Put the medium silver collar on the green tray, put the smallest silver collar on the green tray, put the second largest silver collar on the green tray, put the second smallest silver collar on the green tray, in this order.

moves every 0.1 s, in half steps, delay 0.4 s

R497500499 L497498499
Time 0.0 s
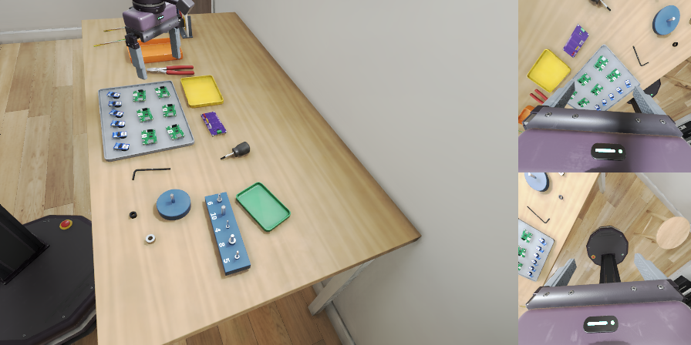C549 R385573317500600500454500411110e331474265 L449591407500600500454500411110e390500447

hold
L498500501499498498500
L500500504
L501502509496496498500
L503504510495494496500
L506508510492494495500
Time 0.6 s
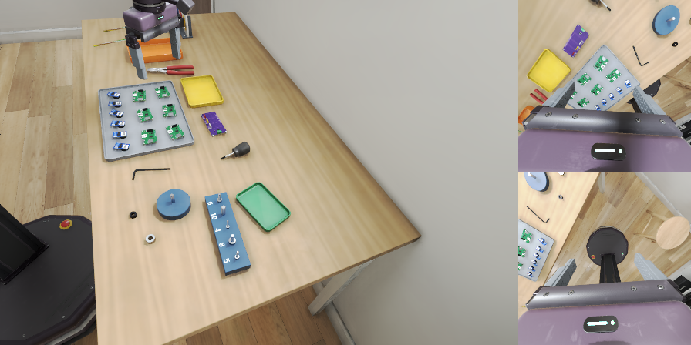C549 R385573317500600500454500411110e331474266 L449592407500600500455500411110e390500447

L507510512491492493500
L507514512491492493500e488530523
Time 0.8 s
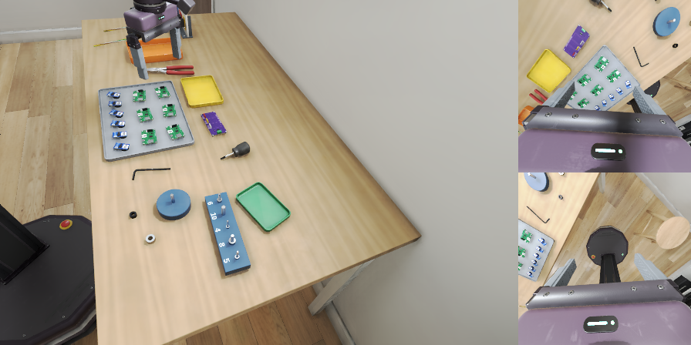C549 R385573317500600500454500411110e331474266 L450592407500600499455499410110e389501447

L508518509490492494500e493536523
L510522506487492494500e491540524
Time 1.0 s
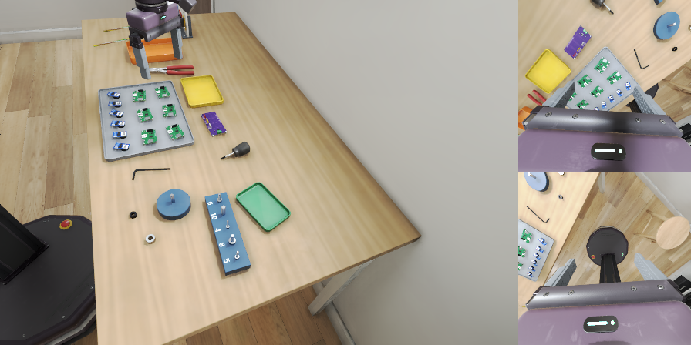C549 R385573317500600500454500411110e331474266 L451593409502600497458498409110e388502449

L513526502487492494500e494548525
L511530496487492494500e498548520
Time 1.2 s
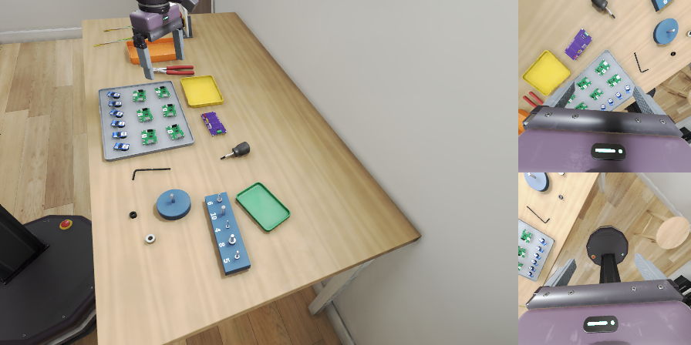C549 R385573317500600500454500411110e331474265 L452594410505600493461496408110e387505451

L513532487487494494500e500550519
R496498498 L516534479486496492500e504554514
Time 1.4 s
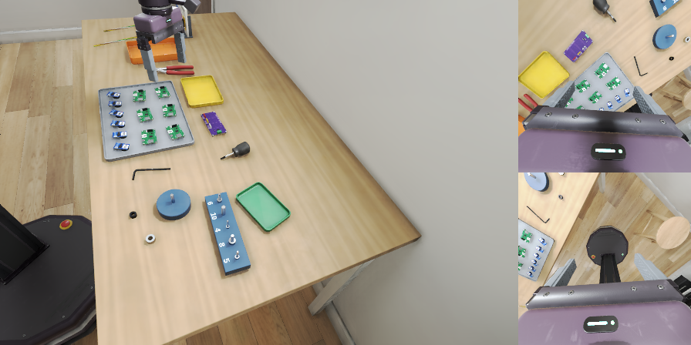C549 R385573317500600500454500411110e331474265 L453597411507599489463492407110e385509454

L517534469486498492500e507558512
L518534459487500494500e516560507
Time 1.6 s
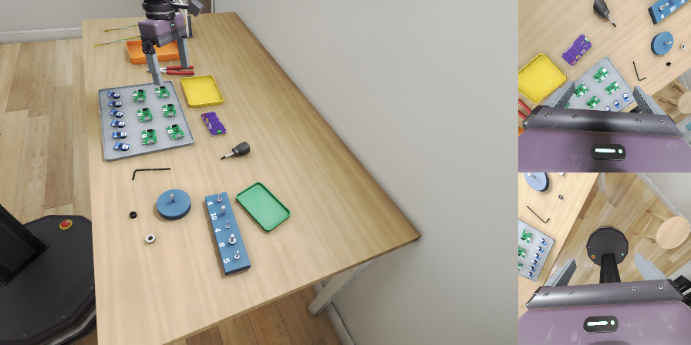C549 R385573317500600500454500411110e331474265 L455600411510598484466488407110e384514457

L520534451489502493500e523558500
R497500499 L520532444490502492500e528552493
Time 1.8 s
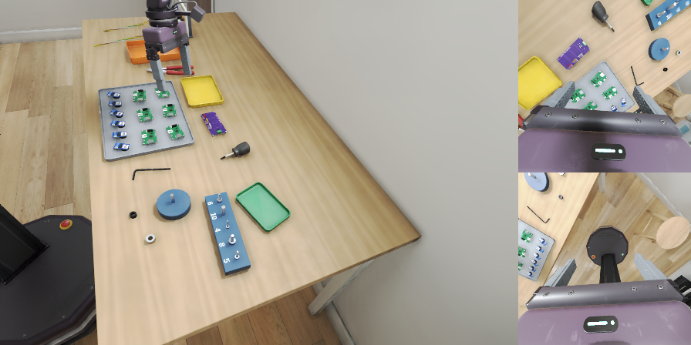C549 R385573317500600500454500411110e331474265 L457604409512597479468484407110e384519459

L522524438492504491500e533544490
L520522435493508492500
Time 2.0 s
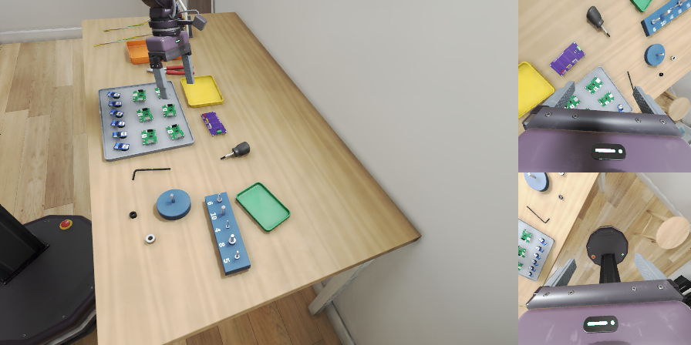C549 R385572317500600500454500411110e331474265 L459608406515595473468479408110e385525460

L522516431495510491500
L523512433498510489500
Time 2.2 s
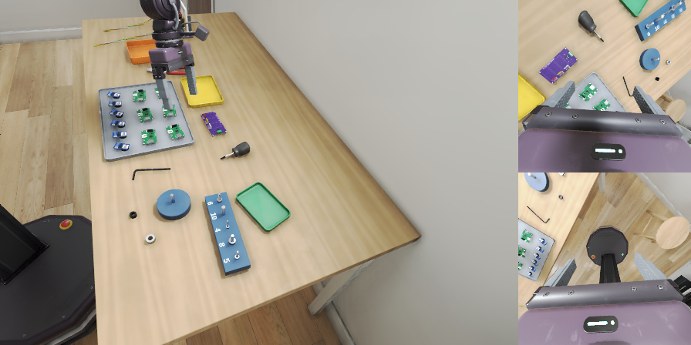C549 R385572317500600500454500411110e331474265 L462612400517594469466476409110e387531460

Re503500501 L524504435500510488500e540518474
L523500437502510487500e542510473
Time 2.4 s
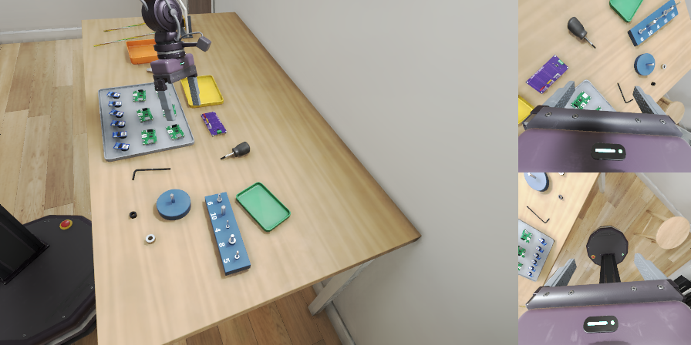C549 R385573317500600500454500411110e331474265 L464615393519592466463475410110e390536459

L530492436503510485500e544504469
L525492444505510485500e542498468
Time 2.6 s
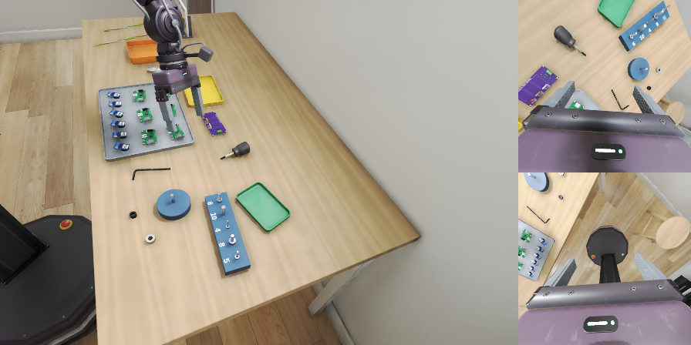C549 R385573317500600500454500411110e331474265 L467617385521591464459475412110e395540457

L522490455506510487500e537492471
L522486462506508487500e533488473
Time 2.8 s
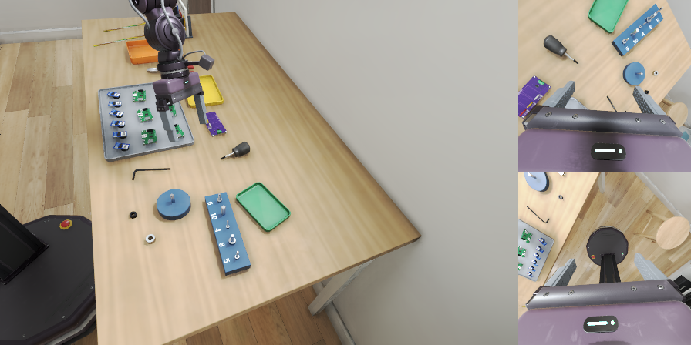C549 R385573317500600500454500411110e331474265 L470618379523590463455476414110e398542454

Re504504502 L523484468506508487500e527484475
L521484473506506487500e527486475
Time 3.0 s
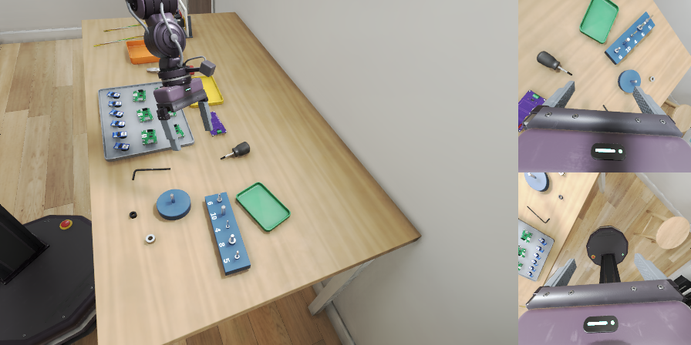C549 R385572317500600500454500411110e331474265 L473617372526589464450480416110e403543451

L517484478507506489500e521486476
Re505500501 L515484482507504489500e517484481
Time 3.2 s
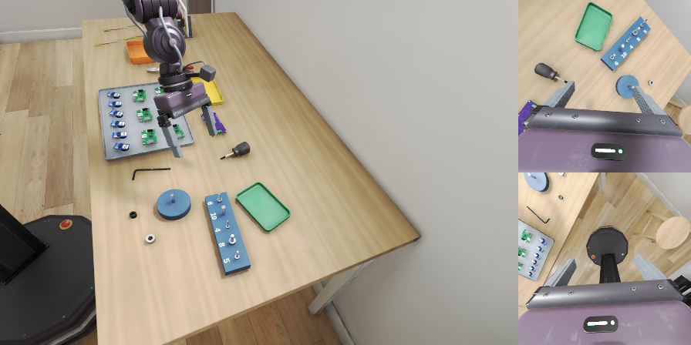C549 R385573317500600500454500411110e331474265 L476616367529589465446485417110e407542448

L513486487506504490500e515486482
L509488492503502494500e511488487
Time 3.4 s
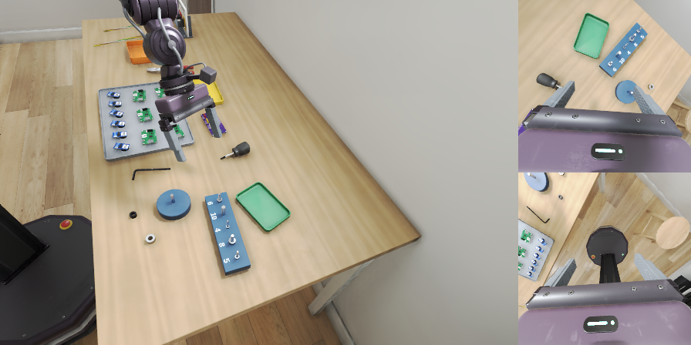C549 R385573317500600500454500411110e331474265 L479614363534588467443491419110e411539444

L506490494502502496500
L502492496502500496500
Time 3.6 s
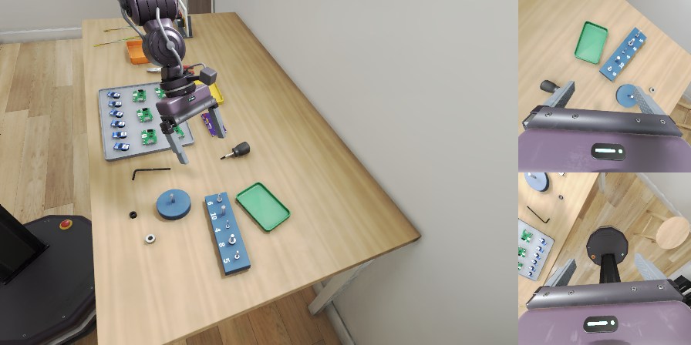C549 R385572317500600500454500411110e331474265 L481613361536588468441494419110e412538443

hold
hold
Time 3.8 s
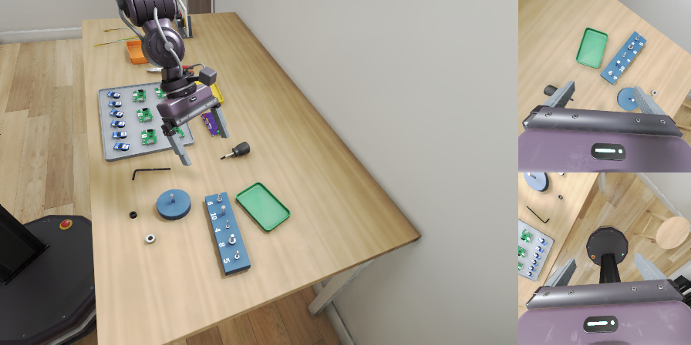C549 R385573317500600500454500411110e331474265 L483612360538587469440498420110e413536441

hold
hold
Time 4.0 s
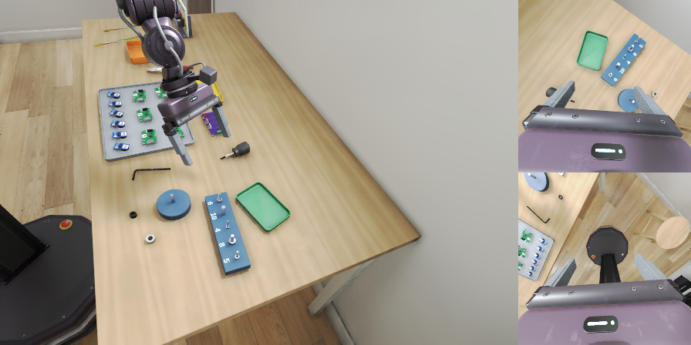C549 R385572317500600500454500411110e331474265 L483611360539587470439499420110e414536440

hold
L495496499
L493496500
hold
L497498499
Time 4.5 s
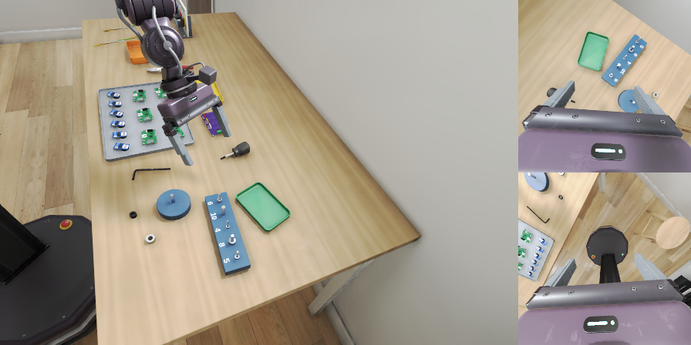C549 R385573317500600500454500411110e331474265 L484611359540587470440500420110e414535440

hold
L500500496500502500460
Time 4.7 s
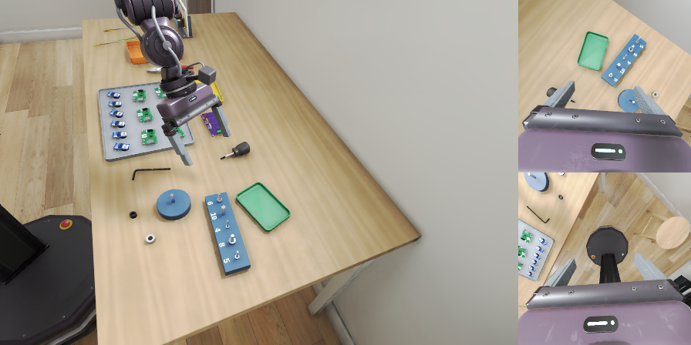C549 R385573317500600500454500411110e331474265 L483611359540587470440500420110e414535440

L507510484500502500460
L518520471500500500460
L523524463
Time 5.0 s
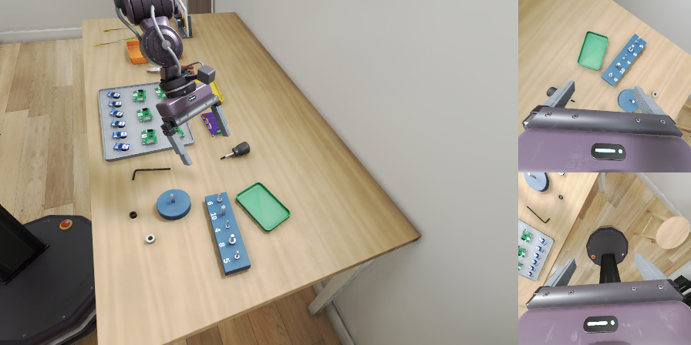C549 R385573317500600500454500411110e331474265 L483611360540587470440500420110e414535441

L523522461500500500460
L522520462500500500460
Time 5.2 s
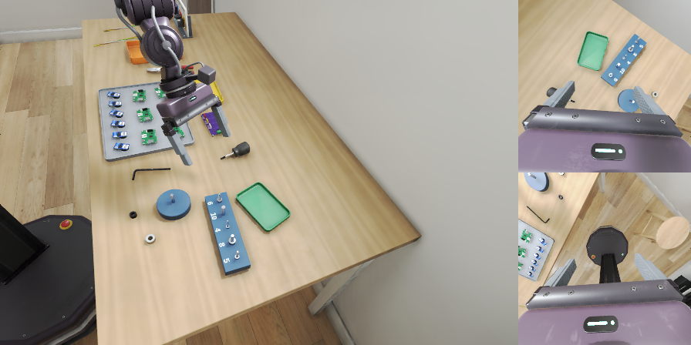C549 R385573317500600500454500411110e331474265 L483611359540587470439500420110e414535440

L521520464499500498460
L516524472499500498465
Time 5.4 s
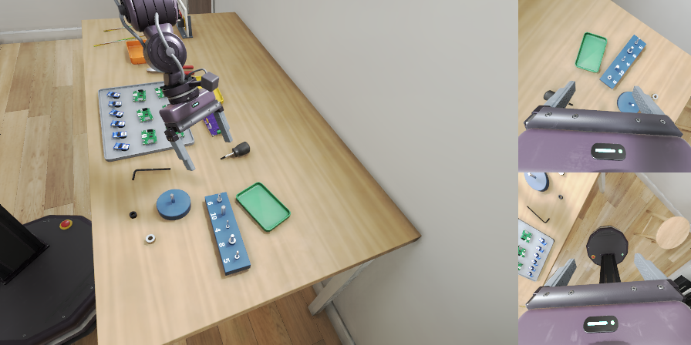C549 R385573317500600500454500411110e331474265 L485614356539587470439500421100e417536437

L511526479
L506520490
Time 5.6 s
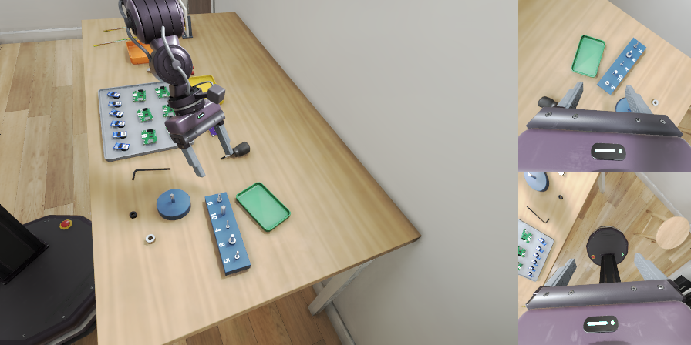C549 R385573317500600500454500411110e331474265 L488617352539587470439500421071e420536432

L500514496
L499506498
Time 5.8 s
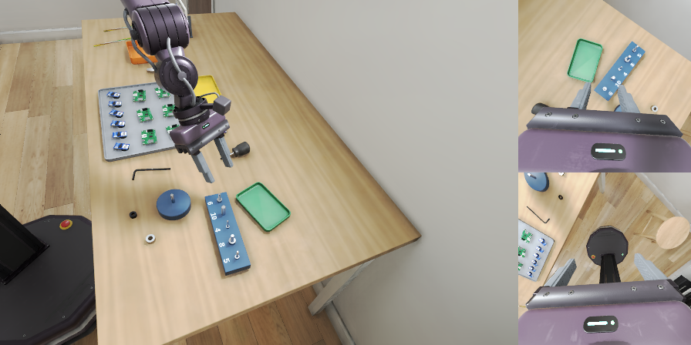C549 R385573317500600500454500411110e331474265 L491619348539587470439500421042e422537428

L497500499
hold
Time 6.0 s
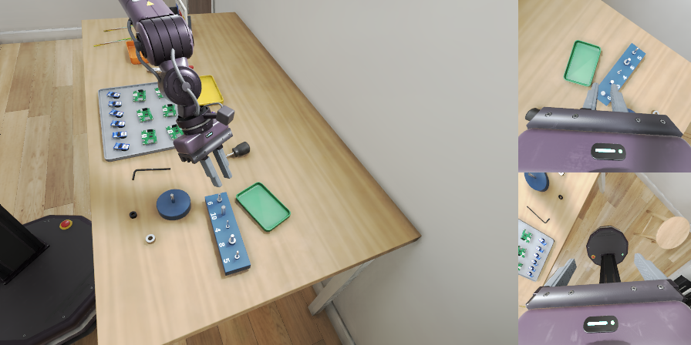C549 R385573317500600500454500411110e331474265 L493623345539587469439499421022e424539424

hold
Le505496492
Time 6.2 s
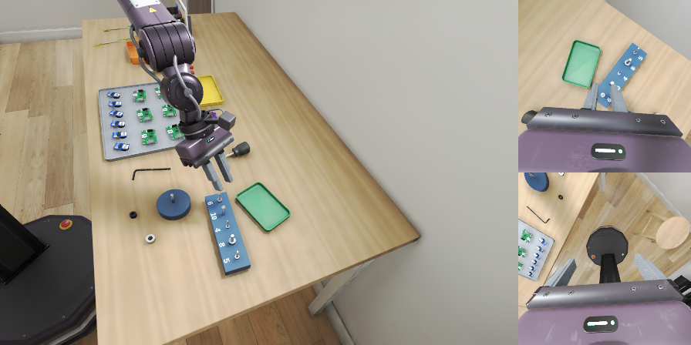C549 R385573317500600500454500411110e331474265 L493624345539587469439500421022e424539424

hold
L497498499
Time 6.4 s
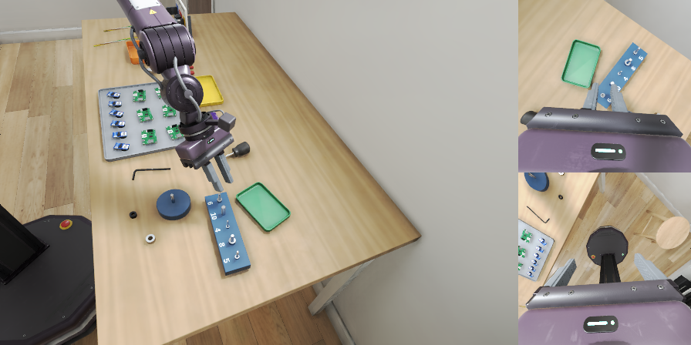C549 R385573317500600500454500411110e331474265 L493625345540587469439500421022e424539424

hold
L496502500
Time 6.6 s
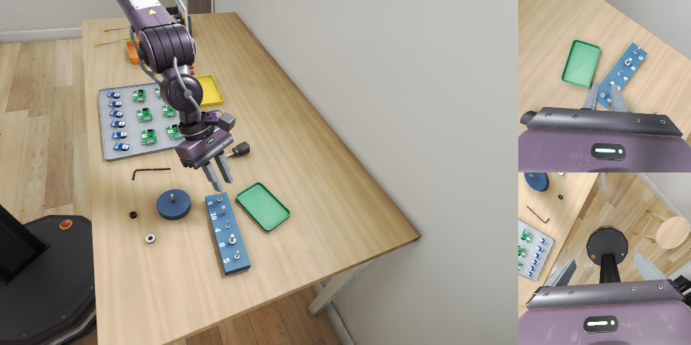C549 R385573317500600500454500411110e331474265 L493625345540587469439500420022e424539424

L491516505
L486536511
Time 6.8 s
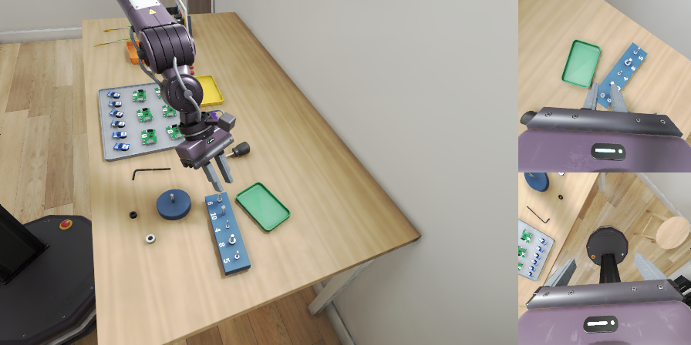C549 R385573317500600500454500411110e331474265 L493625345540587469439500420022e424539424

L488554507
L494564501
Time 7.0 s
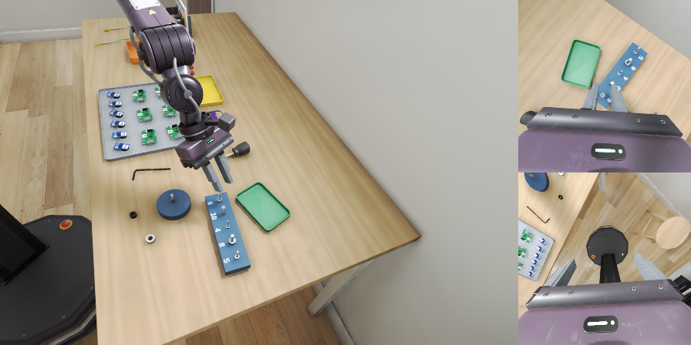C549 R385573317500600500454500411110e331474265 L493625345540587469439500420022e424539424

L497554499e508518482
L497534499
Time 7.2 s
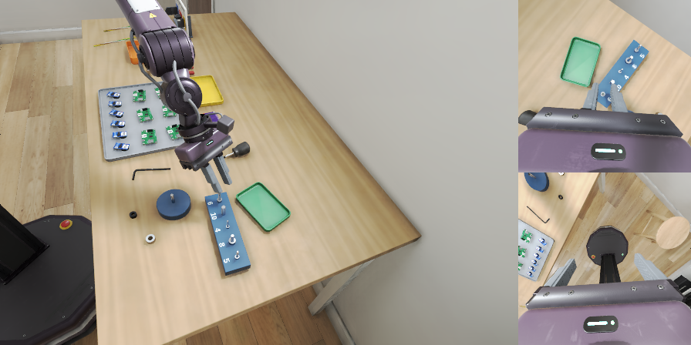C549 R385573317500600500454500411110e331474265 L492629346540587469439500421022e424540425

L497518499
L496510500
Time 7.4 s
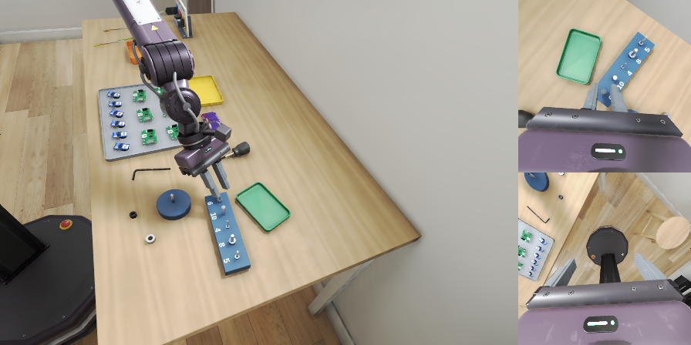C549 R385573317500600500454500411110e331474265 L491635347539587469439500420022e424542424

hold
hold
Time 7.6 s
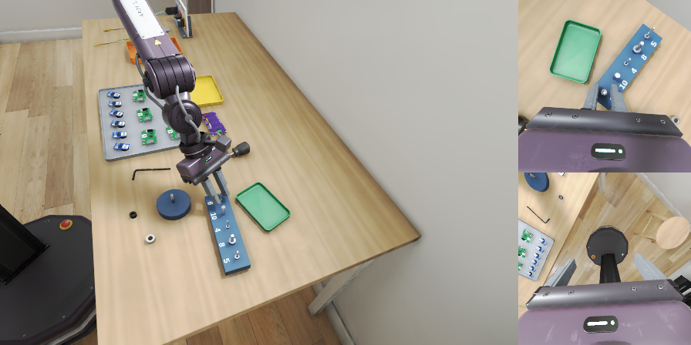C549 R385573317500600500454500411110e331474265 L491640346539587469439500420022e425544423

L497498499500500500487
hold
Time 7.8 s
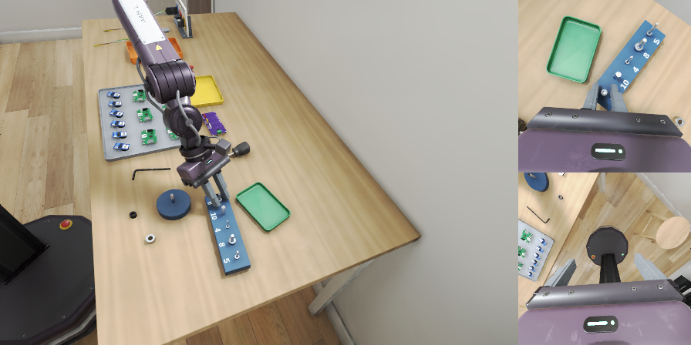C549 R385573317500600500454500411110e331474265 L491642346539587469439500421022e425545422

hold
hold
hold
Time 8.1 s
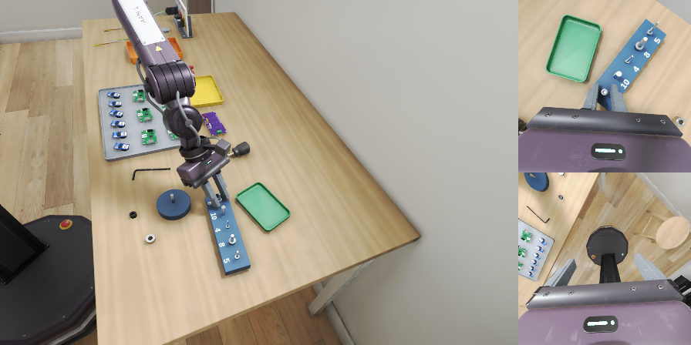C549 R385573317500600500454500411110e331474265 L491643346540587469439500421022e425545422

hold
L497496499500500500496
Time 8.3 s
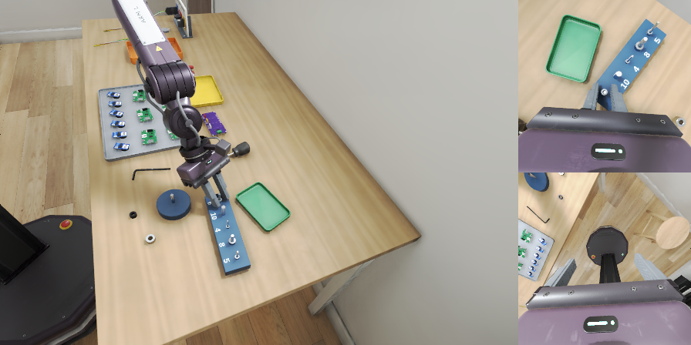C549 R385573317500600500454500411110e331474265 L491643346539587469439499421015e425545422

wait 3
L497486499
L497470499
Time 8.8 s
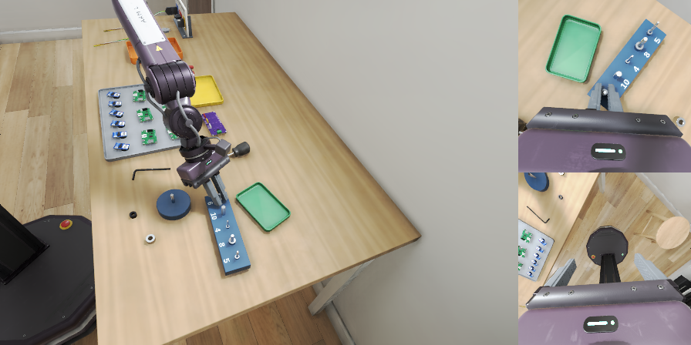C549 R385573317500600500454500411110e331474265 L491642346539587469439499421011e425545422

L497452499
L503444501
L525458511
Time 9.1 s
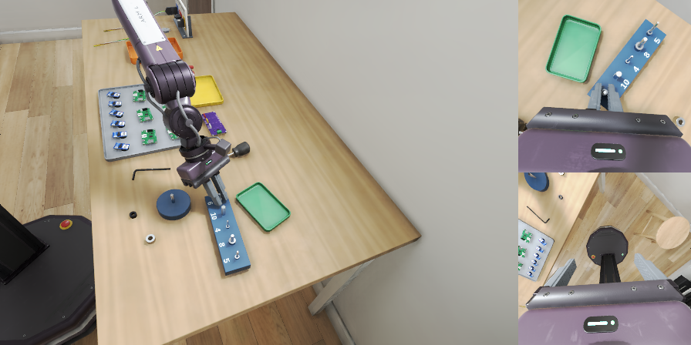C549 R385573317500600500454500411110e331474265 L491642346539587469439499420011e425545422

L546480519
L558500524
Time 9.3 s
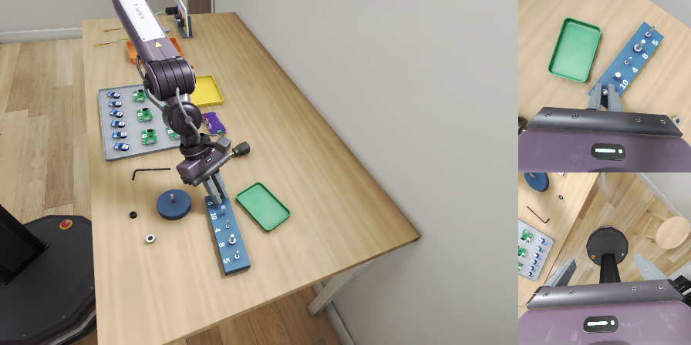C549 R385573317500600500454500411110e331474265 L491640346539587469439499420011e425544423

L558516524e516504465
L549532520e514514464
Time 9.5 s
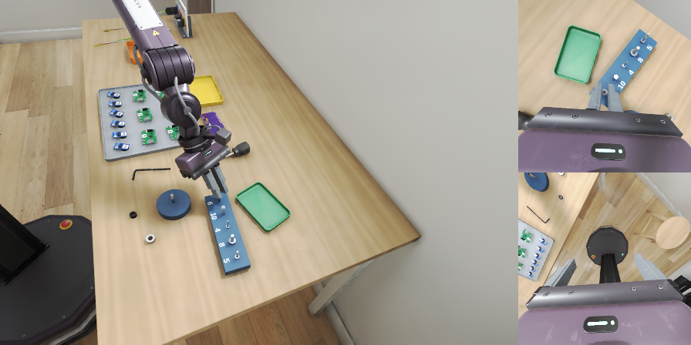C549 R385573317500600500454500411110e331474265 L492633347540587469439500420011e424542424

L538540517501500497500e514524464
L521536511
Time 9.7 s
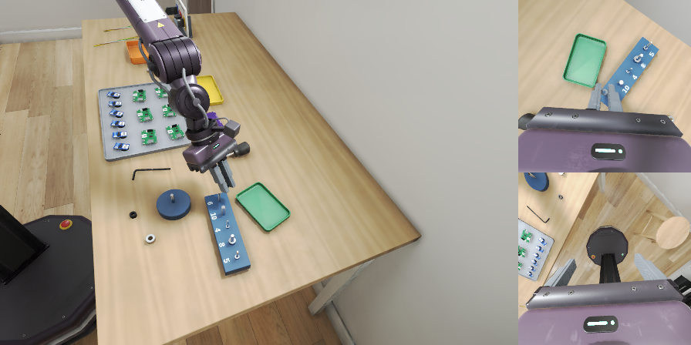C549 R385572317500600500454500411110e331474265 L497631349539587469439499421011e425542423

L508520505
L499510503
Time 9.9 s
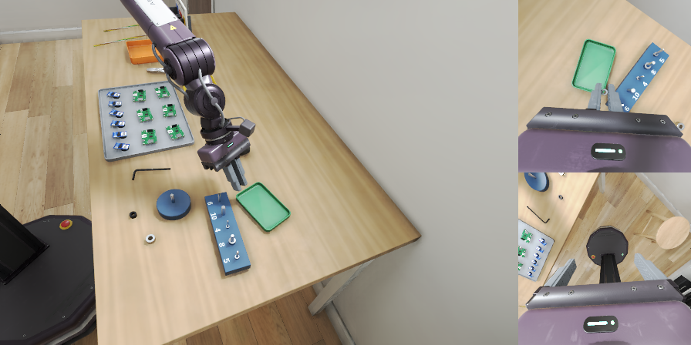C549 R385573317500600500454500411110e331474265 L504633352539587469439499421011e426542420

hold
hold
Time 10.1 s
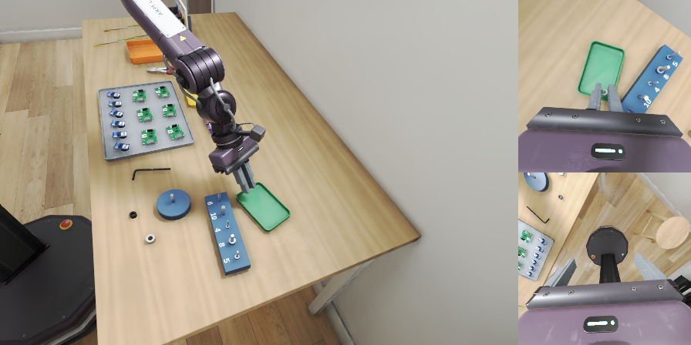C549 R385573317500600500454500411110e331474265 L509638353539587470439500421011e427545417

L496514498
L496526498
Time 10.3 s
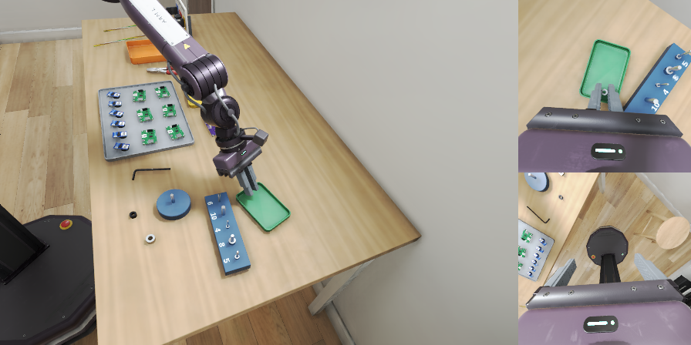C549 R385573317500600500454500411110e331474265 L510641354539587469439500421011e428546415

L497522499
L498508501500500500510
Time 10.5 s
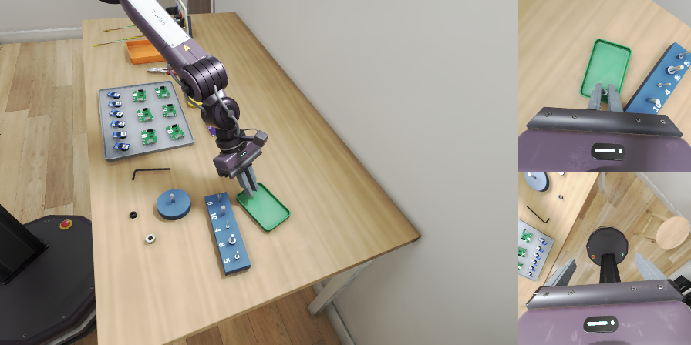C549 R385573317500600500454500411110e331474265 L510641354540587469439500421011e428546415

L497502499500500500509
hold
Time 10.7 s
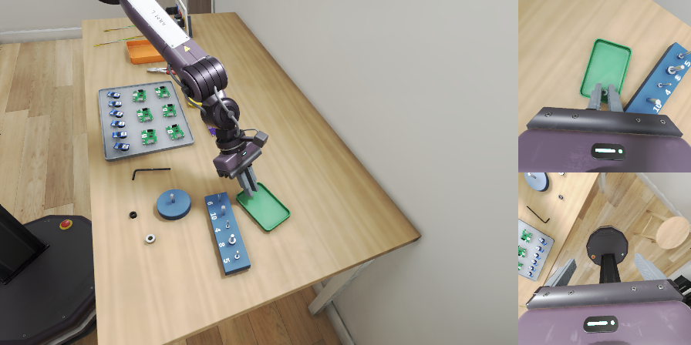C549 R385573317500600500454500411110e331474265 L510643354540587469439500421011e428547415

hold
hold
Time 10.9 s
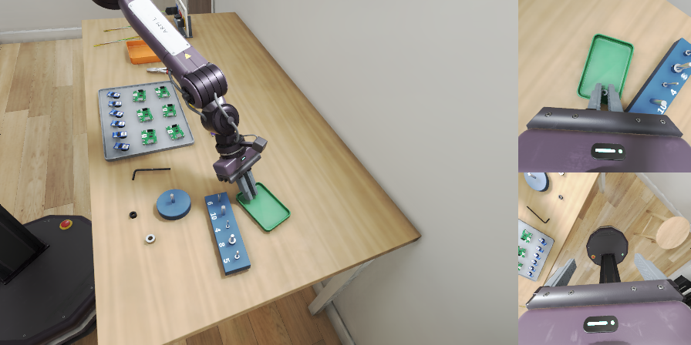C549 R385573317500600500454500411110e331474265 L510646354540587470439500421011e428549414

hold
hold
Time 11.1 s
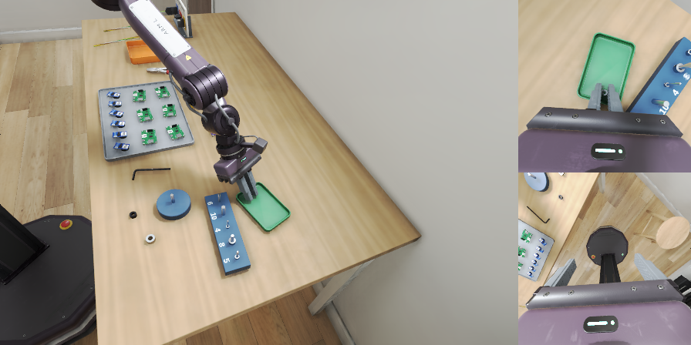C549 R385573317500600500454500411110e331474265 L510646354540587469439500421011e428549413

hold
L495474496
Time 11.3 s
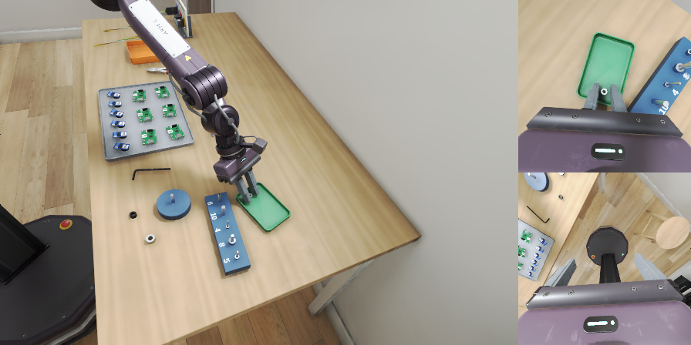C549 R385573317500600500454500411110e331474265 L510646354539587469439500421020e428549413

L491450489
L485442474
L479446461
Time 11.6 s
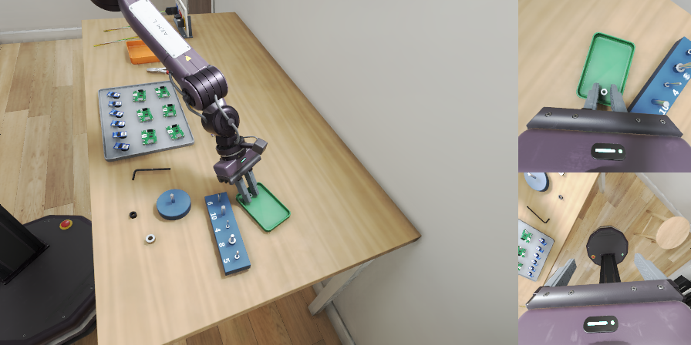C549 R385573317500600500454500411110e331474265 L510647354539587469439500421020e428549413

L474456448
L470466441e509484476
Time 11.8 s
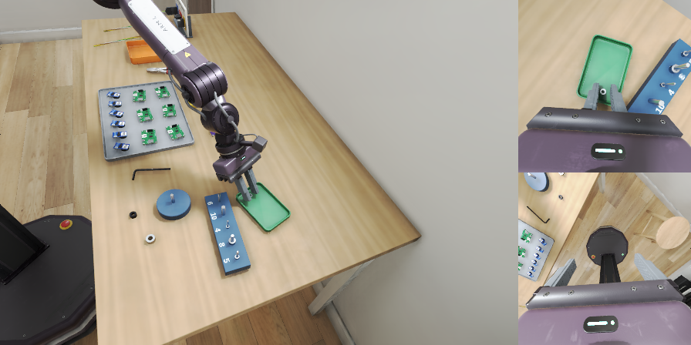C549 R385573317500600500454500411110e331474265 L510643353540587469439500421020e428548414

L467476436e511486468
L467486436
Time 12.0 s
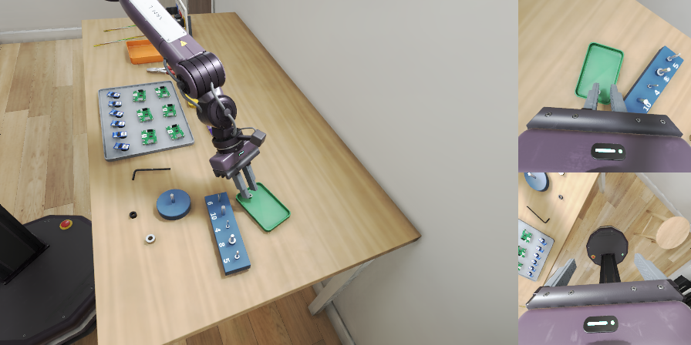C549 R385573317500600500454500411110e331474265 L508637350540587469439500421020e428545416

L469498444
L476506456
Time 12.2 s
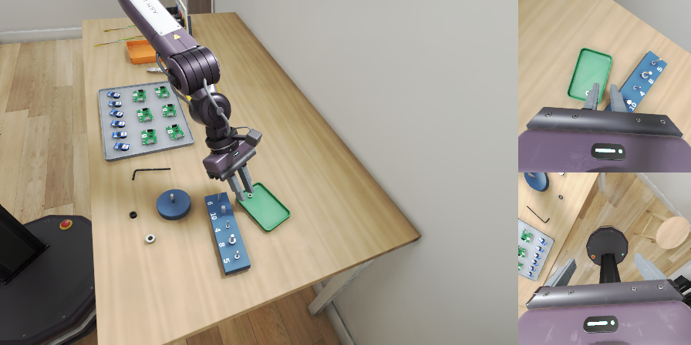C549 R385573317500600500454500411110e331474265 L505633344540587469439500421020e428543415

L485508474
L492506491
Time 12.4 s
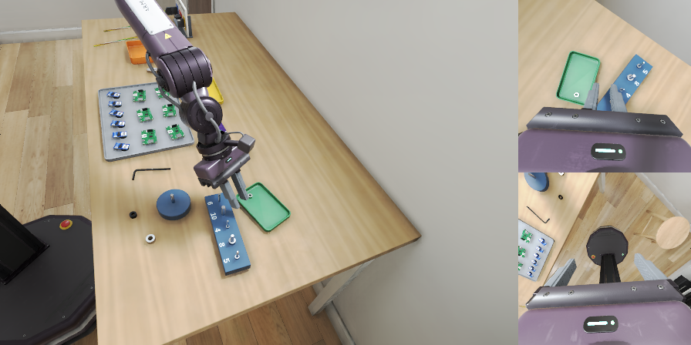C549 R385573317500600500454500411110e331474265 L501631337539587470439500421020e429541412

L496504498
hold
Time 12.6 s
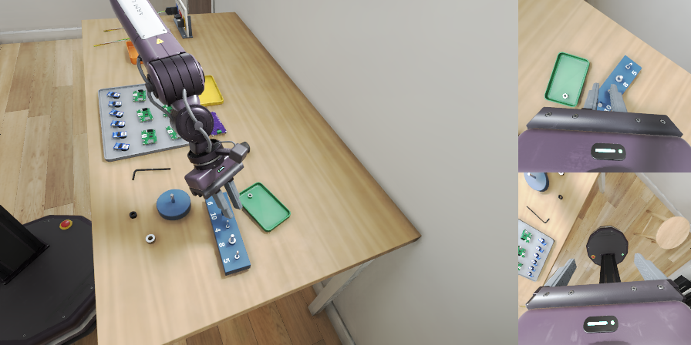C549 R385573317500600500454500411110e331474265 L499631331539587470439500421020e430542409

hold
hold
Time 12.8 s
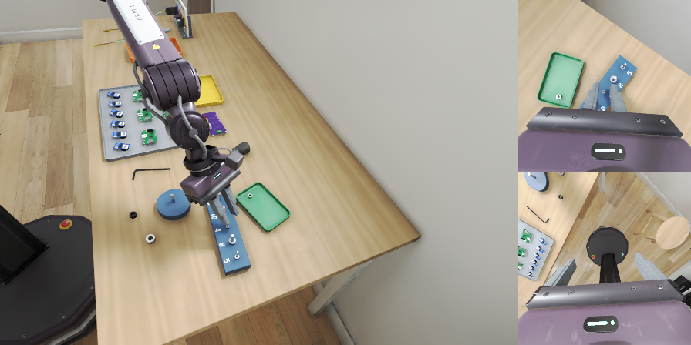C549 R385573317500600500454500411110e331474265 L498632329540587470439500421020e430543407

hold
L497518499
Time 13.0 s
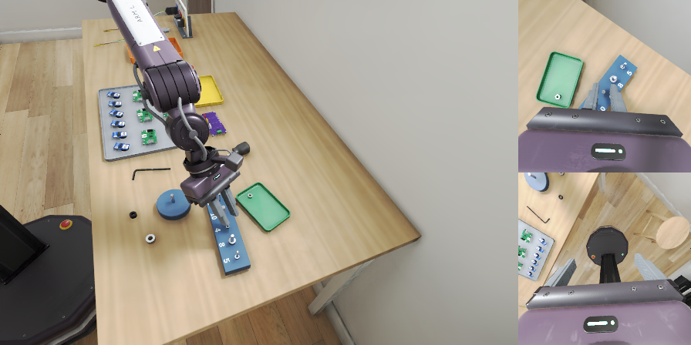C549 R385573317500600500454500411110e331474265 L498633329539587470439500421020e430543407

L496540500
L496542500
L497530499
L498518501
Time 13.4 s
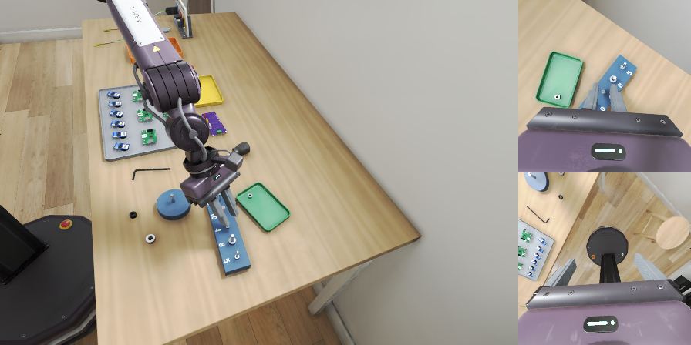C549 R385573317500600500454500411110e331474265 L498633328539587470439500421020e430543407

L498508501
L497502499
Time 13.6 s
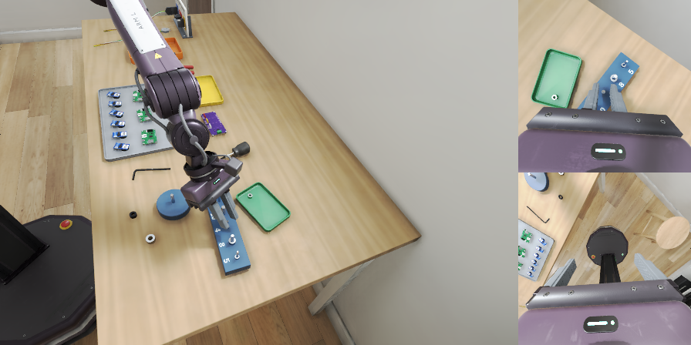C549 R385573317500600500454500411110e331474265 L497637329539587470439500421020e430545406

hold
hold
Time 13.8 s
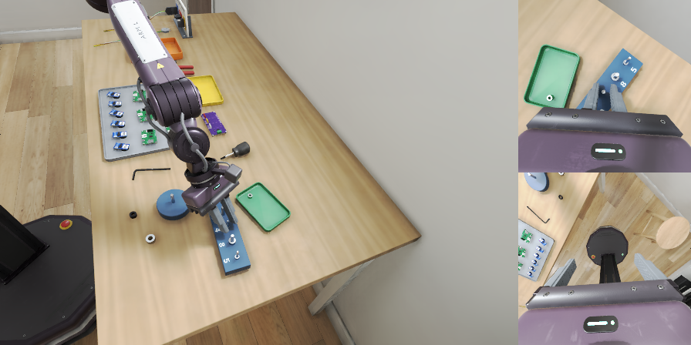C549 R385573317500600500454500411110e331474265 L497641328539587470439500421020e430547405

L497498499500500500487
hold
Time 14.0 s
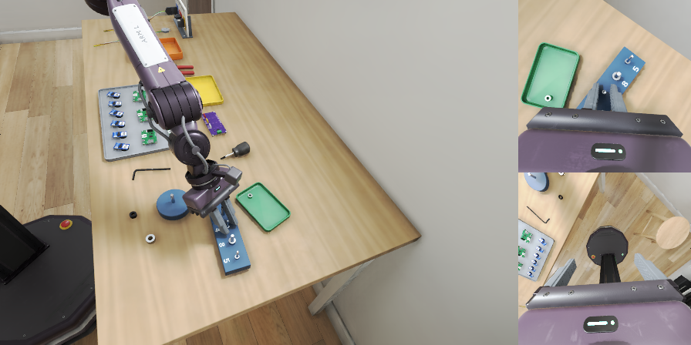C549 R385573317500600500454500411110e331474265 L498642329539587469439500421020e430548405

hold
hold
hold
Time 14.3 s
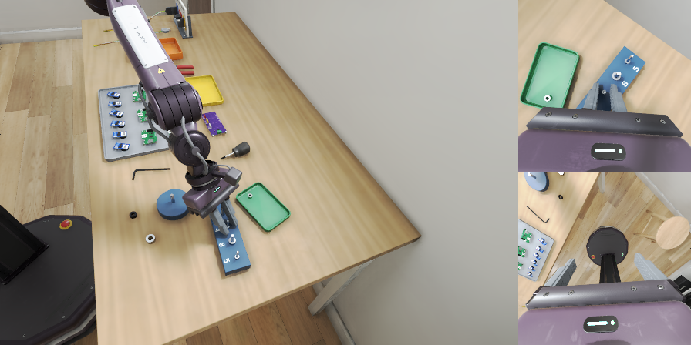C549 R385573317500600500454500411110e331474265 L498642329539587469439500421020e430548405

hold
L497484499500500500497
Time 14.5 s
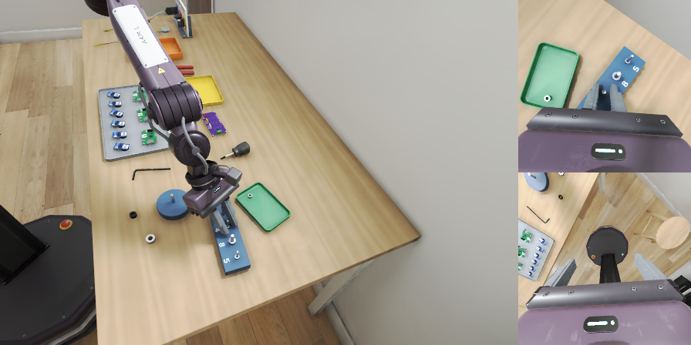C549 R385573317500600500454500411110e331474265 L498643329539587469439500421015e430548405

L497468499e501482502
L496452500e502474503
L499444503e499474510
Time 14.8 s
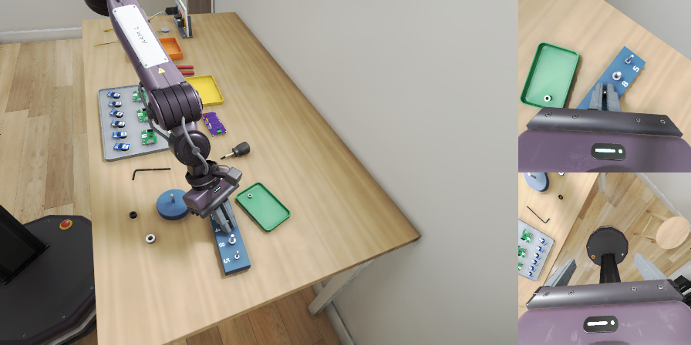C549 R385573317500600500454500411110e331474265 L498643329539587469439500421008e430548405

L514458524e498484513
L533478548e496492516
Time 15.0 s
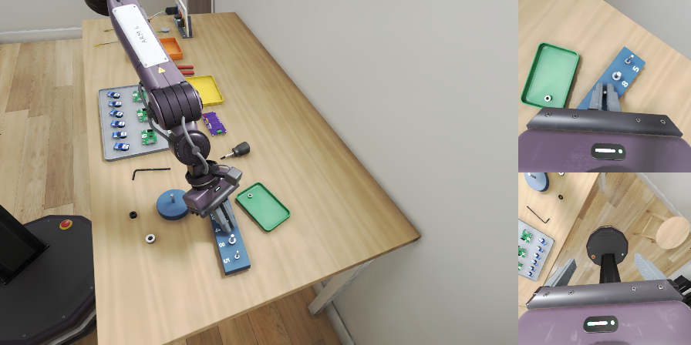C549 R385573317500600500454500411110e331474265 L498642329539587469439500421007e430548405

L540494560e496496514
L542502559
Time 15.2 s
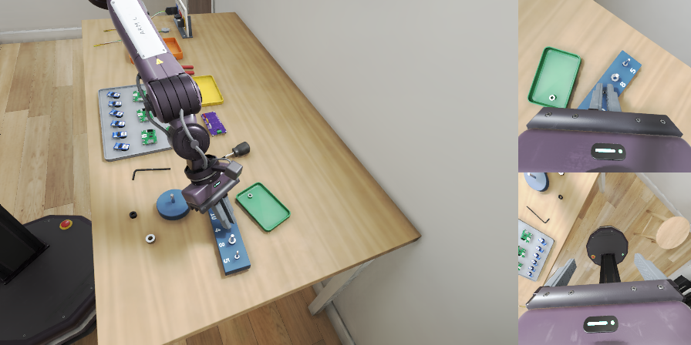C549 R385573317500600500454500411110e331474265 L498637329539587469439500421007e430545406

L539510558
L534520554
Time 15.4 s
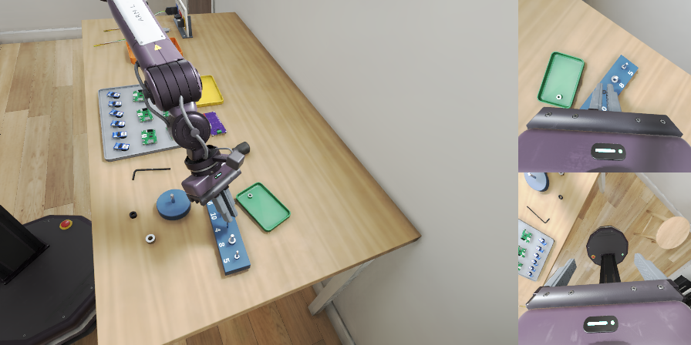C549 R385573317500600500454500411110e331474265 L500631332539587469439500421007e430542409

L531530549
L527538542
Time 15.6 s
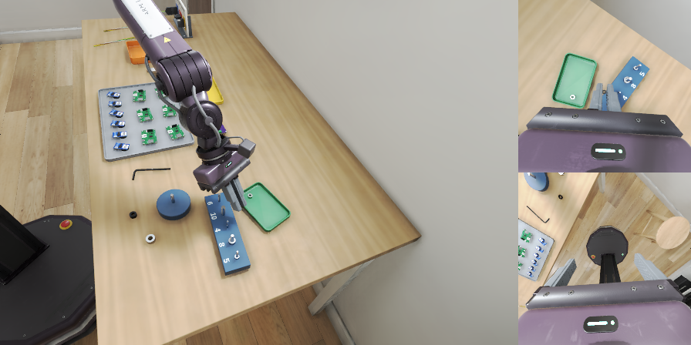C549 R385573317500600500454500411110e331474265 L504631337539587469439499421007e429542410

L518532527
L507520512
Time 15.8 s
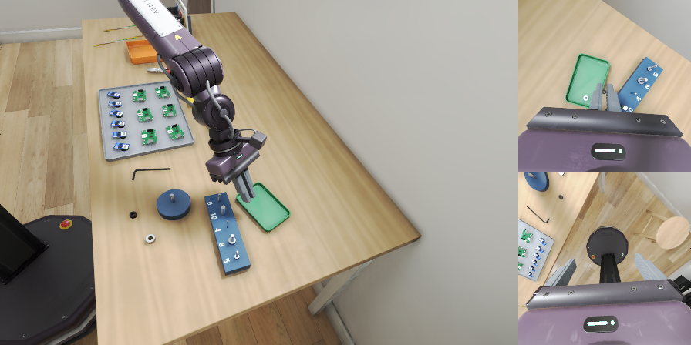C549 R385573317500600500454500411110e331474265 L509632344539587469439499421007e429543412

L500508504
L496500500
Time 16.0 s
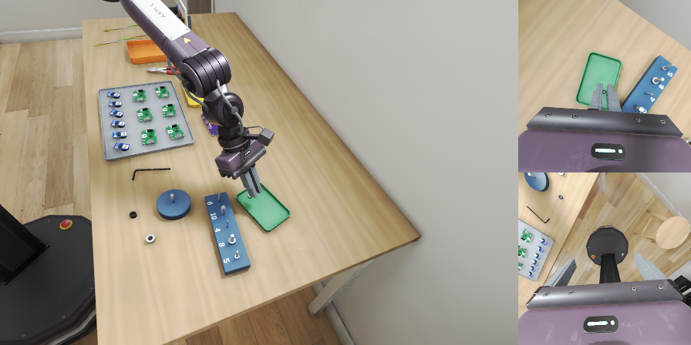C549 R385573317500600500454500411110e331474265 L513637351539587469439499421007e429546411

hold
hold
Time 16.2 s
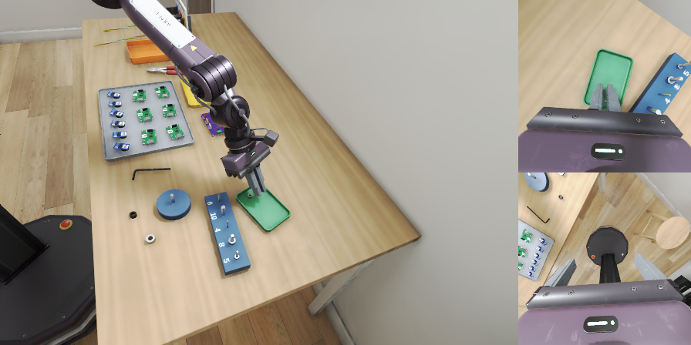C549 R385573317500600500454500411110e331474265 L515640353539587469439499421007e429547410

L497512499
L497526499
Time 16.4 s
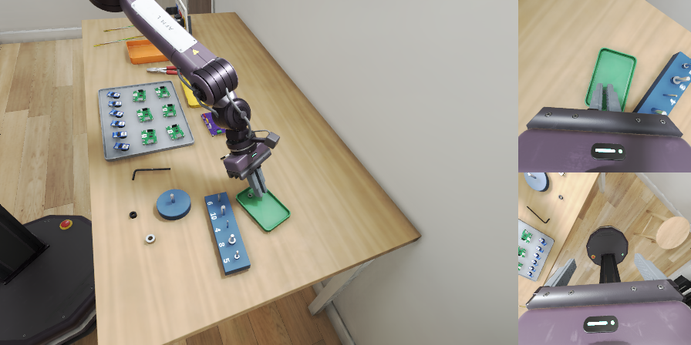C549 R385573317500600500454500411110e331474265 L516642354539587469439499421007e429548410

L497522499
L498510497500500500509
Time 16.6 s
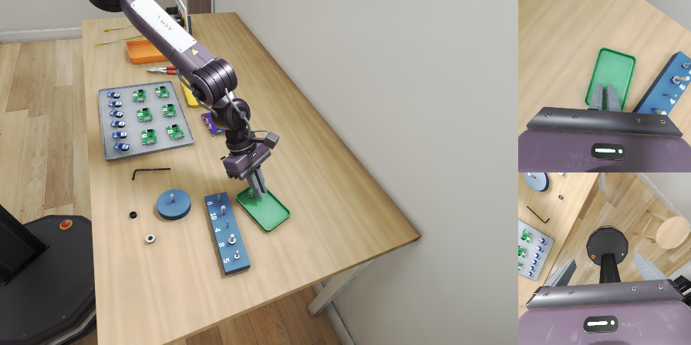C549 R385573317500600500454500411110e331474265 L515642353539587469439499421007e429548410

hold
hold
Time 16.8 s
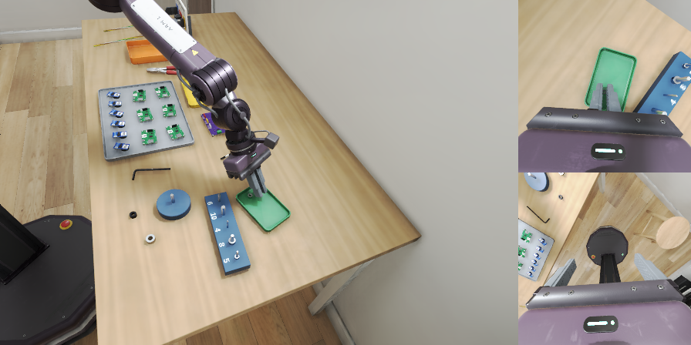C549 R385573317500600500454500411110e331474265 L516643354539587469439499421007e429549409

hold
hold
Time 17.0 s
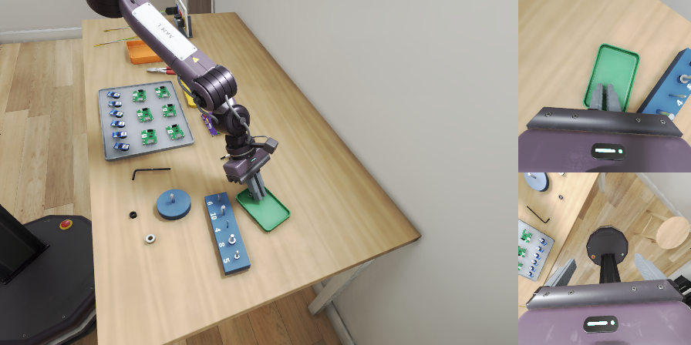C549 R385573317500600500454500411110e331474265 L516646353539587469439499421007e429551408

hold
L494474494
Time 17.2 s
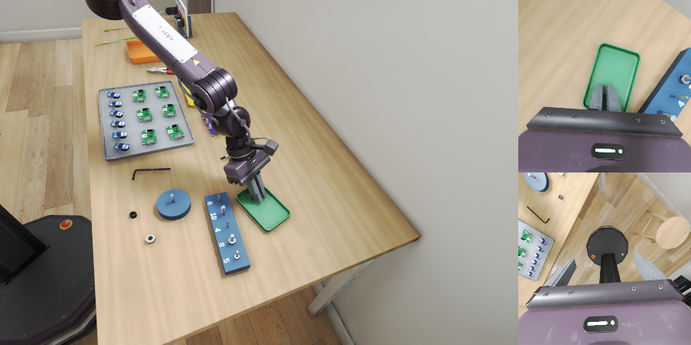C549 R385573317500600500454500411110e331474265 L516646353539587469439499421010e429551408

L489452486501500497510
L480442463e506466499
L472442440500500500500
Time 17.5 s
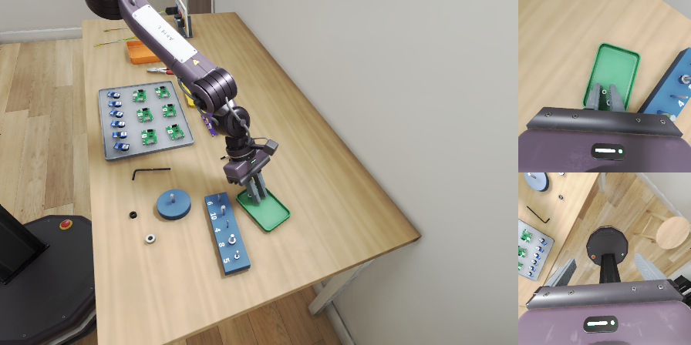C549 R385573317500600500454500411110e331474265 L516646353539587469439499421016e429551408

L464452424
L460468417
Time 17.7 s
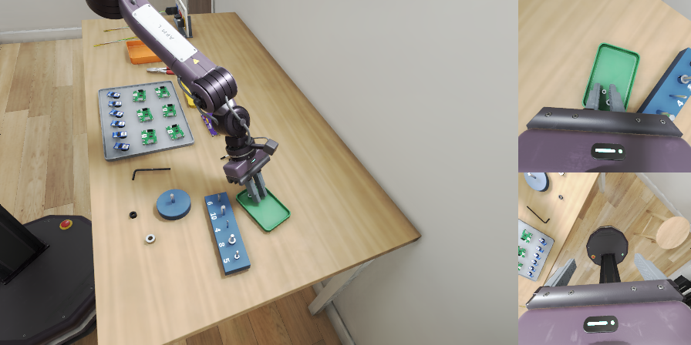C549 R385573317500600500454500411110e331474265 L515645353539587469439499421016e429550408

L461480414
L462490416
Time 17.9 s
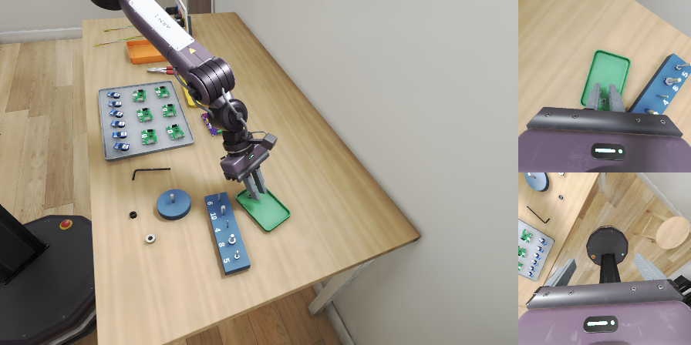C549 R385573317500600500454500411110e331474265 L514638349540586469439500421016e429546410

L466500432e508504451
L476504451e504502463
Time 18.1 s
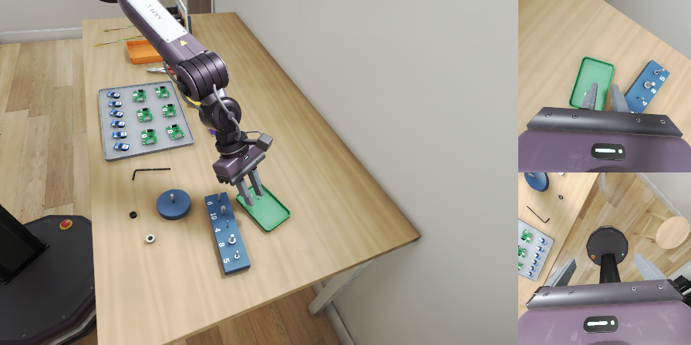C549 R385573317500600500454500411110e331474265 L510633341540586469439500420026e430543408

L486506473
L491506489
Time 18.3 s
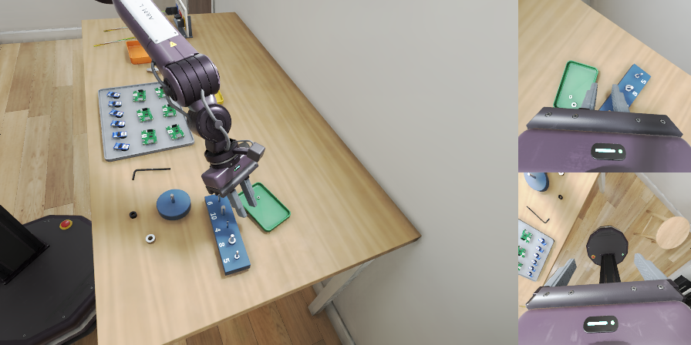C549 R385573317500600500454500411110e331474265 L506631331540586470439500421026e431543405

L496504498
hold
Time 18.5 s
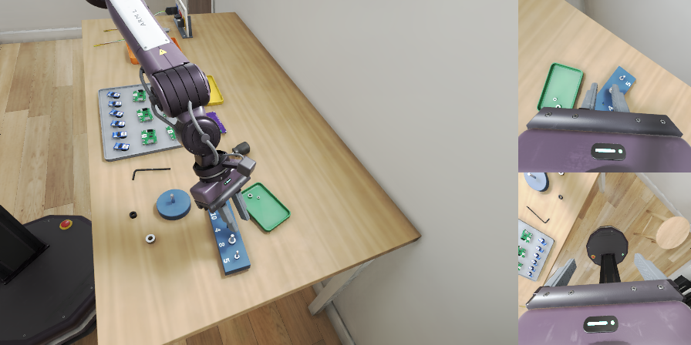C549 R385573317500600500454500411110e331474265 L502631323540587470439500421026e431543400

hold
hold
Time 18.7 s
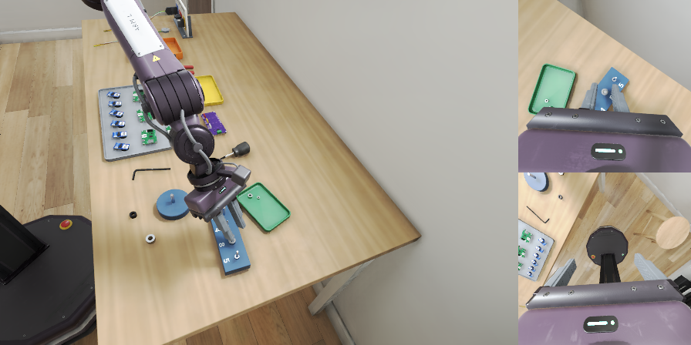C549 R385573317500600500454500411110e331474265 L501632320540587470439500421026e431544398

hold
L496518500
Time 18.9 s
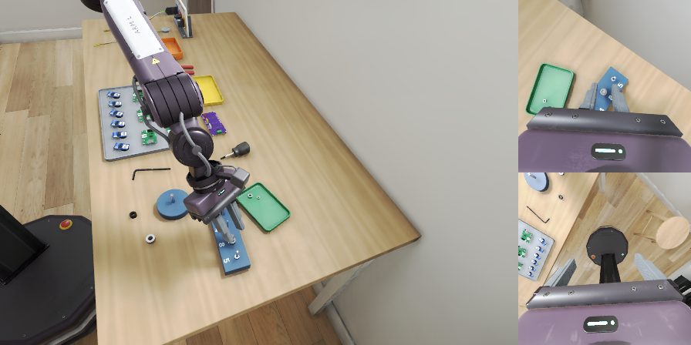C549 R385573317500600500454500411110e331474265 L501632320540587470439500420026e431544397

L496538500
L497540499
L497530499
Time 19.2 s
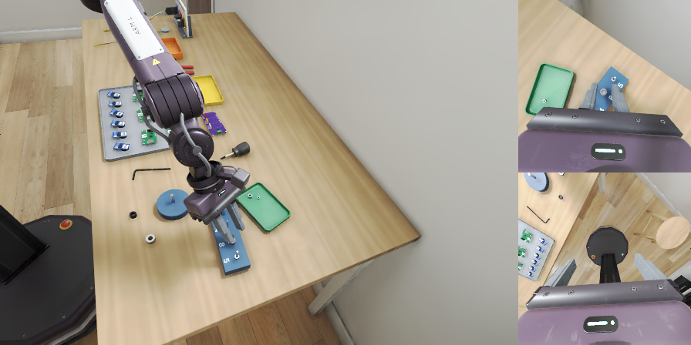C549 R385573317500600500454500411110e331474265 L501633320540587469439500421026e431544397

L496518500
L498508501
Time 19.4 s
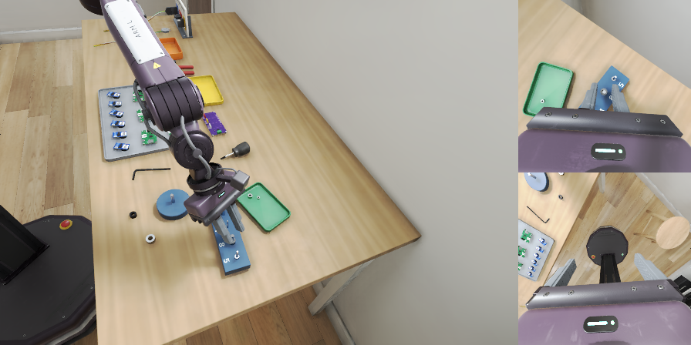C549 R385573317500600500454500411110e331474265 L501636320540587470439500420026e431545397

hold
hold
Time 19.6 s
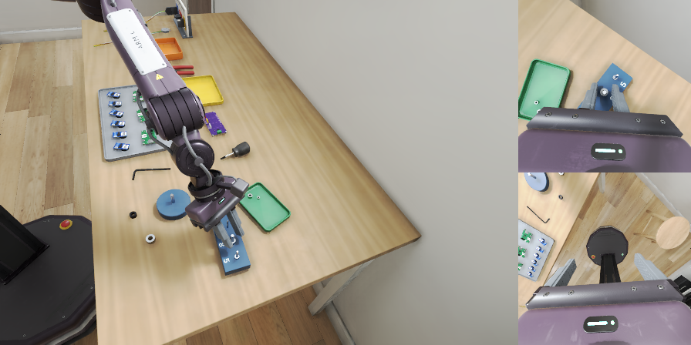C549 R385573317500600500454500411110e331474265 L501640320540587470439500421026e431548396

L495498499500500500485
hold
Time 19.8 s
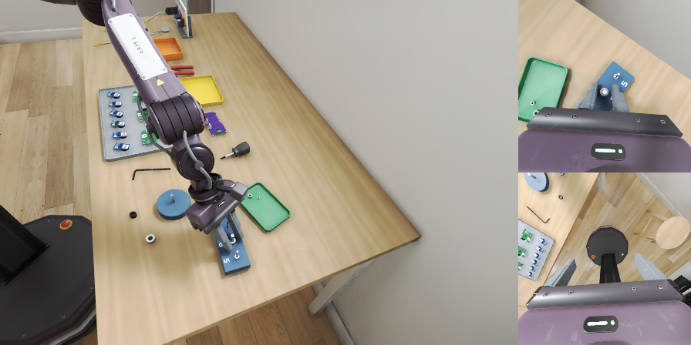C549 R385573317500600500454500411110e331474265 L501642320540587469439500421026e431549395

hold
hold
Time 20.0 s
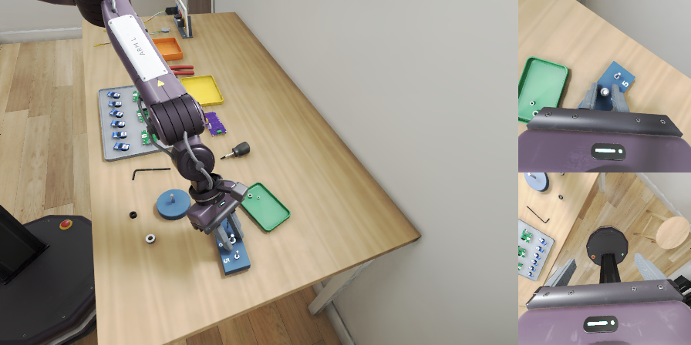C549 R385573317500600500454500411110e331474265 L501642320540587469439500421026e431549395

hold
hold
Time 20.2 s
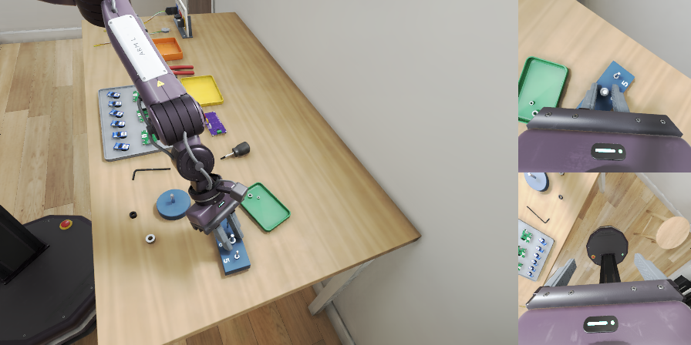C549 R385573317500600500454500411110e331474265 L501642320540587469439500421026e431549395

hold
L497496499500500500494
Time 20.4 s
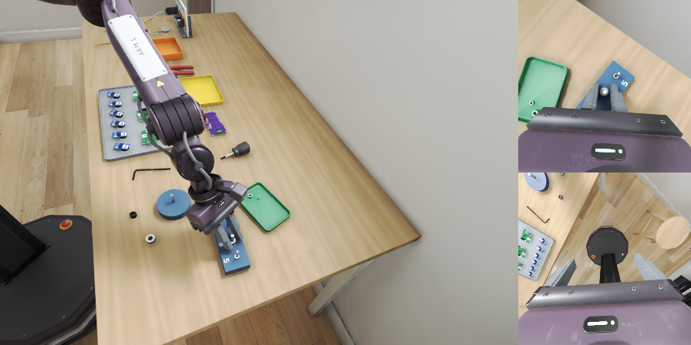C549 R385573317500600500454500411110e331474265 L501642320540587470439500421016e431549395

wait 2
L497498499
L497496499
L497486499
L497472499
L497454499e503474501
L500442504
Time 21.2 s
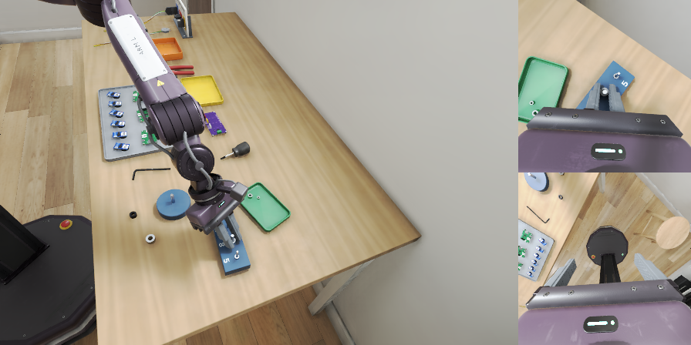C549 R385573317500600500454500411110e331474265 L501642320540587469439500421015e431549395

L513454530
L527478554
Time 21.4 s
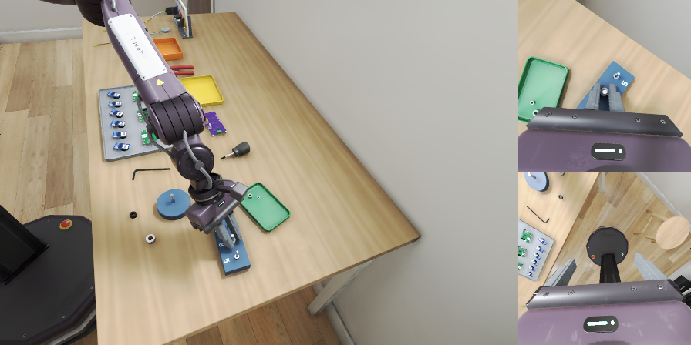C549 R385573317500600500454500411110e331474265 L501641320540587469439500421015e431549395

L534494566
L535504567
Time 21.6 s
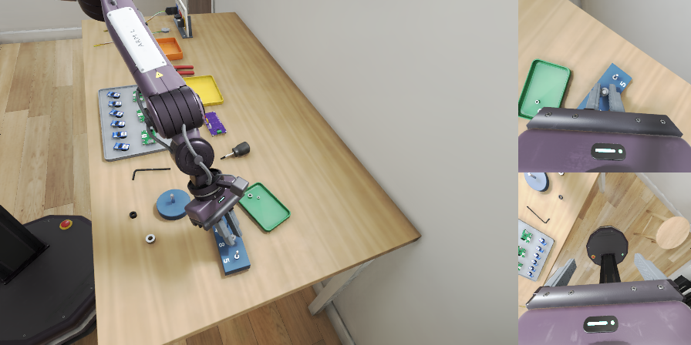C549 R385573317500600500454500411110e331474265 L501637320540587469439500421015e431546396

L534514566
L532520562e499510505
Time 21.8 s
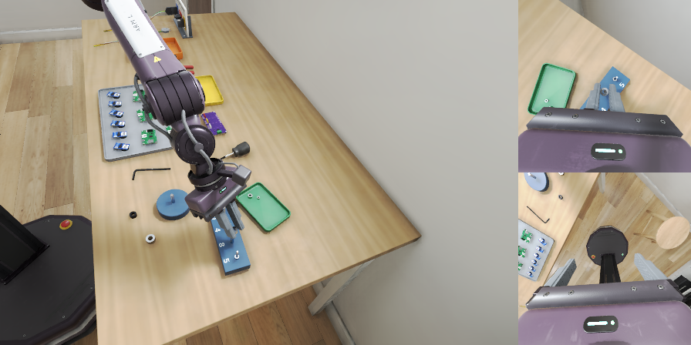C549 R385573317500600500454500411110e331474265 L502631322540587469439500421015e431543399

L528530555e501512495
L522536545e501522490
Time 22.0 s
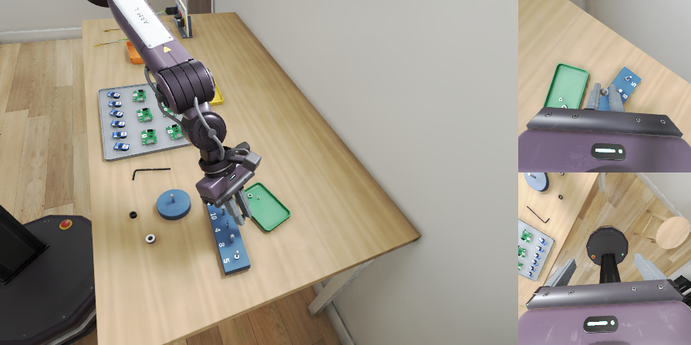C549 R385573317500600500454500411110e331474265 L507631331539587469439500421015e431544404

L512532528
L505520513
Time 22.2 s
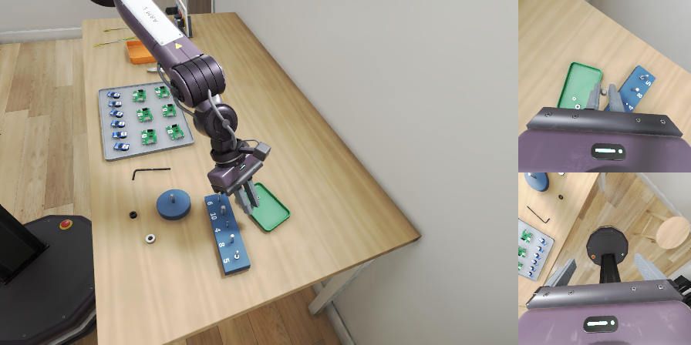C549 R385573317500600500454500411110e331474265 L510633337539587469439499421015e430544405

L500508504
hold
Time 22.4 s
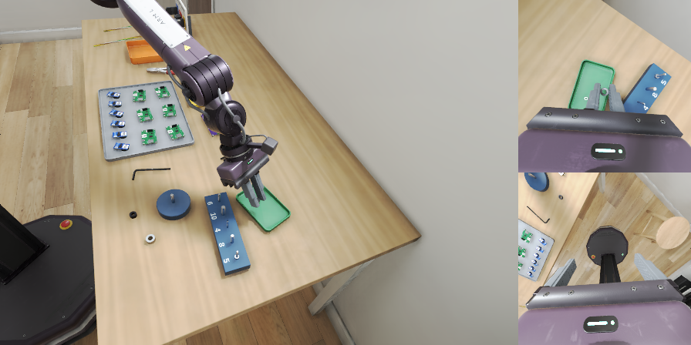C549 R385573317500600500454500411110e331474265 L514636344539587469439499421015e430545406

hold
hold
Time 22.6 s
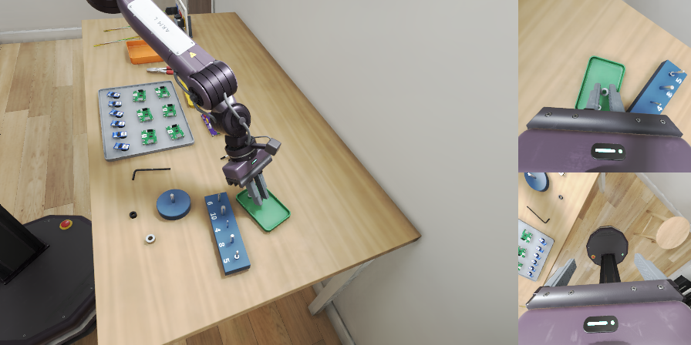C549 R385573317500600500454500411110e331474265 L516640347539587469439500421015e430547405

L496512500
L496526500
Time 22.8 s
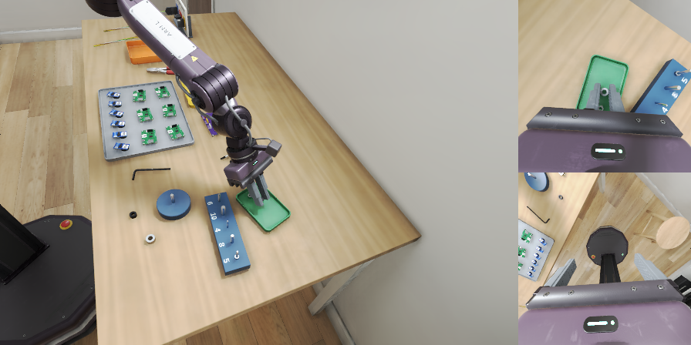C549 R385573317500600500454500411110e331474265 L517642348540587469439500421015e430548405

L496522498
L497508499500500500510
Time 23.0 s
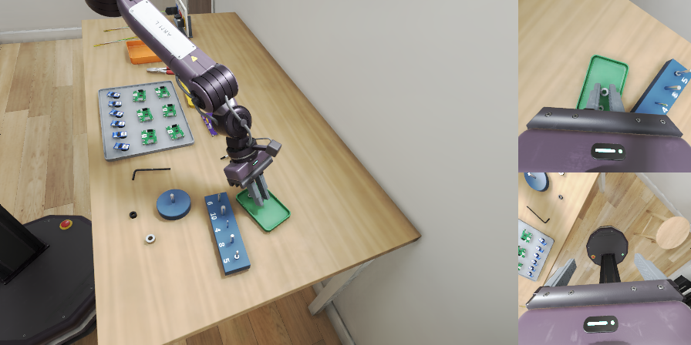C549 R385573317500600500454500411110e331474265 L517641348540587469439500421015e430548405

L496500500500500500509
hold
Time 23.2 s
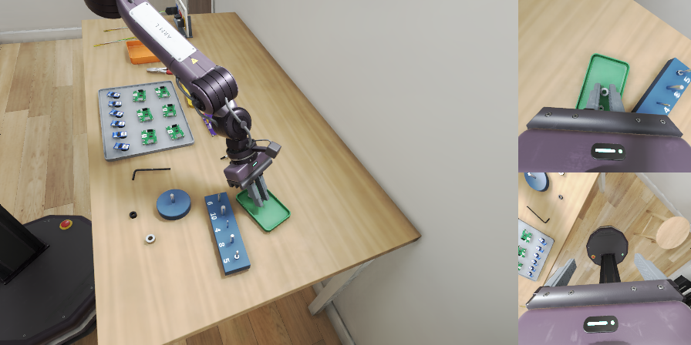C549 R385573317500600500454500411110e331474265 L516644348539587470439500421015e430549404

hold
L498498501
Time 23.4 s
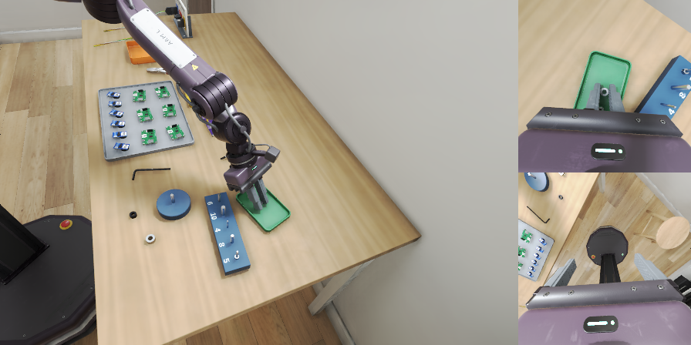C549 R385573317500600500454500411110e331474265 L516646348539587469439500421015e430551403

hold
hold
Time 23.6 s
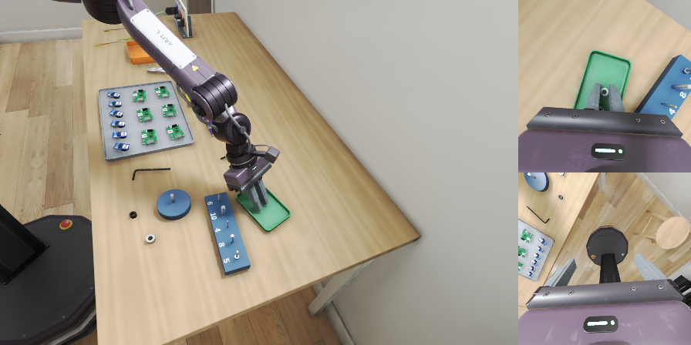C549 R385573317500600500454500411110e331474265 L516646348539587469439499421016e430551403

hold
L493474492
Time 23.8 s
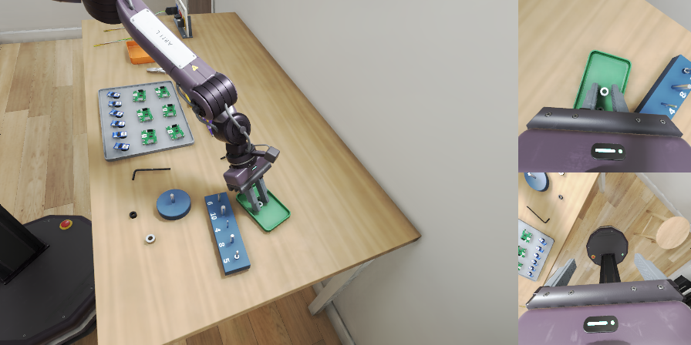C549 R385573317500600500454500411110e331474265 L516646348539587469439499421024e430551403

L492452482500500500496
L485442458
L474442432
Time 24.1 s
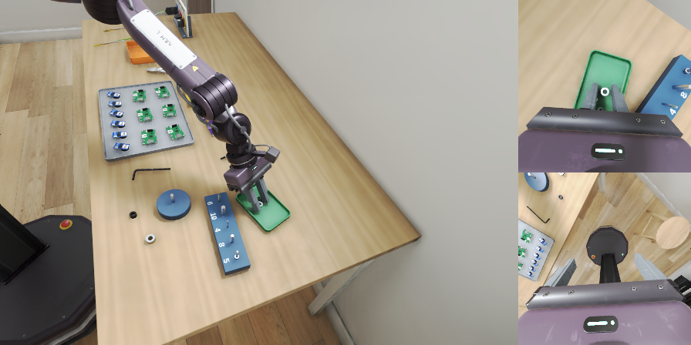C549 R385573317500600500454500411110e331474265 L516646348539587469439499421024e430551403

L468452414e505478465
L466466406e505486450
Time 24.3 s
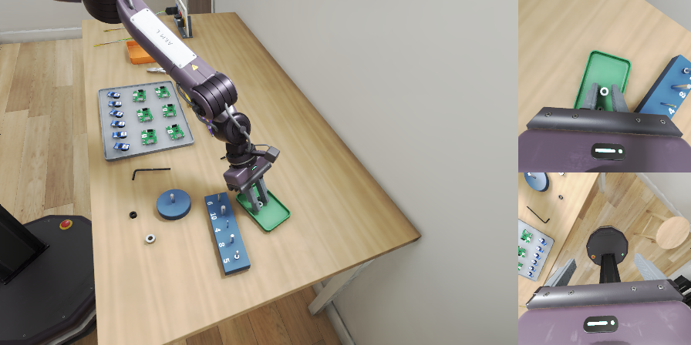C549 R385573317500600500454500411110e331474265 L516644347539587469439499421024e430550404

L466480406502500499500e505496441
L467490408e502502436
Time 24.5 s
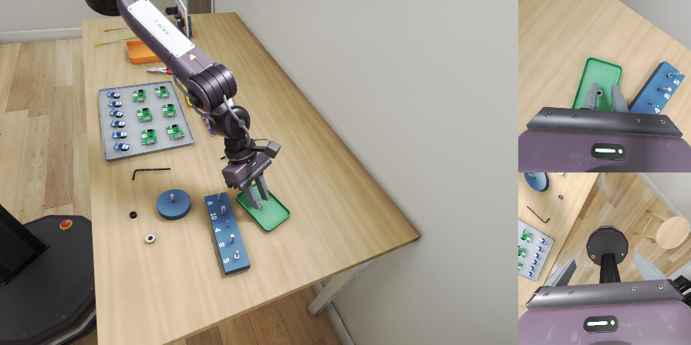C549 R385573317500600500454500411110e331474265 L514637341539587469439499421024e431546403

L473500427e499506443
L479506449
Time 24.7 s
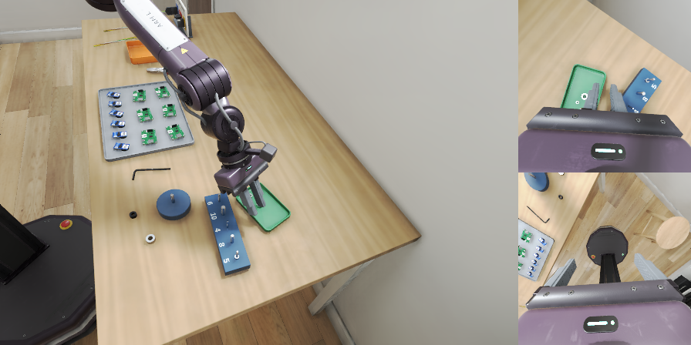C549 R385573317500600500454500411110e331474265 L512633334539587469439499421020e431544401

L486508473
L493506488
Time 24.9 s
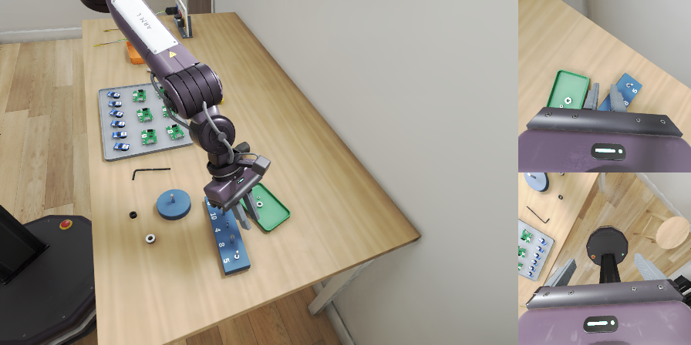C549 R385573317500600500454500411110e331474265 L508630323540587469439500421020e431544396

hold
hold
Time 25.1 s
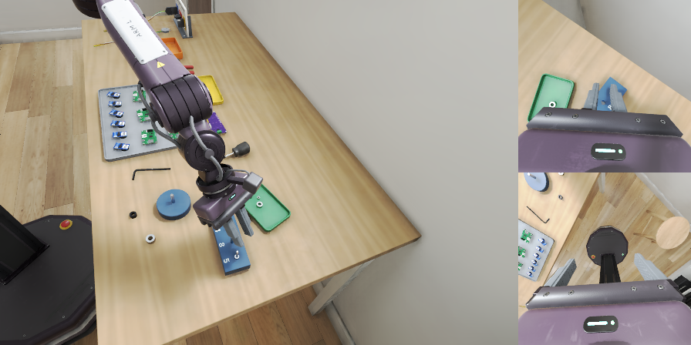C549 R385573317500600500454500411110e331474265 L505631315540587470439500421020e431544390

hold
hold
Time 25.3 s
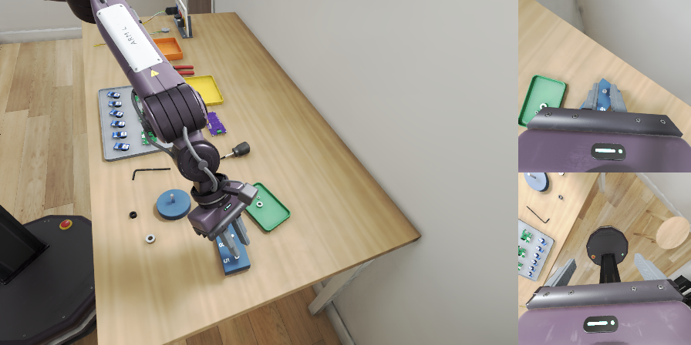C549 R385573317500600500454500411110e331474265 L504632311540587470439500421020e431545387

hold
L497520502
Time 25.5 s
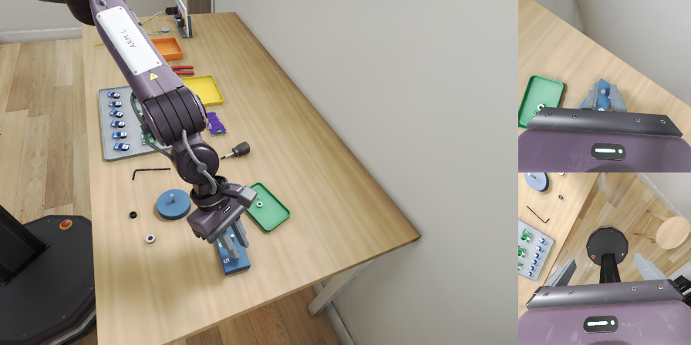C549 R385573317500600500454500411110e331474265 L504632311540587470439500421020e431545386

L497540502
L497542499
L497530499
L496518500
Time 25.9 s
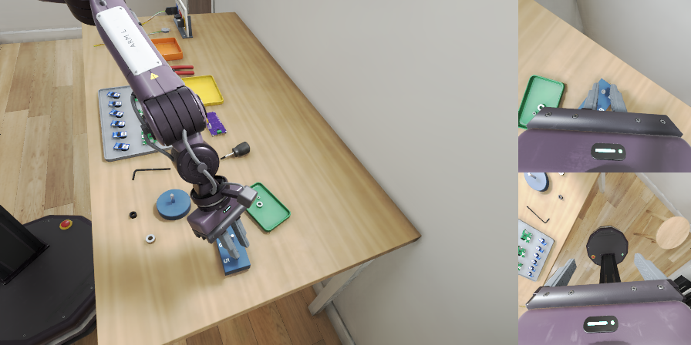C549 R385573317500600500454500411110e331474265 L504632311540587470439500421020e431545386

L496508500
L497502499
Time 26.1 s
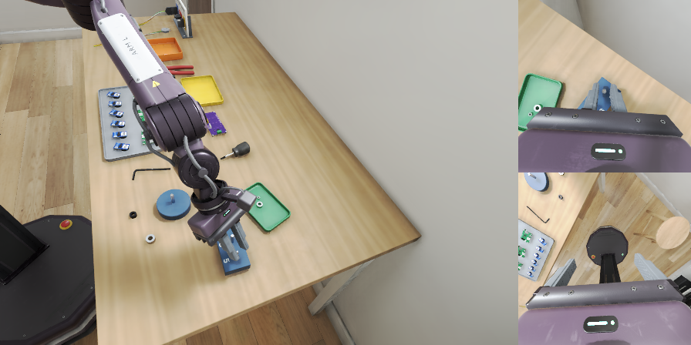C549 R385573317500600500454500411110e331474265 L504637311539587470439500421020e431548385

hold
hold
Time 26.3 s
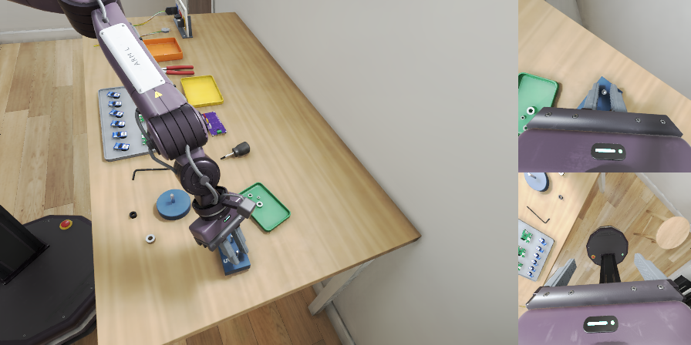C549 R385573317500600500454500411110e331474265 L504641311539587470439500421020e430550384

L496498500500500500488
hold
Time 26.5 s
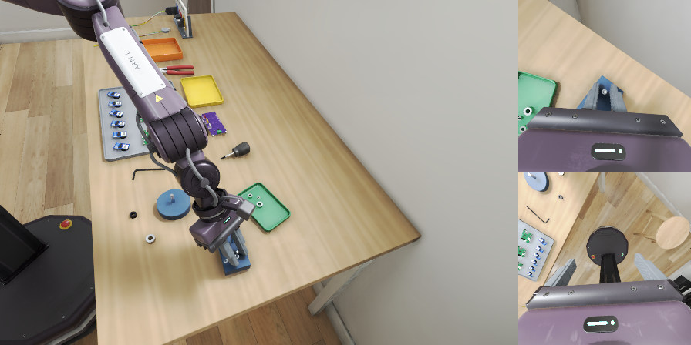C549 R385573317500600500454500411110e331474265 L504642311540587470439500421020e430551384

hold
hold
hold
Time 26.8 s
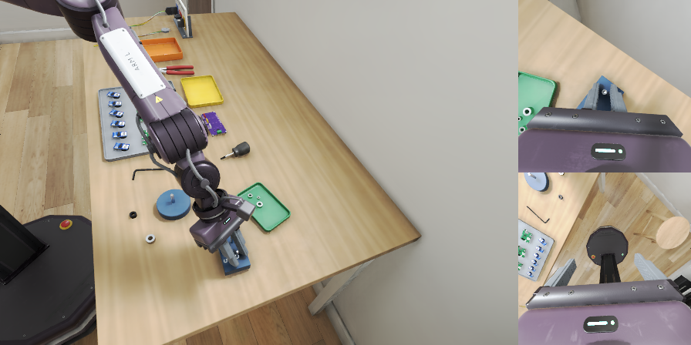C549 R385573317500600500454500411110e331474265 L504643311540587470439500421020e430551384

hold
L498496501500500500497
hold
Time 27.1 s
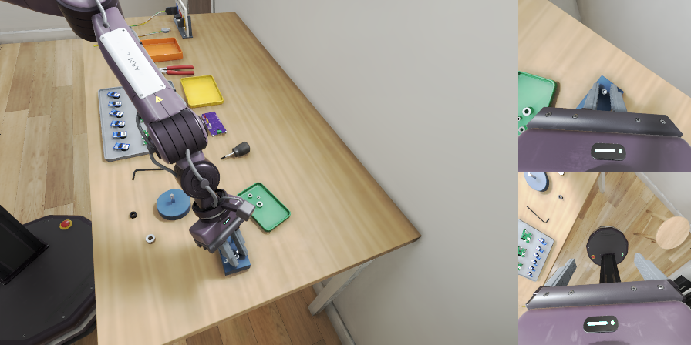C549 R385573317500600500454500411110e331474265 L504643311540587470439500421020e430551384

hold
L497484499
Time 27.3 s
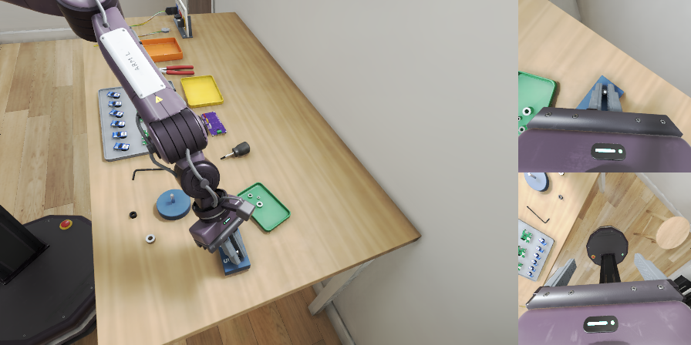C549 R385573317500600500454500411110e331474265 L504643311539587470439500421009e430551384

L497470499
L497454499
L500444507
L513456534e503474521
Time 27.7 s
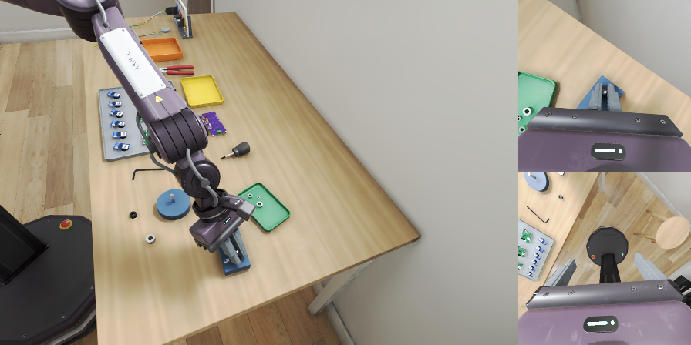C549 R385573317500600500454500411110e331474265 L504642311539587470439500421009e430551384

L528478563e501484530
L535494575e499496531
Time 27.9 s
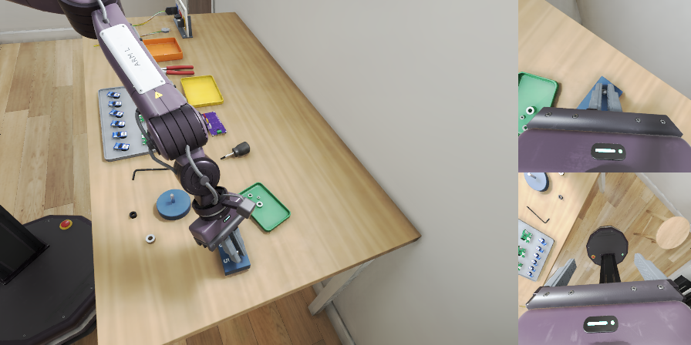C549 R385573317500600500454500411110e331474265 L504640311539587470439500421009e431550385

L534504577e501502525
L533512576
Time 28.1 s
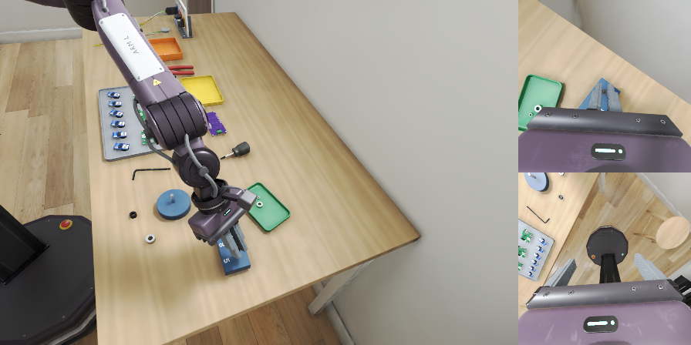C549 R385573317500600500454500411110e331474265 L504633311540587469439500421009e431547387

L532520569
L527532561
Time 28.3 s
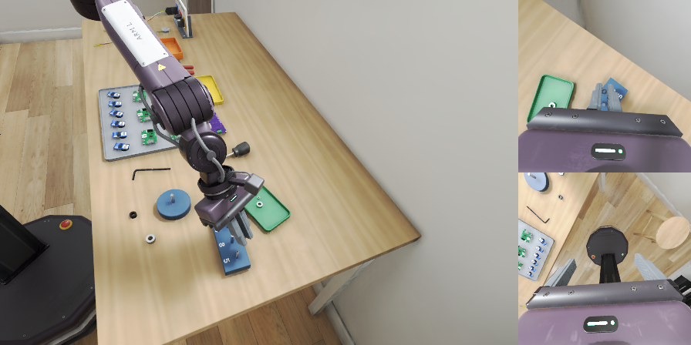C549 R385573317500600500454500411110e331474265 L507631318540587470439500421009e431544391

L521538551
L512530532
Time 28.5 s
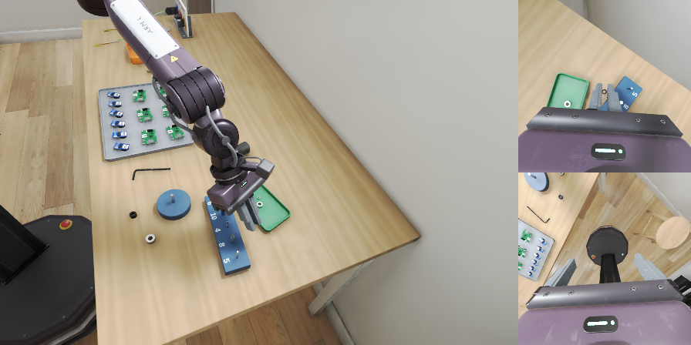C549 R385573317500600500454500411110e331474265 L512632327539587470439500421009e431544395

L504518514
L498508504
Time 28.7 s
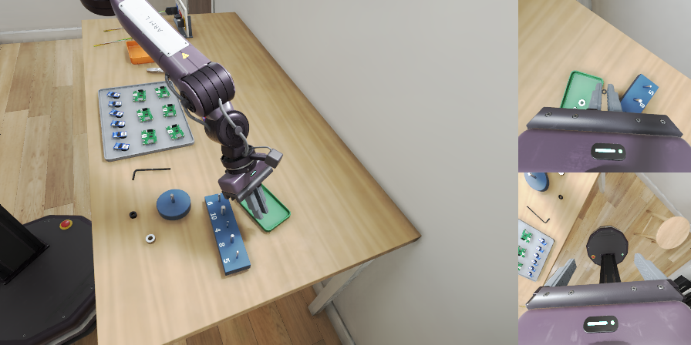C549 R385573317500600500454500411110e331474265 L516634335539587470439500421009e431546397

hold
hold
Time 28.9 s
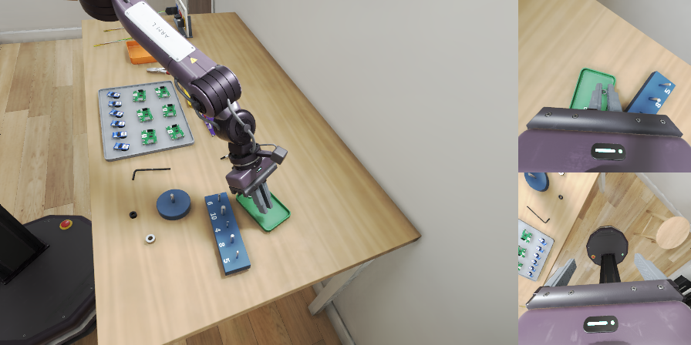C549 R385573317500600500454500411110e331474265 L519639341539587469439500421009e431549398

hold
L497514499
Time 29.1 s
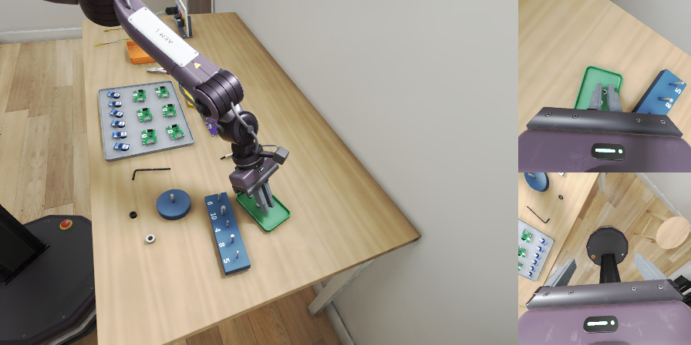C549 R385573317500600500454500411110e331474265 L520641342539587469439500421009e431550397

L496528500
L496522500
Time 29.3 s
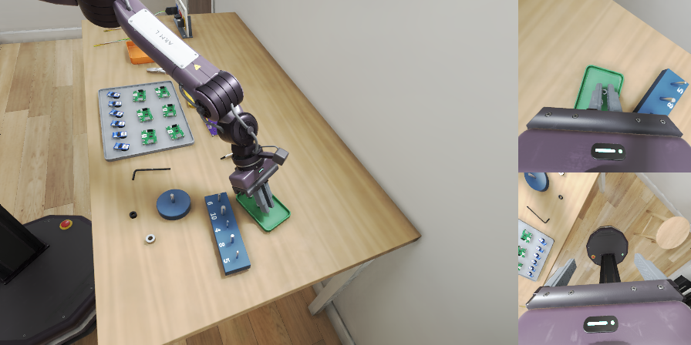C549 R385573317500600500454500411110e331474265 L520641342539587469439500421009e431550397

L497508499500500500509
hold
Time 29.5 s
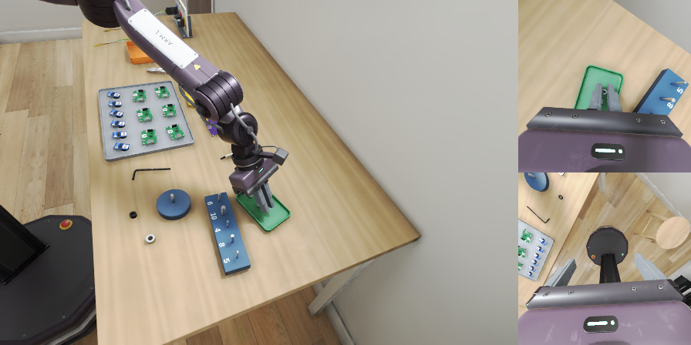C549 R385573317500600500454500411110e331474265 L520642342539587469439500421009e431550397

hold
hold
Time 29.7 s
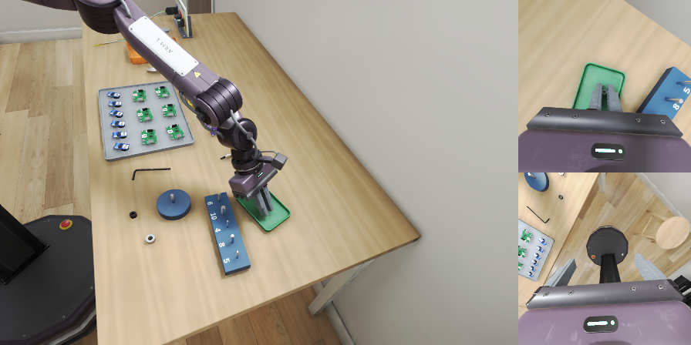C549 R385573317500600500454500411110e331474265 L520646343539587470439500421009e430553396

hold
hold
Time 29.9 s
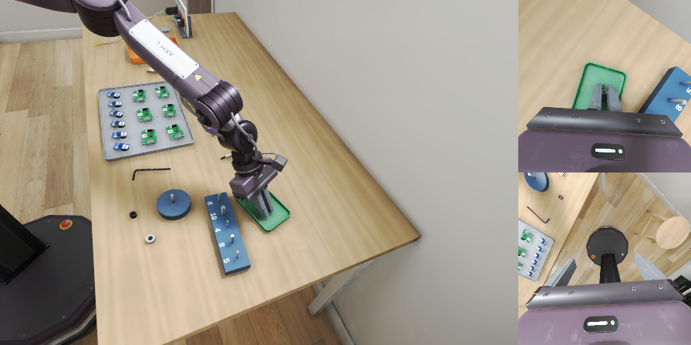C549 R385573317500600500454500411110e331474265 L520646342539587470439500421009e430554395

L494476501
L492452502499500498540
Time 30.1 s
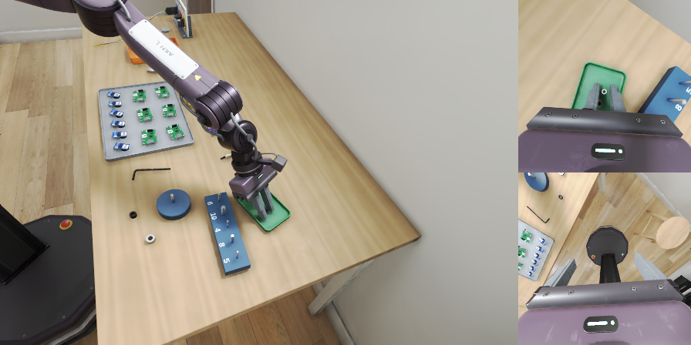C549 R385573317500600500454500411110e331474265 L520646342539587470439500421018e430554395

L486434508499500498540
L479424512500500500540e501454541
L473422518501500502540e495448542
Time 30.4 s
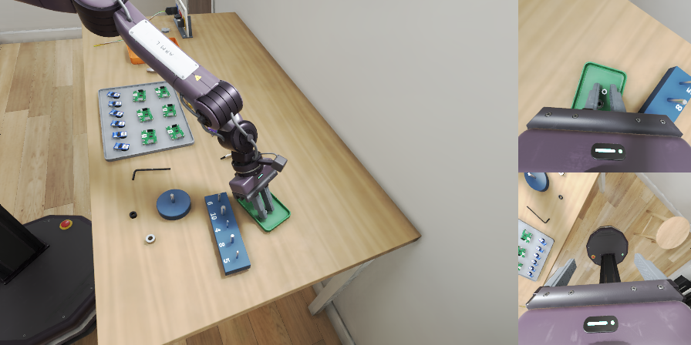C549 R385573317500600500454500411110e331474265 L520646342539587470439500421018e430554395

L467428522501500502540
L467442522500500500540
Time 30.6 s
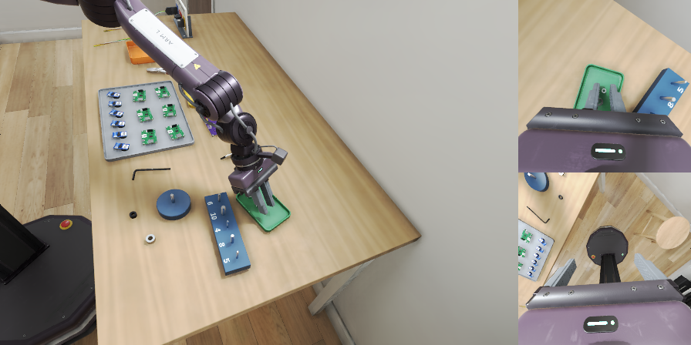C549 R385573317500600500454500411110e331474265 L519640343540586469439500421018e431551398

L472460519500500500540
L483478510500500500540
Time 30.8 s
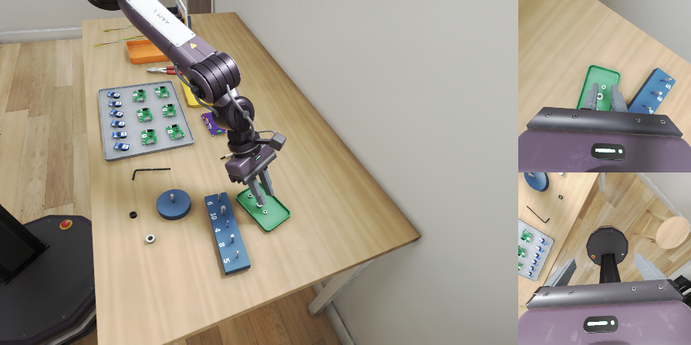C549 R385573317500600500454500411110e331474265 L516629345540587469439500421037e430542407

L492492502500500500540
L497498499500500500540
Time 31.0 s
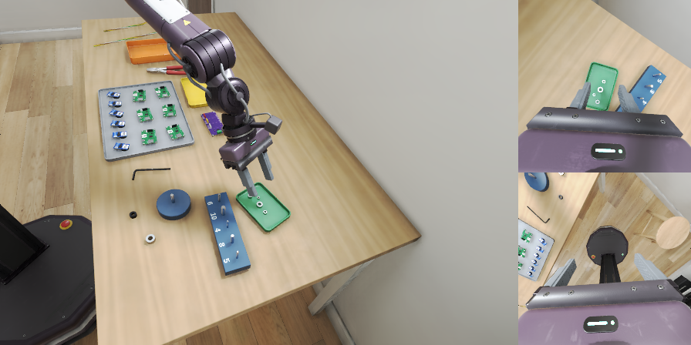C549 R385573317500600500454500411110e331474265 L513624347540587469439500421058e429540411

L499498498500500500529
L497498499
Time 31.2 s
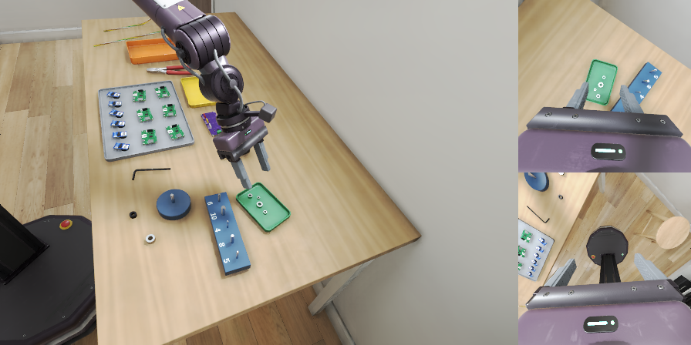C549 R385573317500600500454500411110e331474265 L511620349540586469439500420060e428538416

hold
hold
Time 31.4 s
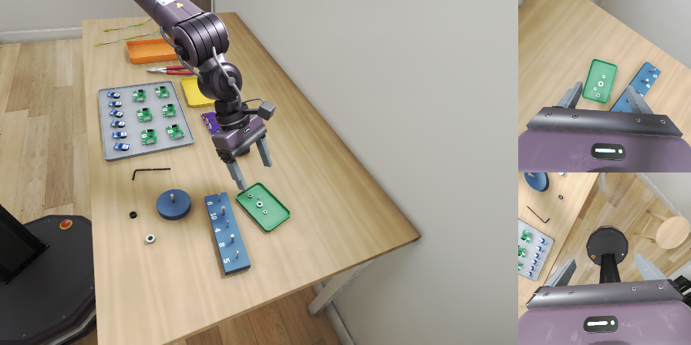C549 R385573317500600500454500411110e331474265 L511620349540586469439500421088e427537417

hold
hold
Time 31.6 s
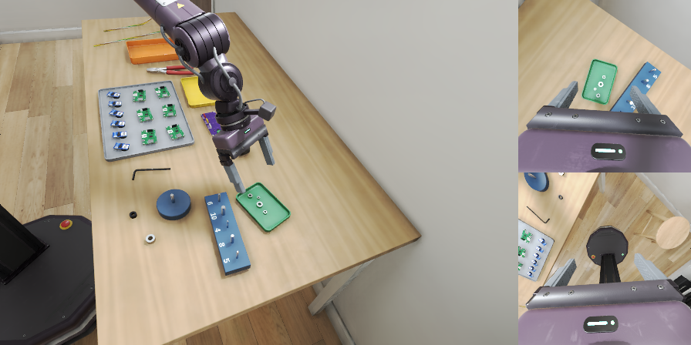C549 R385573317500600500454500411110e331474265 L511620349540587469439500421105e427537417

hold
hold
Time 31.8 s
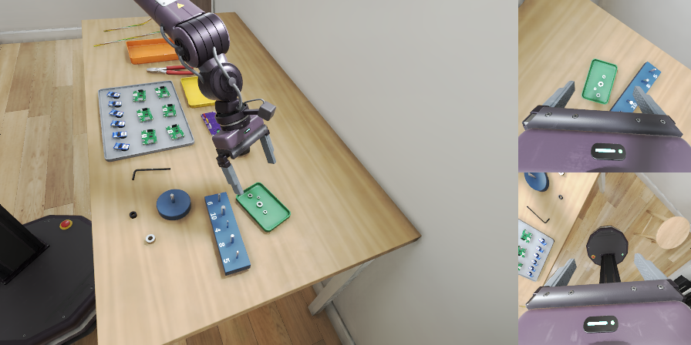C549 R385573317500600500454500411110e331474265 L511620349540586469439500421110e427537417

hold
hold
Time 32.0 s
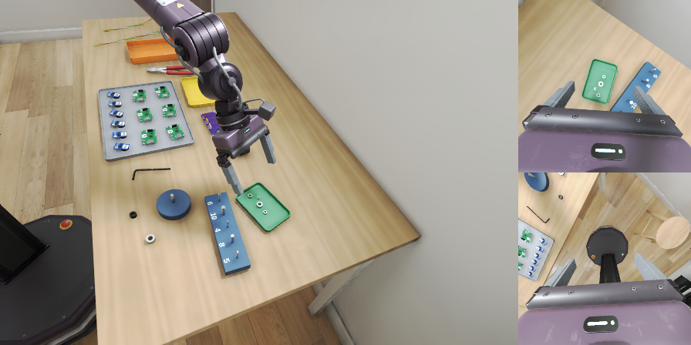C549 R385573317500600500454500411110e331474265 L511620349540586469439500421110e427537417

hold
hold
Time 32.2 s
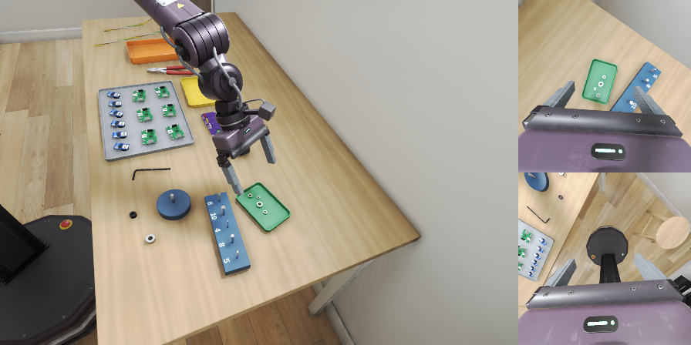C549 R385573317500600500454500411110e331474265 L511620349540587469439500421110e427537417

hold
hold
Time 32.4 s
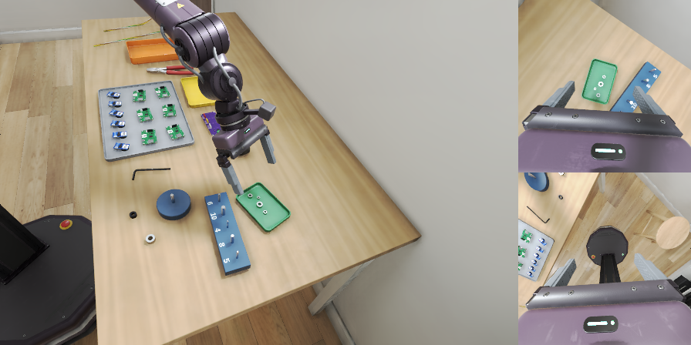C549 R385573317500600500454500411110e331474265 L511620349540587469439500421110e427537417

done
